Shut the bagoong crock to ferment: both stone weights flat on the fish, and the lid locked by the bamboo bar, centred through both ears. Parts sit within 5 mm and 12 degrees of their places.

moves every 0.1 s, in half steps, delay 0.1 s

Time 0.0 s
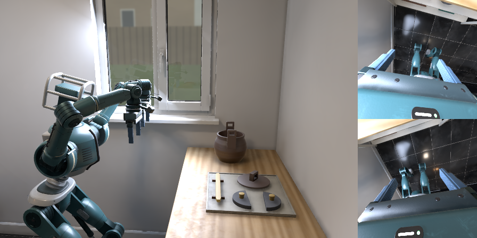C514 R451603577501600501487501401110e396563527 L453608658499600500486500401110e412568718

hold
R500496500 L500496500
R500488500e500488500 L500488500e500488500
R500476500e500476500 L500476500e500476500
R500466500e500464500 L500466500e500464500
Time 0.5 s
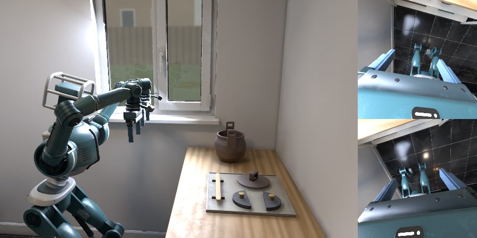C514 R451600577501600501487501401110e396560527 L453605658499600500486500401110e412565718

R500456500e500458500 L500456500e500458500
R500446500e500454502 L500446500e500454498
R500448500e500454502 L500446500e500454498
R500454500e500456500 L500454500e500456498
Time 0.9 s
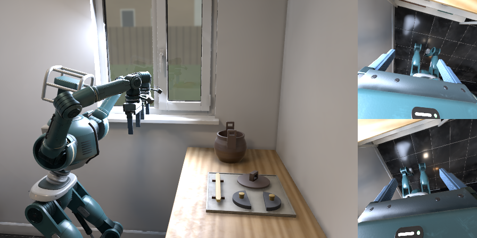C514 R451589577501600500487501401110e396551527 L453594658499600500486500401110e412556718

R500458500e500458500 L500458500e500456500
R500458500e500458500 L500458500e500458500
R500458500e500458500 L500458500e500458500
R500458500e500458500 L500458500e500458500
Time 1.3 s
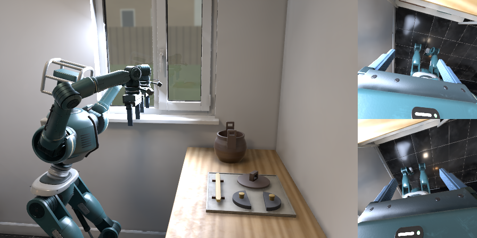C514 R451581577501600501487501401110e396542527 L453585658499600500486500401110e412547718

R500460500e500458500 L500462500e500458500
R500460500e500458500 L500460500e500458500
R500458500e500458500 L500458500e500458500
R500458500e500458500 L500456500e500458500
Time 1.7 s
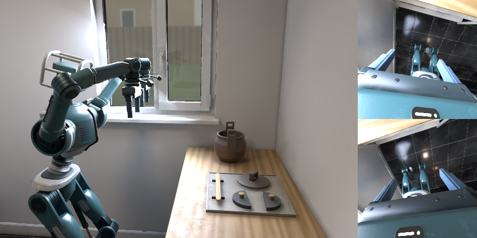C514 R451572577501600500487501401110e396534527 L453577658499600500486500401110e412538718

R500460500e500458500 L500460500e500458500
R500460500e500458500 L500460500e500458500
R500458500e500458500 L500458500e500458500
R500458500e500458500 L500456500e500458500
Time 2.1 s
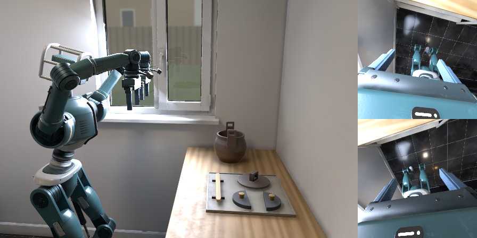C514 R451563577501600500487501401110e396525527 L453568658499600500486500401110e412530718

R500460500e500458498 L500460500e500458500
R500468500e500460496 L500468500e502460502
R500478500e500468496 L500480500e502470504
L500492500
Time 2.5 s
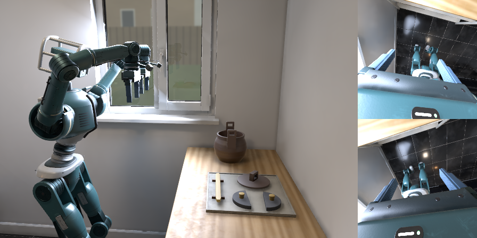C514 R451556577501600501487501401110e396517527 L453561658499600500486500401110e412522718

hold
hold
hold
hold
B502500499
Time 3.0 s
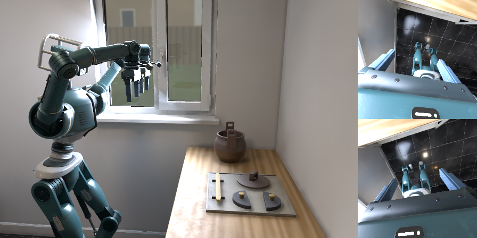C514 R451556577501600501487501401110e396516527 L453561658499600500486500401110e412521718

B510498495
B521496488
B533493482
B542491476
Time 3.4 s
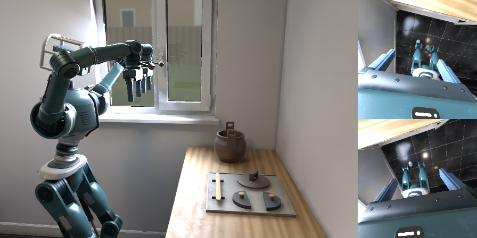C514 R456556572501600500484500401110e400516523 L461561653499600500483500401110e422521714

B551490472
B558488468
B563487465
B566486463
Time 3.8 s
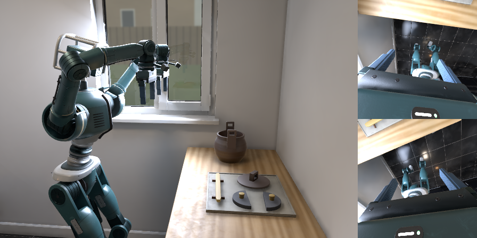C514 R474556555501600500475501403110e414516511 L486561635499600500474500403110e453521700

B568485462
B567485463
B564486464
B559488466
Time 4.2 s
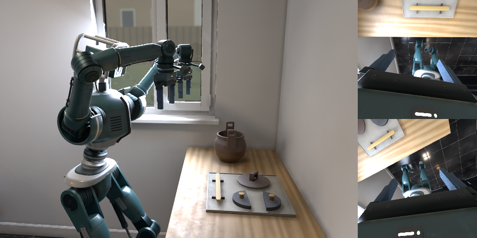C514 R491556534501600500466501406110e425516499 L511561613499600500465500406110e479521683

B553489470
B547490474
B537492480
B527495485
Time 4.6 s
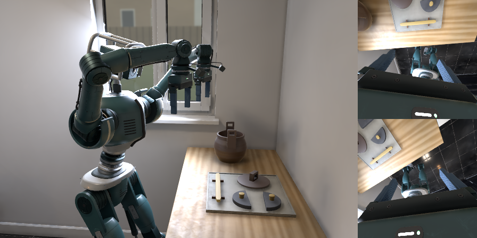C514 R505556514501600500457501409110e437516483 L532561590499600501457500410110e511521661

B515497491
hold
hold
hold
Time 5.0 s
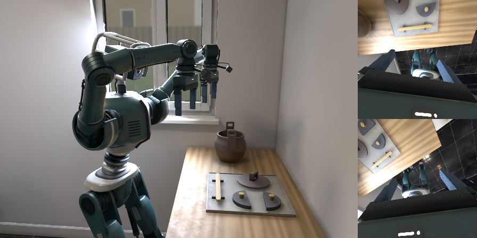C514 R507556511501600500456501410110e439516481 L535561587499600500455500410110e515521657

hold
hold
hold
hold
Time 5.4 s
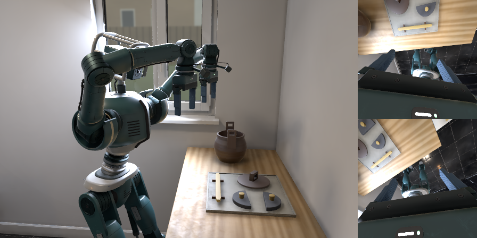C514 R507556511501600500456501410110e439516481 L535561587499600500455500410110e515521657

E501500
E514506
E541518
E574532
E600543
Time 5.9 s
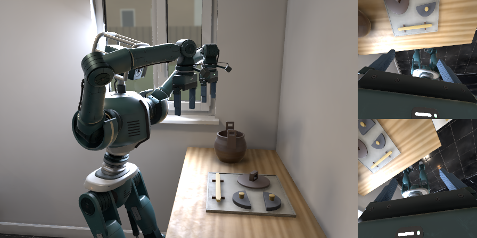C514 R507556511501600500456501410110e439516481 L535561587499600500455500410110e515521657

E608547
E594541
E563527
hold
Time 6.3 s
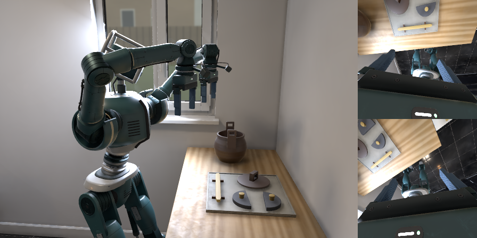C514 R507556511501600500456501410110e439516481 L535561587499600500455500410110e515521657

hold
hold
hold
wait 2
L502504498500500500460
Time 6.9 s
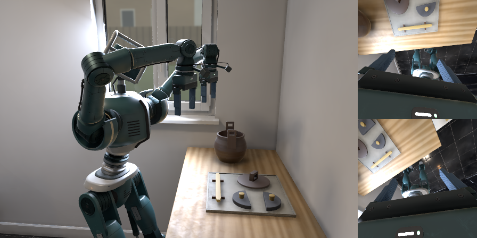C514 R507556511501600500456501410110e439516481 L535561587499600500455500410110e515521657

L507508497500500500460e512510500
L518522493498500498460e525522499
L531540486497498495460
L550564478496498491464
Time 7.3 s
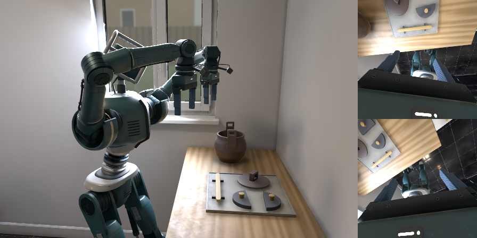C514 R507556511501600500456501410110e439516481 L538565585501600499456500410079e519525657

L563582472496496489500
L574596468494496489500
L579602465494496489500e534528474
L581604466495496487500e533528470
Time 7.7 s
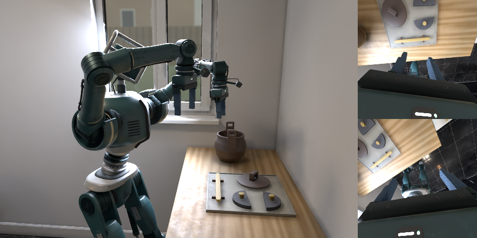C514 R507556511501600500456501410110e439516481 L553584579508600496458500409052e526531653

L581606464495496485500e536532465
L583606464493498484500e544550466
L583606464493498486500e544558464
L583606464493496486500
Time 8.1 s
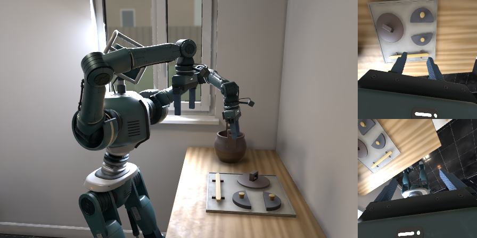C514 R507556511501600500456501410110e439516481 L569606572518598492460500408052e534540645

L583604462493496486500
L581602464495496485500e536570454
L581604464495496485500e532574452
L583606464493496484500e525570446
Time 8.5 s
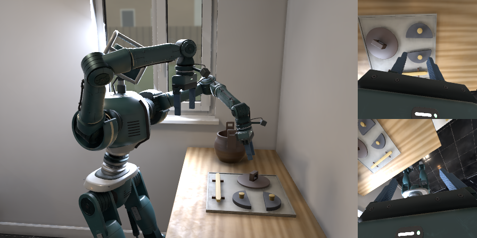C514 R507556511501600500456501410110e439516481 L586628564527596490463501407052e542554635

L581604464493496486500e519568439
L572600468495496487500
L563594472496496489500
L545578481496498491500
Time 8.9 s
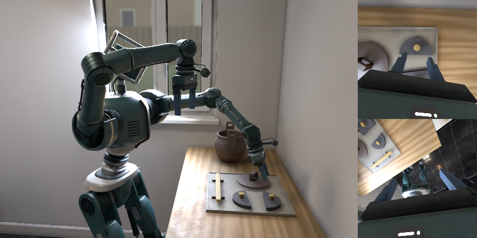C514 R507556511501600500456501410110e439516481 L601650558536593487466500406052e545569623

L529560488
L516534493499500496500
L505516495
L502504500
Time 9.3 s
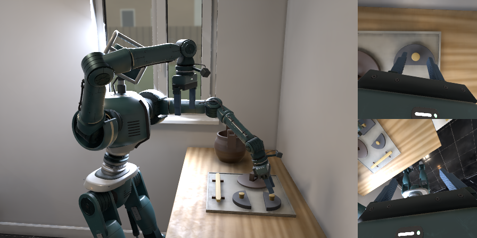C514 R507556511501600500456501410110e439516481 L605658556538591486466500406052e545576619

hold
hold
hold
L500504500
L502510500
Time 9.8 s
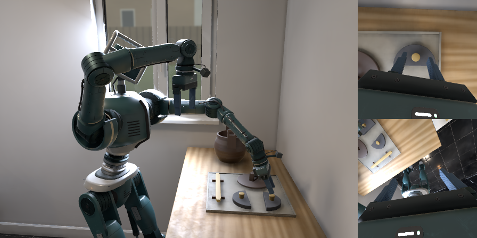C514 R507556511501600500456501410110e439516481 L605659556538591486466500406052e545576618

L504522501
L506532499498498500490
L504538499e497520485
L502536500500500500500
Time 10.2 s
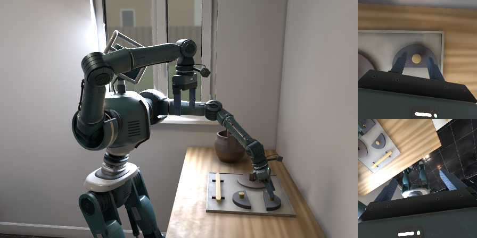C514 R507556511501600500456501410110e439516481 L606665556538591486467500406052e544580616

L502524500
L500516500
hold
hold
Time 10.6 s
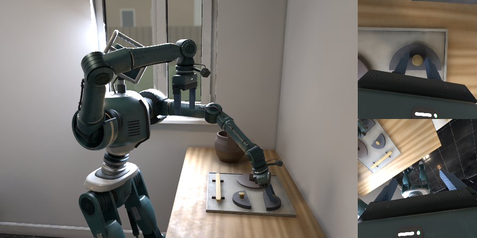C514 R507556511501600500456501410110e439516480 L606669556538591486467500406042e544582615

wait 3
L500500502500500500460
L500500500500500500460
L502500500500500500462
hold
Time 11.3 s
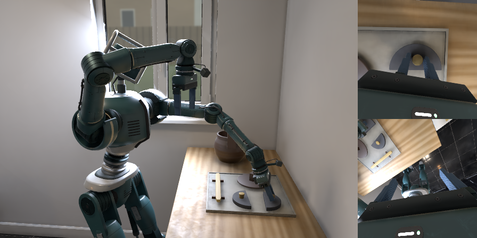C514 R507556511501600500456501410110e439516480 L606669556538591486467500406029e544582615

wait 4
L500498500
L500490500
L500470500
L500444502
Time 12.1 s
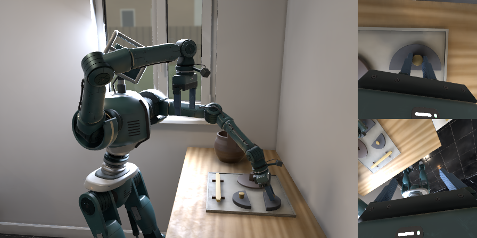C514 R507556511501600500456501410110e439516481 L606668557538592487466500406025e544581616

L500416512
L497398532e503426554
L493400564500498500500e499428584
L490412596e493448615
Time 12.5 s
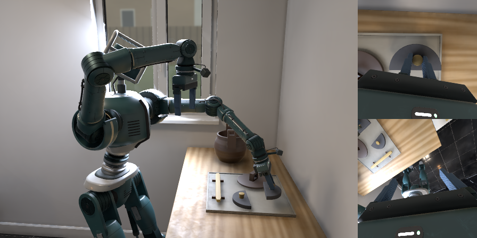C514 R507556511501600500456501410110e439516481 L606653559538591486466500406025e545572622

L488430616500498500500
L489438624
L486444626
L486444626500498500500
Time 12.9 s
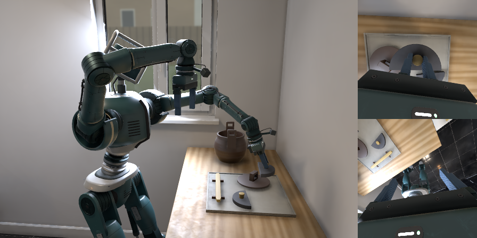C514 R507556511501600500456501410110e439516481 L603636584539591486468500405025e540562653

L486444628e449490608
L486444628500498500500e442496602
L486446626e437508595
L486446626502498500500e435518587
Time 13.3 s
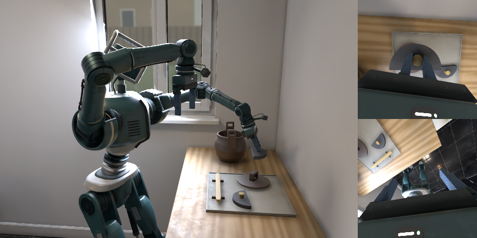C514 R507556511501600500456501410110e439516481 L600625610539591487468499405025e528562675

L486446628502498500500e435524577
L486444630500498500500
L485450632500498500500
L485460632500498500500
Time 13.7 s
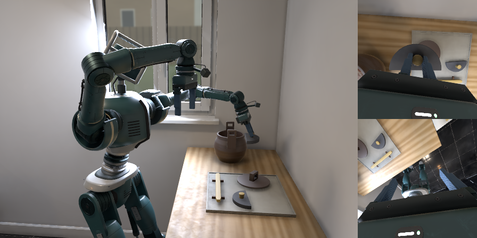C514 R507556511501600500456501410110e439516481 L597614636539591487469499405025e514568690

L487474634
L486484638500498500500
L484492638
L484496636502498500500
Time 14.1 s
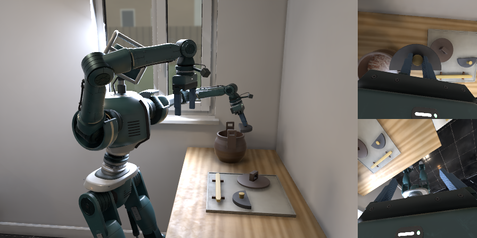C514 R507556511501600500456501410110e439516481 L594610664539591487470499405025e503577697

L486500630502498500500
L486504618
L489510594500498500500e483522505
L492514568
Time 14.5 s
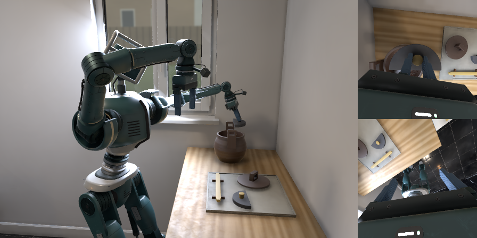C514 R507556511501600500456501410110e439516481 L591611689539591488471499404025e498582699

L496510538
L498506518
hold
hold
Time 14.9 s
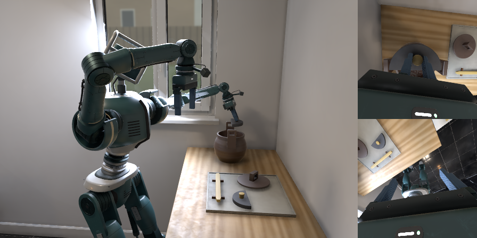C514 R507556511501600500456501410110e439517481 L591613696539591488472499404025e498583699

hold
L498496500
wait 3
L500502498
L501508496
L499522494
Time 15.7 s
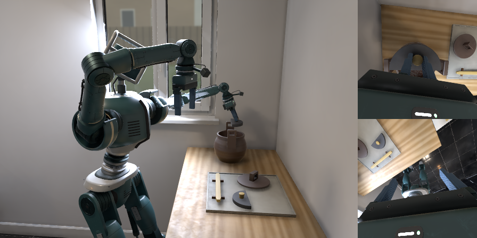C514 R507556511501600500456501410110e439516481 L591613696539591488472499404025e498583699

L500538492500502498500
L499552494
L500560498
L500556500
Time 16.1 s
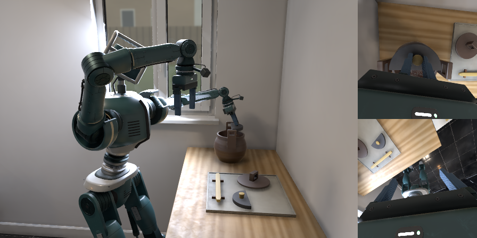C514 R507556511501600500456501410110e439517481 L591623695539591488471500404025e495585700

L500552502
L498546500e500508500
L498544500e500506500
L500540500
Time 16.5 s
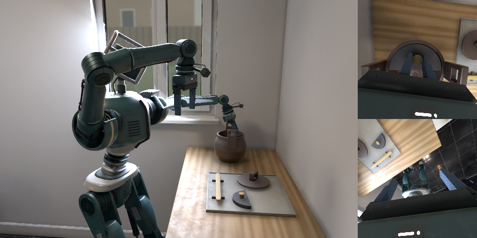C514 R507556511501600500456501410110e439516481 L591634695539591488471500404025e495586700

L500536500
L500524498e504488501
L500516500
L498508500
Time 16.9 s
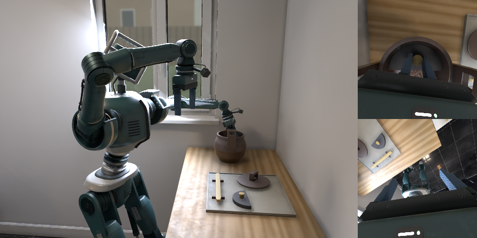C514 R507556511501600500456501410110e439516481 L591642695539591488471500404025e495584700

L500504500
hold
hold
hold
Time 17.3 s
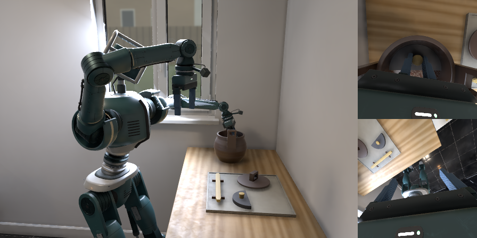C514 R507556511501600500456501410110e439516481 L591642695539591488471499404025e495584700

L500498500
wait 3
L500500500500500500515
hold
hold
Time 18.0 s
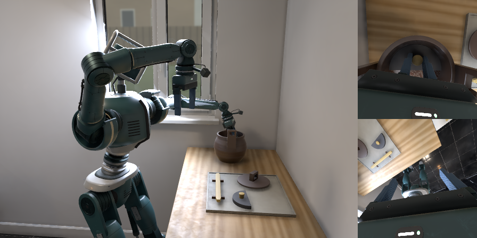C514 R507556511501600500456501410110e439516481 L591642695539591488471499404035e495584700

L500502500
hold
hold
hold
L500496500
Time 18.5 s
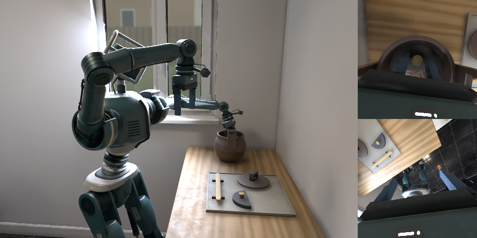C514 R507556511501600500456501410110e439516481 L591642695539591488471499404040e495584700

L500490500
L498470500
L498446500
L500416498
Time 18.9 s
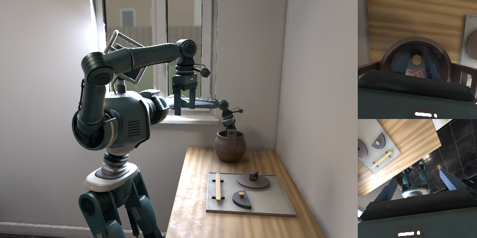C514 R507556511501600500456501410110e439516481 L591636695539591488471500404040e494584700

L500398490502500502500
L496402460501500504500
L491422425501500506500
L485458393502498509500
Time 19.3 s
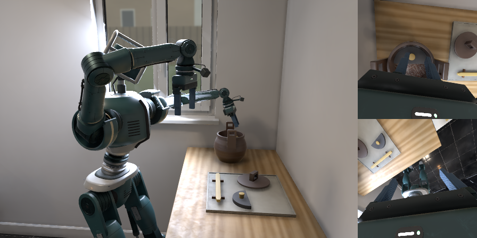C514 R507556511501600500456501410110e439516481 L590617687537592488471499404040e497582700

L483488374504498511500
L481506363504498511500
L481516363502498511512
L481528365501498513500
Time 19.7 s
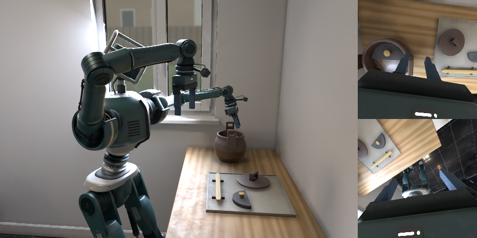C514 R507556511501600500456501410110e439516481 L586617660530595492473501404043e503577697

L481538365501498513500
L482546368501498513500e565462454
L482552370502498511500e571456443
L482552372502498511500
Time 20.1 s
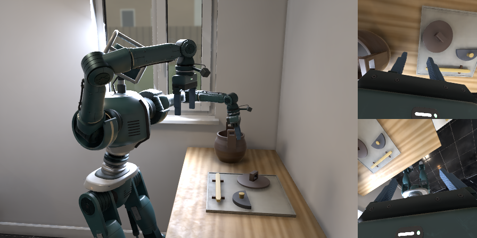C514 R507556511501600500456501410110e439516481 L582626633522597495474500403052e517569688

L480554371502498511500
L480554369501498513500
L482552370501498513500e572482398
L482552370502498511500e566490389
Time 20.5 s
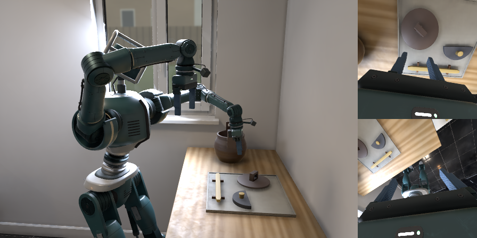C514 R507556511501600500456501410110e439516481 L578637606513599497476500403052e533564669

L482552372502498511500e556500385
L482552372502498511500
L481552374502498511500
L481556382502498511500
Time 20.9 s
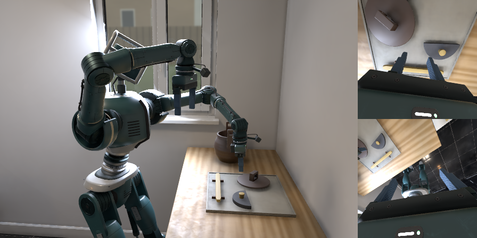C514 R507556511501600500456501410110e439516481 L574648580505600500478501402052e543567644

L483556394500498510500
L488554420499500506500e507536416
L492548449499500504500e502530441
L499532477e500520469
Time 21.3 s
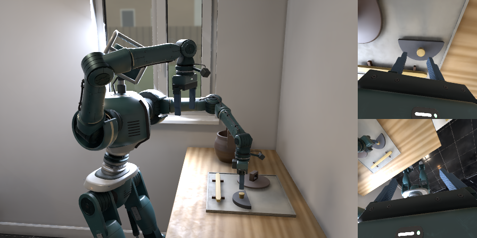C514 R507556511501600500456501410110e439516481 L571659562500600501479500402052e545574625

L501518494e500510490
hold
hold
L500500500
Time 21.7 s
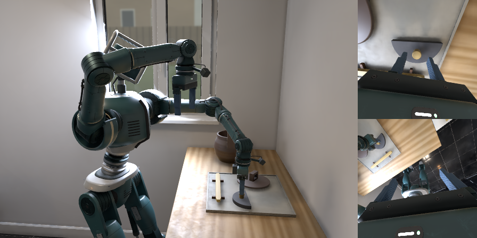C514 R507556511501600500456501410110e439516481 L571662561499600500479500402052e545576624

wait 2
L500502500
L502506502500500500490
L502516502
L502524502
L502530502
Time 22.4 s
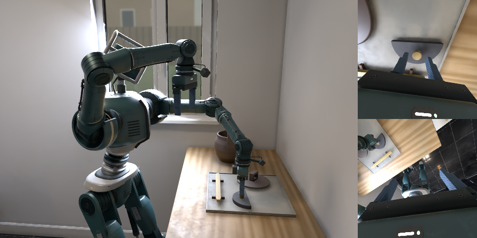C514 R507556511501600500456501410110e439516481 L572664561499600500479500402042e545578623

L502528502500500498500
L500522500
L500512498
hold
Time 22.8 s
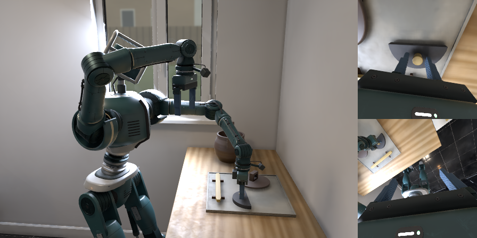C514 R507556511501600500456501410110e439516481 L572669562500600500479500402042e545580622

hold
hold
L500500500500500500460
L500500500500500500460
L500500500500500500462
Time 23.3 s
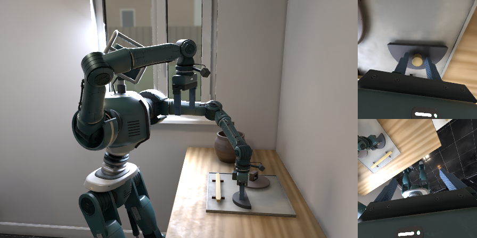C514 R507556511501600500456501410110e439516481 L572669562500600500479500402038e545580622

hold
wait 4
L500496500
L500486500
L500464500
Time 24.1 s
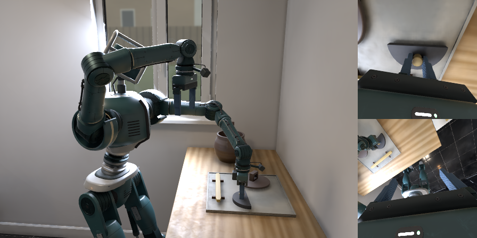C514 R507556511501600500456501410110e439516481 L572669562500600500479500402025e545580623

L502438502
L500408518e501444533
L502392541e499438557
L503398576500502500500e493442584
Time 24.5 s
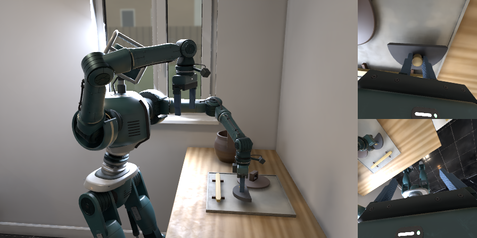C514 R507556511501600500456501410110e439516481 L572655564500600500479500402025e545570630

L503414607e481450611
L503428625e473466619
L502436629500502500500e463476619
L504438631e453484617
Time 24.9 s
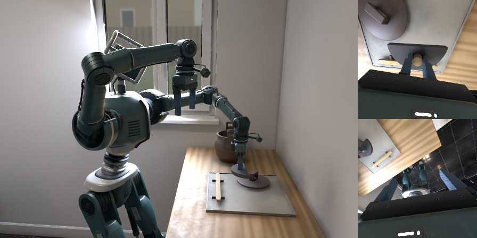C514 R507556511501600500456501410110e439516481 L572638586500600500478500403025e540562654

L503438633502502500500e447492610
L502440631502502502500e443504600
L502440631e438510593
L503440633500502500500e436516585
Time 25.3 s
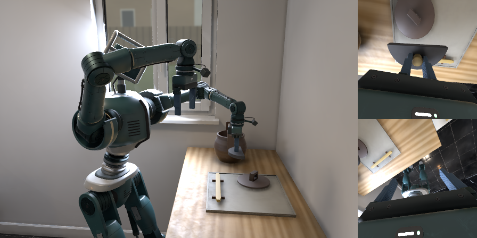C514 R507556511501600500456501410110e439516481 L573626613500600500476500403025e528563675

L503440633e436522575
L503444635502502500500e438530565
L503450635502502500500e442530553
L502464637502502500500
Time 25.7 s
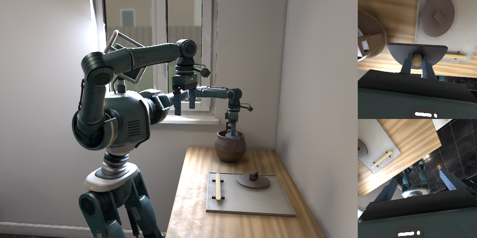C514 R507556511501600500456501410110e439516480 L573614640500600500475500403025e515568689

L502476641502502500500
L503488646502502500500
L503494646502502500500
L502500641502502500500
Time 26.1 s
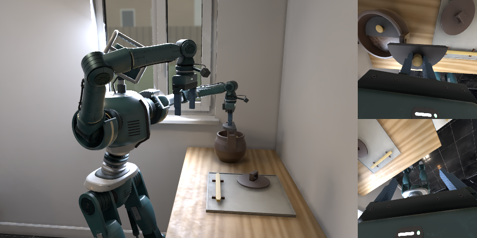C514 R507556511501600500456501410110e439516480 L573610665500600500473500404025e507573695

L500504629
L501510602502502500500
L501514576
L501510545
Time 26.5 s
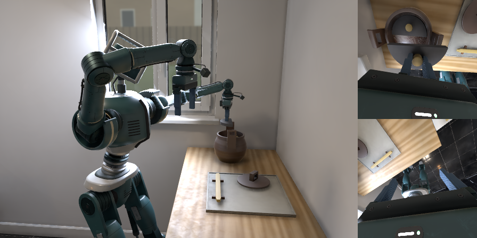C514 R507556511501600500456501410110e439516480 L574612693500600500472500404025e502577698

L501506523
hold
hold
hold
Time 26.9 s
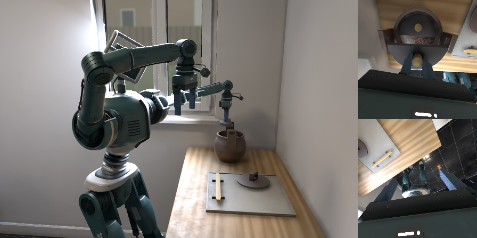C514 R507556511501600500456501410110e439516480 L574614697500600501472500404025e502578698

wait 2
L498500500
L498508500
L498524500e496512501
L498540500e489514502
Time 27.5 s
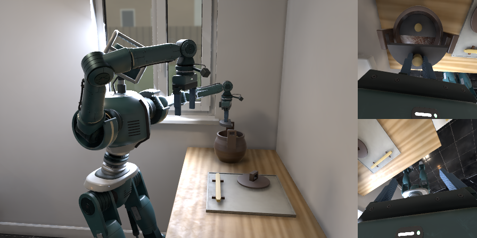C514 R507556511501600500456501410110e439516480 L574615697500600501472500404025e501578698

L498554500e491516502
L500558500
L500558502500502500500
L500552500
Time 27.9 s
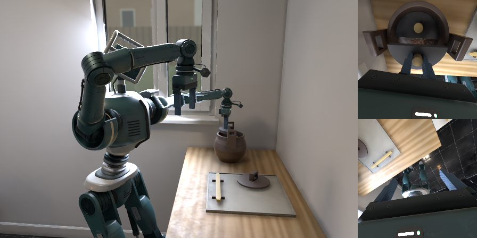C514 R507556511501600500456501410110e439516481 L574627697500600500471500404025e500581699

L500548500
L498544500
L498538500
L500534500
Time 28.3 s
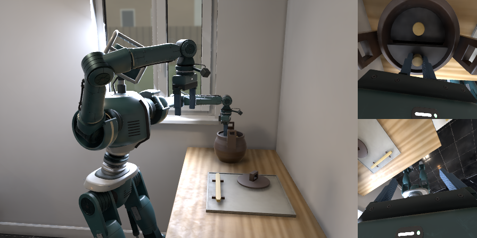C514 R507556511501600500456501410110e439516481 L573639697500600500471500404025e499581699

L500526500
L500518500
L500510498
hold
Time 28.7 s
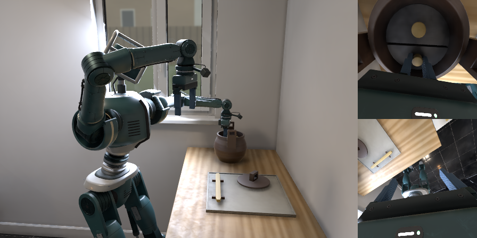C514 R507556511501600500456501410110e439516481 L573643697500600500471500404025e499581699

hold
L500502500
hold
hold
L500498500
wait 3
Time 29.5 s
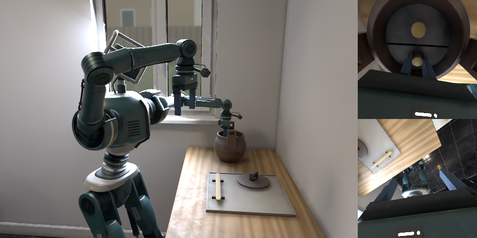C514 R507556511501600500456501410110e439516481 L573643697500600500471500404025e499581699

L500500500500500500515
hold
hold
hold
hold
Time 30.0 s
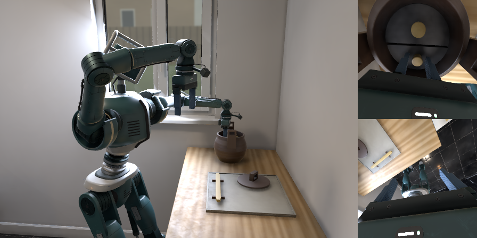C514 R507556511501600500456501410110e439516481 L573643697500600500471500404040e499581699

hold
L500498500
L500490500
L500468500
L500444498
L501414496
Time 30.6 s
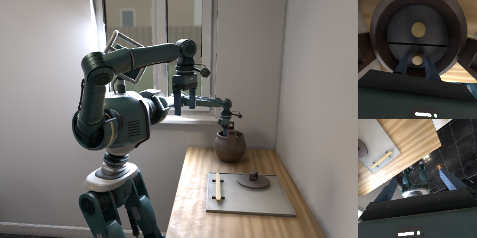C514 R507556511501600500456501410110e439516481 L573641697500600500471500404040e499581699

L502396490
L509402457500504500500
L520424422500510500500
L530458392500514500500
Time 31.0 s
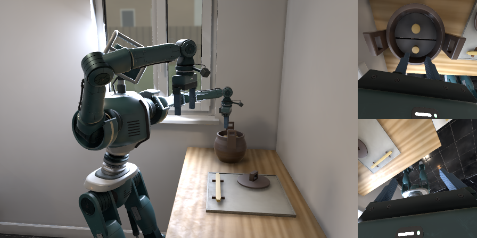C514 R507556511501600500456501410110e439516481 L575619691500600500469500405040e503577697

L534486372500516500500
L536508364500516500500
L536518364500516500538e560460455
L535536368500518500500e564464448
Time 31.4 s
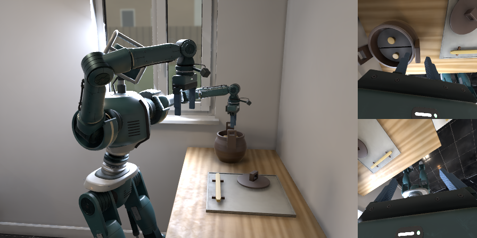C514 R507556511501600500456501410110e439516481 L582617665500600501458501409040e514570690

L534554374498518500500e563468442
L533570380498518500500e562480435
L532576382498518500500e564492427
L532580384500518500500
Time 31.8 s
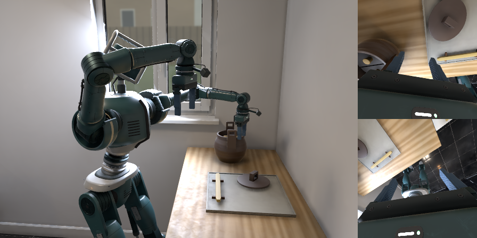C514 R507556511501600500456501410110e439516481 L588626643500600501449501414069e524565680

L532580386498516500500
L530582394498516498500
L526580405498514498500
L520572431500510498500
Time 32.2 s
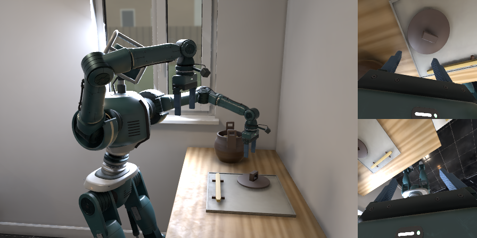C514 R507556511501600500456501410110e439516481 L595645617500600501438500422078e539570658

L515558456500506498500
L508538481
L503520495498502500500e502504490
hold
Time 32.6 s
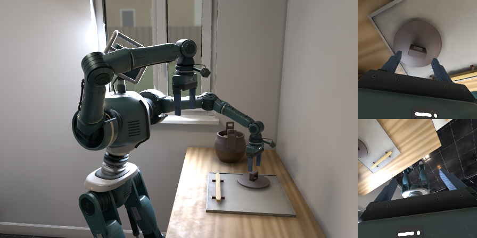C514 R507556511501600500456501410110e439516481 L597656609500600501435501424078e542574651

hold
L500500500
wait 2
L500504500
L500510500500502500490
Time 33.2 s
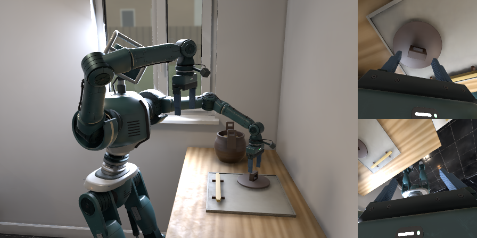C514 R507556511501600500456501410110e439516481 L597656609500600500434500425078e542574651

L498522500
L498534502500504500500
L500542502
L500540500
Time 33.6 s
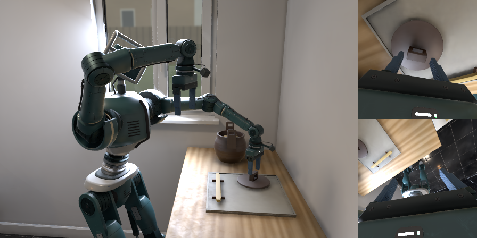C514 R507556511501600500456501410110e439516481 L597662609500600500433500426068e542577649

L500528498
L500516498
hold
hold
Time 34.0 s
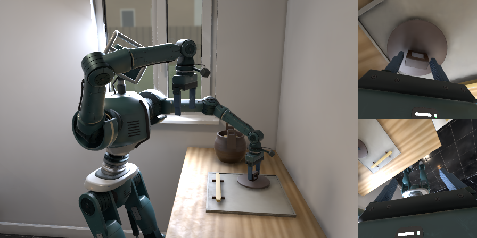C514 R507556511501600500456501410110e439516481 L597667608500600500433500426068e543580648

hold
L500500502500500500460
L500500502500500500460
L500500500500500500460
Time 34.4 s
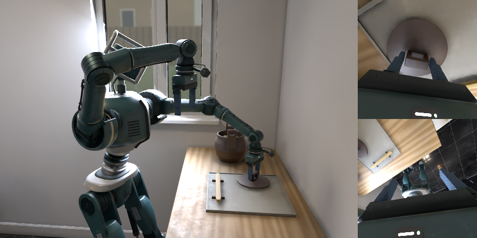C514 R507556511501600500456501410110e439516481 L597667609500600500433500426054e542580648

L500500500500500500460
L500500498500500500490
L500500498500500500490
L500500498500500500490
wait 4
L500496498
L500490498
L500468498
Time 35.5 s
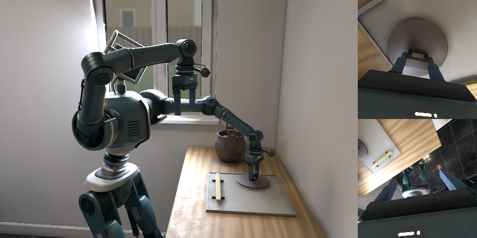C514 R507556511501600500456501410110e439516481 L597667609500600500433500426052e542580649

L500440502
L498408510498502498500e492450529
L496386522500508500500
L493376544500516500500
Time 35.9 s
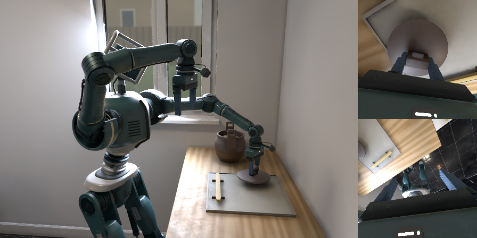C514 R507556511501600500456501410110e439516481 L597654610500600500432500427052e541571654

L489380565500524500500
L485386583500530500500
L484392589500534500500e457470569
L483398594500534500500e454476566
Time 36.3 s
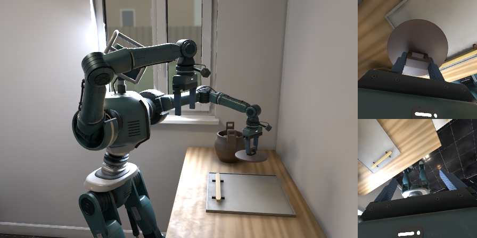C514 R507556511501600500456501410110e439516481 L595633621500600500421500438052e535566665

L482402598500536500500e455484560
L480414606500536500500e453496558
L480428616502536500500e452506555
L478454626502536500500e452520553
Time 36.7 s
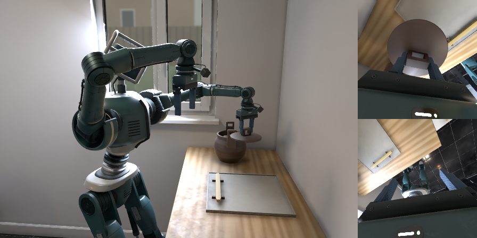C514 R507556511501600500456501410110e439516481 L590612645500600500407500463052e523563681

L476476634500536500500e451524551
L476492636500536500500
L477496632502534500500
L476500626502532500500
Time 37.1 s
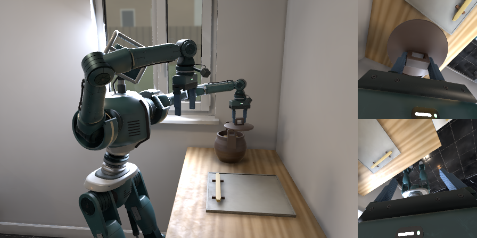C514 R507556511501600500456501410110e439516480 L586608668500600499401500486052e515567689

L479502614500530500500
L484508589500524500500
L489510561502518498500
L493508533502510498500
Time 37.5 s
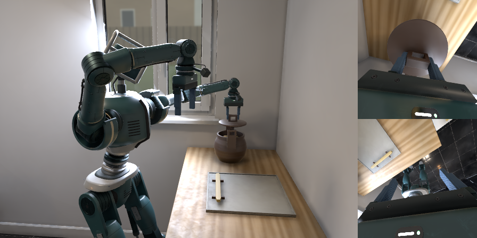C514 R507556511501600500456501410110e439516481 L582611693500600499400500508052e509573694

L497502516
L499496504500502500500
hold
L500494498
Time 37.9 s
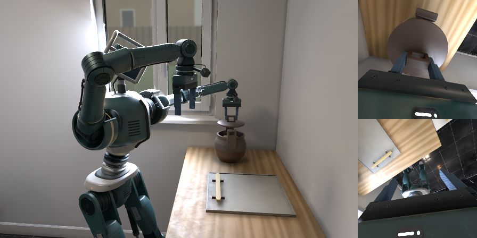C514 R507556511501600500456501410110e439516481 L581612696500600500401500512052e508573694

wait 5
L498494498
hold
hold
hold
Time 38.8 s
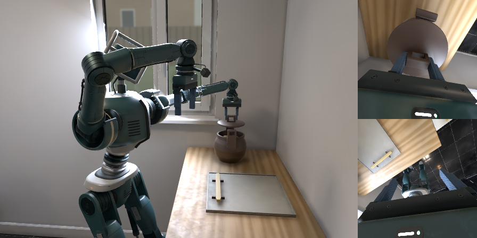C514 R507556511501600500456501410110e439516481 L581612696500600500401500512052e508573694

L498498500
L500504500
L500518500
L500534500
L500546500
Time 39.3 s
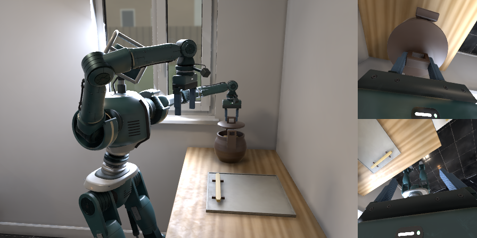C514 R507556511501600500456501410110e439516481 L581617696501600500401501512052e507574695

L500548500
L498540500
L498530500
L500518500
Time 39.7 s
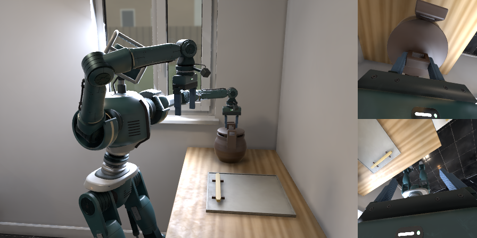C514 R507556511501600500456501410110e439516481 L581626696500600500401500511052e507575695

L500512498
L500504498
L498500500
hold
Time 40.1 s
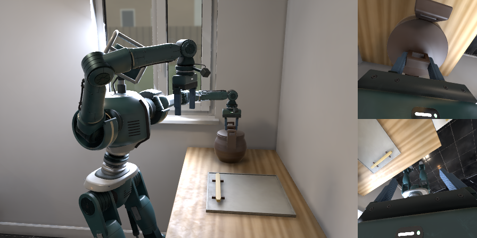C514 R507556511501600500456501410110e439516481 L582629696500600500401500512052e507575695

hold
L500496500500500500500
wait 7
L498500500500500500515
hold
hold
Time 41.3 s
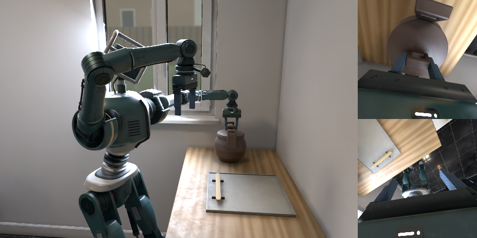C514 R507556511501600500456501410110e439516481 L582628696500600500401500512057e507575695

L500500500
hold
hold
hold
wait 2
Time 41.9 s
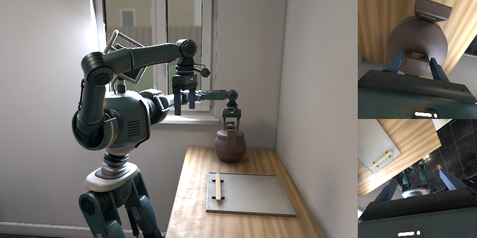C514 R507556511501600500456501410110e439516481 L581628696500600500401500512067e507575695

L502500502
L502500502500500498500
hold
hold
L500500500
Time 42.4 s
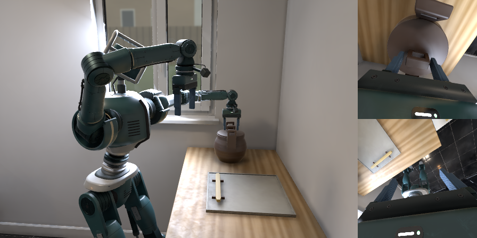C514 R507556511501600500456501410110e439516481 L582628696501600500401501512067e507575695

hold
L500498500
L498492500
L498472500
L497450493
L493430472
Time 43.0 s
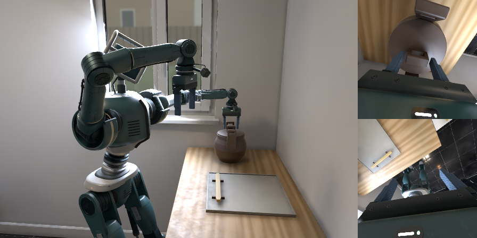C514 R507556511501600500456501410110e439516481 L581623696501600500401501512067e507575695

L487428446
L477450412
L470480388
L467500371
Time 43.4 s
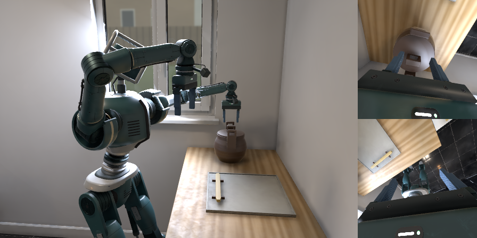C514 R507556511501600500456501410110e439516481 L577612680501600501401501512067e506575696

L466510366500498502483
L466522366
L466536368498500502500
L465548372
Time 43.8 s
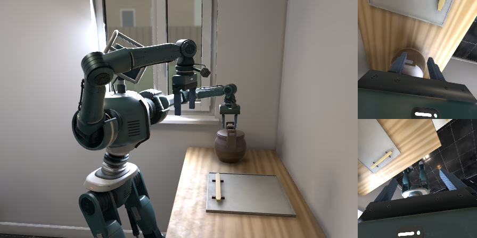C514 R507556511501600500456501410110e439516481 L570616653501600501401501511050e509573694

L467554373e539480471
L467558373e546474463
L467558375
L467558375
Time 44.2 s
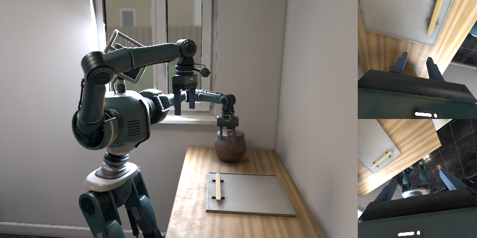C514 R507556511501600500456501410110e439516481 L563628627500600501401500511050e519569686

L469558375
L467558375
L467558375e566488407
L467558375e565496395
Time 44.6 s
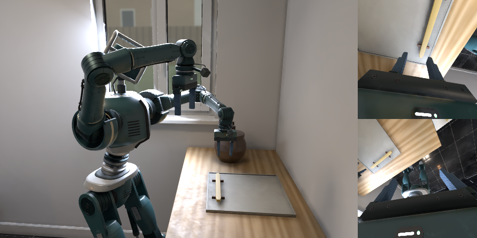C514 R507556511501600500456501410110e439516481 L556639601500600501401500511050e533566669

L469558375e558508387
L467558375e549518383
L468558377e538520377
L468560385498502500500e527526381
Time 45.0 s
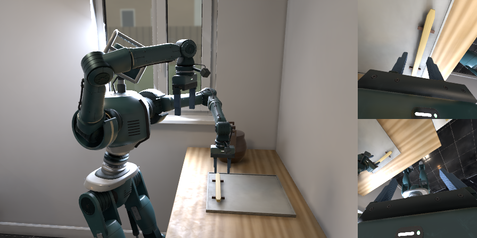C514 R507556511501600500456501410110e439516480 L550649579500600501401500511050e541568651

L473560401
L480556427
L489550455
L496534479
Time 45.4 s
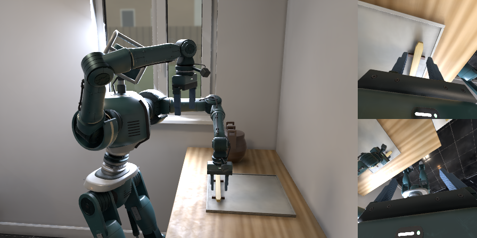C514 R507556511501600500456501410110e439516481 L545662560500600501401500512050e545576627

L499518494
hold
hold
hold
L500504502
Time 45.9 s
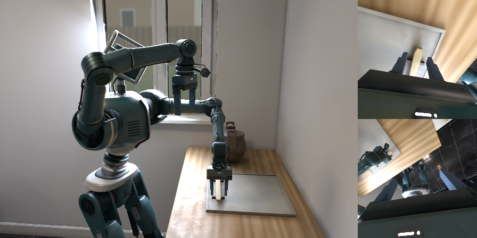C514 R507556511501600500456501410110e439516481 L545665559500600500401500512050e545577626

L500508502
L497518504
L497528504498500502490
L497532504
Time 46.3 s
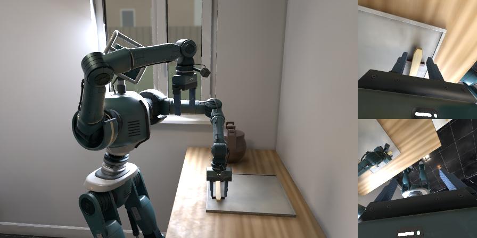C514 R507556511501600500456501410110e439516481 L545668560500600500401500512045e545579626

L500530502
L500522500
L500514500
L500506500
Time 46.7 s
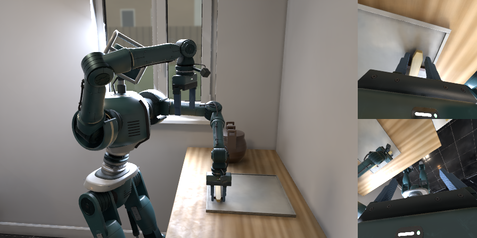C514 R507556511501600500456501410110e439516481 L545673560499600499401500512040e545582626

hold
hold
L500500500500500500460
hold
hold
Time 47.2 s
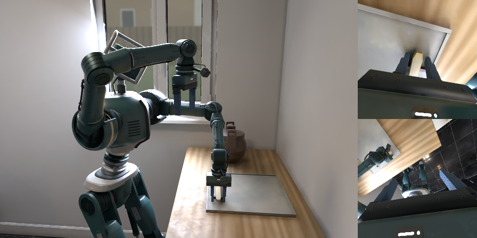C514 R507556511501600500456501410110e439516481 L545673560499600499401500512033e545582626

hold
hold
hold
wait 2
L500496500e500492498
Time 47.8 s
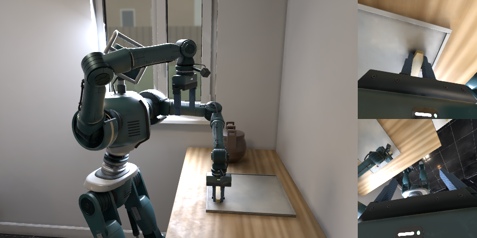C514 R507556511501600500456501410110e439516481 L545673560499600499401500512023e545582626

L500488500e501488496
L500466500e502478502
L501442504e502468511
L511414515e499452533
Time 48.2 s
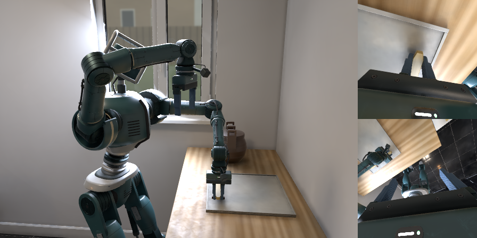C514 R507556511501600500456501410110e439516481 L545667560500600499401500512023e545578627

L524398533e497446553
L542400562502500500500e492450578
L556412585e485460593
L565424599e478468596
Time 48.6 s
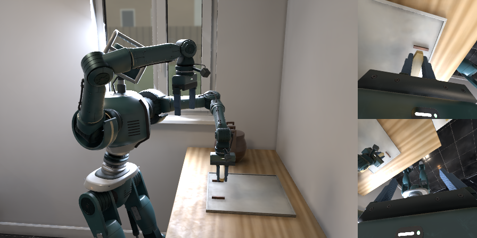C514 R507556511501600500456501410110e439516480 L553647572500600499401500512023e544568642

L567432602e471472592
L565436599
L560442594502498498500
L545456579
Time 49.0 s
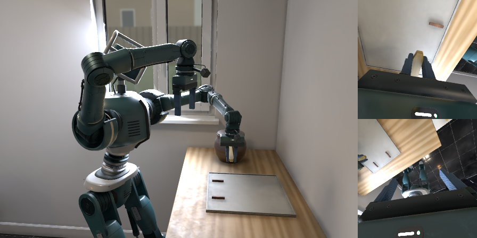C514 R507556511501600500456501410110e439516481 L566633592500600499401500512023e537564660

L530472563
L516488540502500500500
L508496520
hold
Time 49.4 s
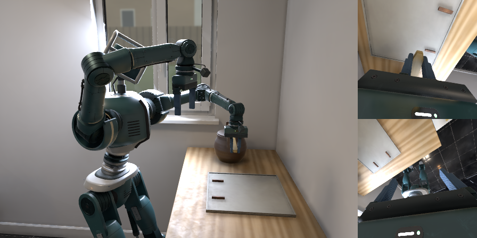C514 R507556511501600500456501410110e439516481 L570630602500600500401500511023e534564666

hold
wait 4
L500498502
L499500504
L501500506
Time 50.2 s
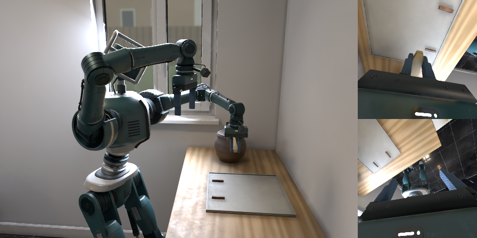C514 R507556511501600500456501410110e439516481 L570630602500600500401500511023e534564666

L500500508
L502500511
L501500513500500500500
L501500513
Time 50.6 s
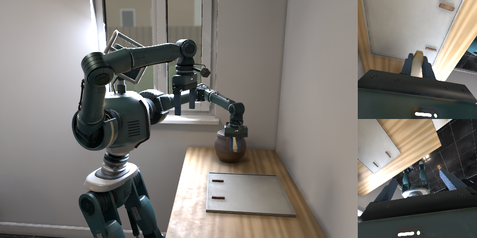C514 R507556511501600500456501410110e439516481 L570630604500600500401500511023e533565668

L500500512
L500500510
L500500508
L501500506
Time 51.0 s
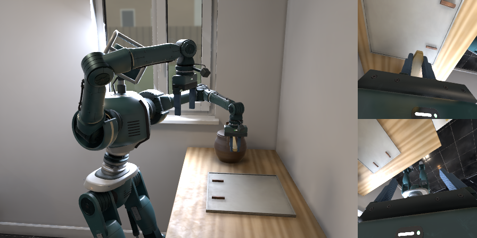C514 R507556511501600500456501410110e439516481 L570630606500600499401500511023e532565670

L501500504
hold
hold
L502500502
L500500508
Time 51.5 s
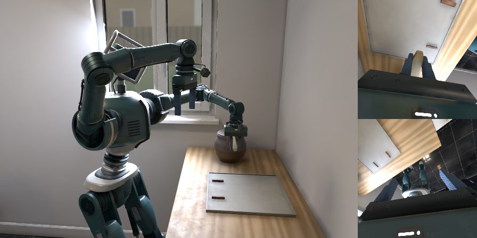C514 R507556511501600500456501410110e439516481 L571630607500600499401500511023e532565670

L502500521
L504498531e485498521
L507498546e480500529
L506500560e474508536
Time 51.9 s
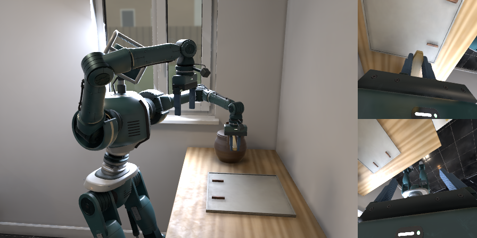C514 R507556511501600500456501410110e439516481 L571630611500600499401500511023e529565674

L508500571e469514541
L509498575e465512542
L511498578
L509500577
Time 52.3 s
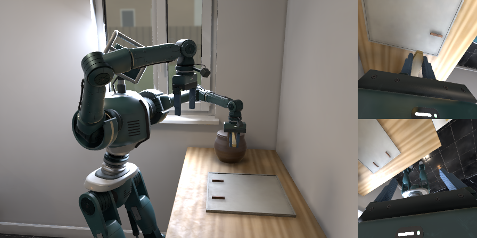C514 R507556511501600500456501410110e439516481 L573630626500600499401500511023e522568683

L509500577
L511500578502500500500
L510500571
L509500567
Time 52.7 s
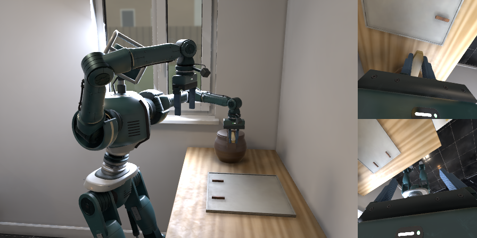C514 R507556511501600500456501410110e439516481 L575630642499600499401500512023e516572689

L506500560
L506500552
L505500546
L507500546
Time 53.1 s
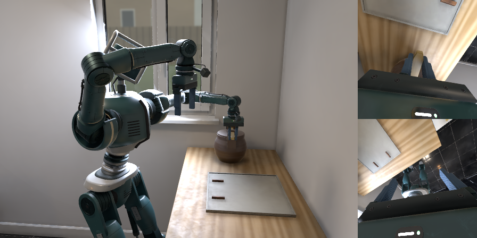C514 R507556511501600500456501410110e439516481 L576630653499600499401500512023e512573691

L508502563
L507504567
L506510562
L505514554
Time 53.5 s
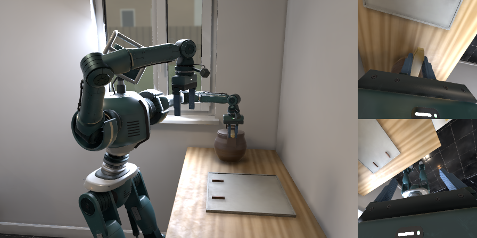C514 R506556510501600501456501410110e439516481 L577628660500600498401500512024e510574693

L505518546
L503518537
hold
L501512525
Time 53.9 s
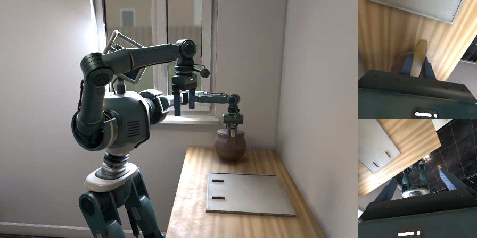C514 R506556510501600501456501410110e439516481 L578629664500600498401500513024e509575694

hold
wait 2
L499512522
L500514520504498501500
L498514518
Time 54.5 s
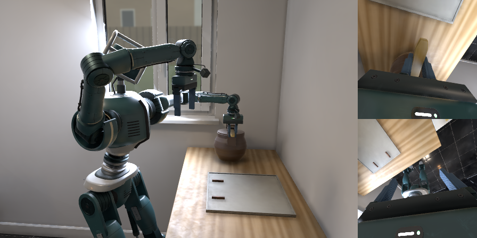C514 R506556510501600501456501410110e439516481 L578630664500600499401500513023e509575694

L498516518506498499500
L499516516506498499500
L499516516506498499500
L499514516506498499500
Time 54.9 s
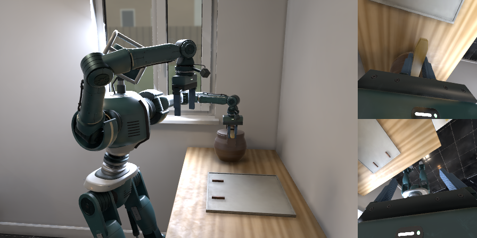C514 R506556510501600501456501410110e439516481 L577631663500600501401500513023e509575694

L497514516506498499500
L497514516506498501500
L497514514506498501500
L497512514506496499500
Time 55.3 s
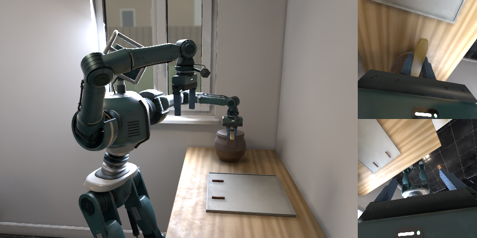C514 R507556510501600500456501410110e439516481 L577632662500600504401500513023e510575693

L498508512
L498504510502498500500
L499500506500498502500
L498498502
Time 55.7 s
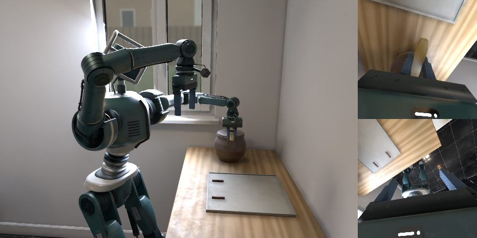C514 R507556511501600500456501410110e439516481 L576633661501600505401500513023e510575693

L498498498498498500500
L497496493498498500500
L498496489496498501500
L499496487
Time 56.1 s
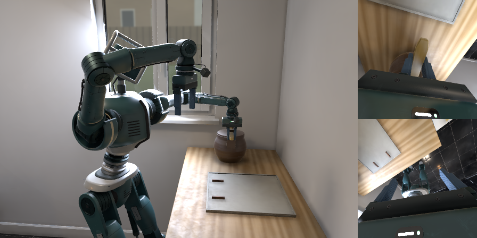C514 R507556511501600500456501410110e439516481 L576632660500600503401500513023e510575693

L500496492
hold
L500498498
hold
hold
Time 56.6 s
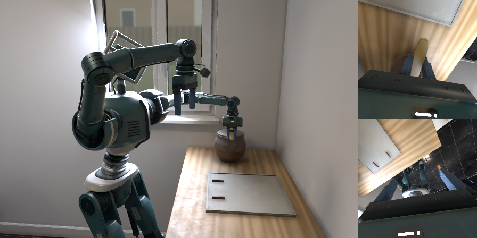C514 R507556511501600500456501410110e439516481 L576632659500600503401500512023e510574693

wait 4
L502500502498500500500
L503500507
L502500511498500500500
L502500511
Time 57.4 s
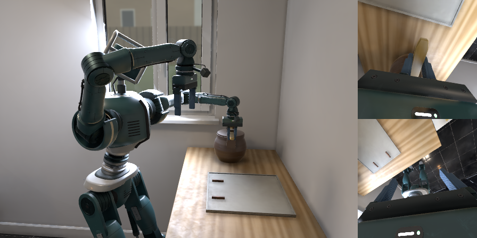C514 R507556511501600500456501410110e439516481 L576632660500600501401500512023e510575693

L502500511
L501500513
L501500513
L501500513
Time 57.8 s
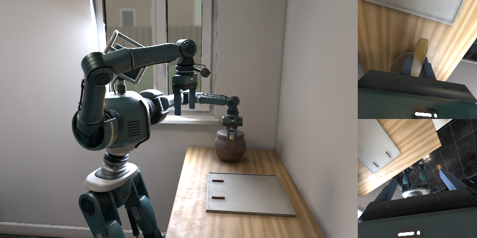C514 R507556511501600500456501410110e439516481 L577632662500600501401500512023e509575694

L501500513
L500500512
L500500512
L501500513
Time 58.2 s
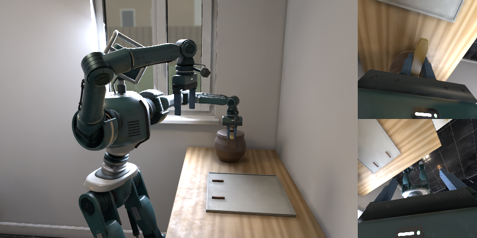C514 R507556511501600500456501410110e439516481 L577632664500600501401500512023e508575694

L502502511
L502502511
L502502511
L500502508
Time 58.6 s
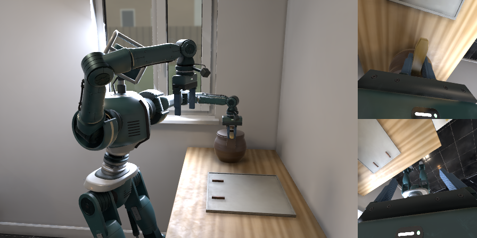C514 R507556511501600500456501410110e439516481 L577632667500600501401500512023e508575694

L501502504
hold
hold
L500500500500500500512
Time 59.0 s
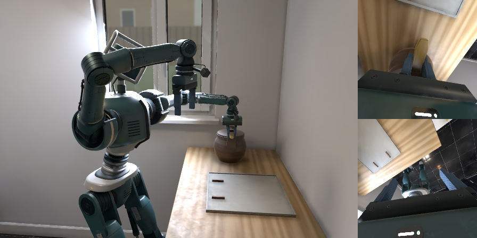C514 R507556511501600500456501410110e439516481 L577633668500600502401500512023e508576694

hold
hold
hold
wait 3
L500500498
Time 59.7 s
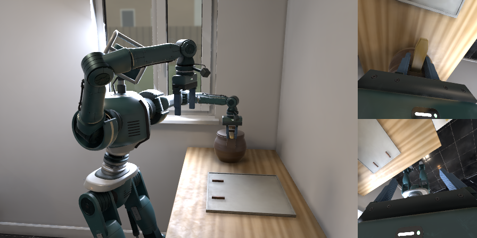C514 R507556511501600500456501410110e439516481 L577633668500600501401500512035e508576694

L499500496
L499500487
L496500479
L495500473
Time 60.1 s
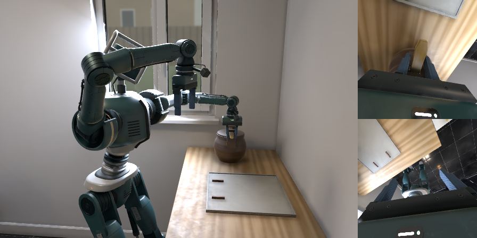C514 R507556511501600500456501410110e439516481 L577633666500600501401500512035e508575694

L495500473
L499500477
L499500485
L499500494
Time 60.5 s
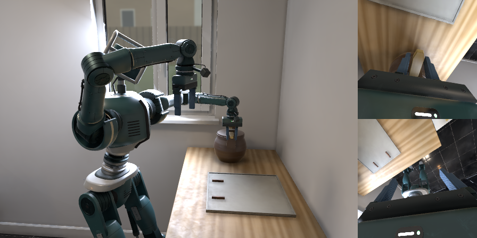C514 R507556511501600500456501410110e439516481 L576633661500600502401500512035e510575693

hold
hold
L500500500500500500465
hold
hold
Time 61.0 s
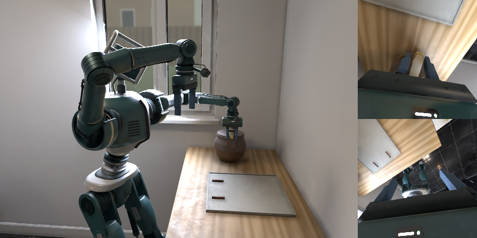C514 R507556511501600500456501410110e439516481 L576633661500600502401500512026e510575693

hold
hold
L502500502
L501500506
L502500511
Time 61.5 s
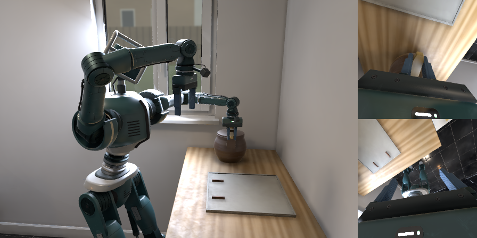C514 R507556511501600500456501410110e439516481 L576633661500600501401500512023e510575693

L503500517
L502500521
L501500523
L501500523
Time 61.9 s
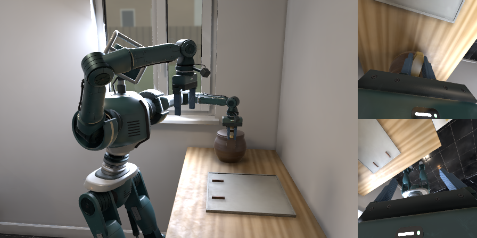C514 R507556511501600500456501410110e439516481 L577633664500600501401500512023e508575694

L502500519
L501500513
L503500507
hold
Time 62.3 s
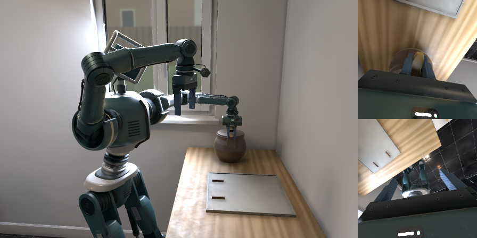C514 R507556511501600500456501410110e439516481 L577633668500600501401500512023e508576695

hold
hold
L500500500500500500515
hold
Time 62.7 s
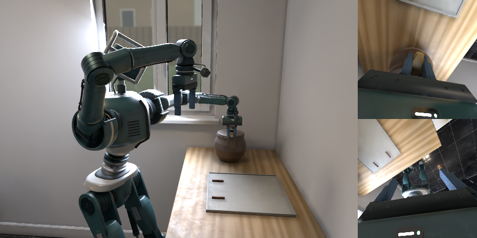C514 R507556511501600500456501410110e439516481 L577633668500600501401500512027e508576694

hold
hold
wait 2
L500496500
L500488500
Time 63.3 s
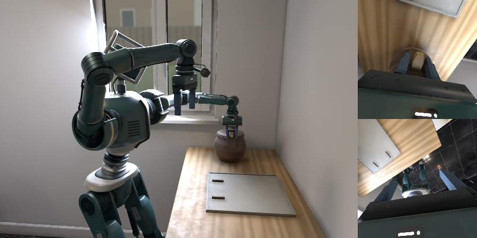C514 R507556511501600500456501410110e439516481 L577633668500600501401500512038e508576694

L498468500
L496446499
L487418491
L473400480500500500540
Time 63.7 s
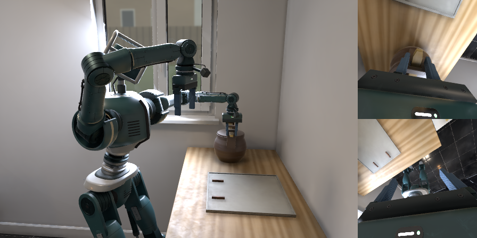C514 R507556511501600500456501410110e439516481 L577624668500600501401500512038e507575695

L452400466500500500540
L437414458500500500540
L439436461500500502540
L452456468500500502540
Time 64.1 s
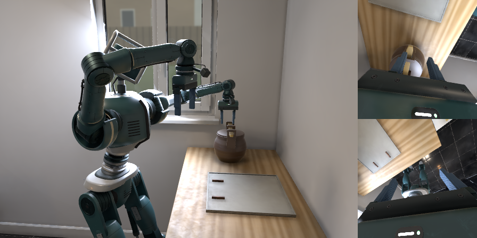C514 R507556511501600500456501410110e439516481 L567605661501600502401501512061e505575696

L471476480500500502540
L488488489500500502535
L496496497
hold
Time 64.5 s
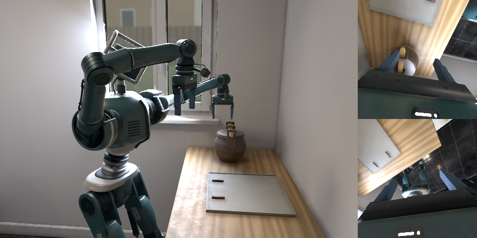C514 R507556511501600500456501410110e439516481 L561600657500600502401500512093e505574696

hold
hold
hold
hold
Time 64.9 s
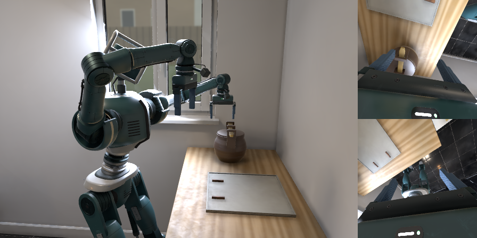C514 R507556511501600500456501410110e439516481 L561600657500600501401500512110e505574696

hold
hold
hold
hold
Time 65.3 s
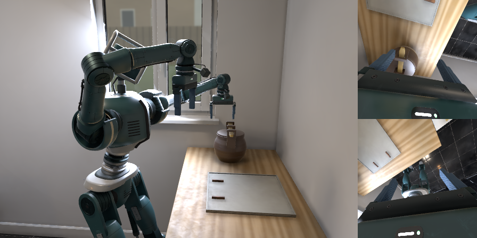C514 R507556511501600500456501410110e439516481 L561600657500600501401500512110e505574696

hold
hold
hold
hold
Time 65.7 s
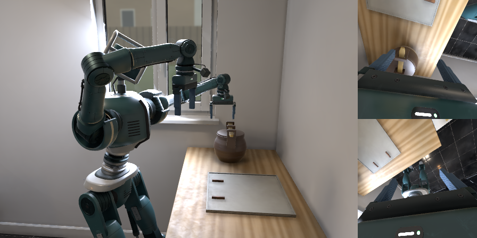C514 R507556511501600500456501410110e439516481 L561600657500600501401500512110e505574696

done
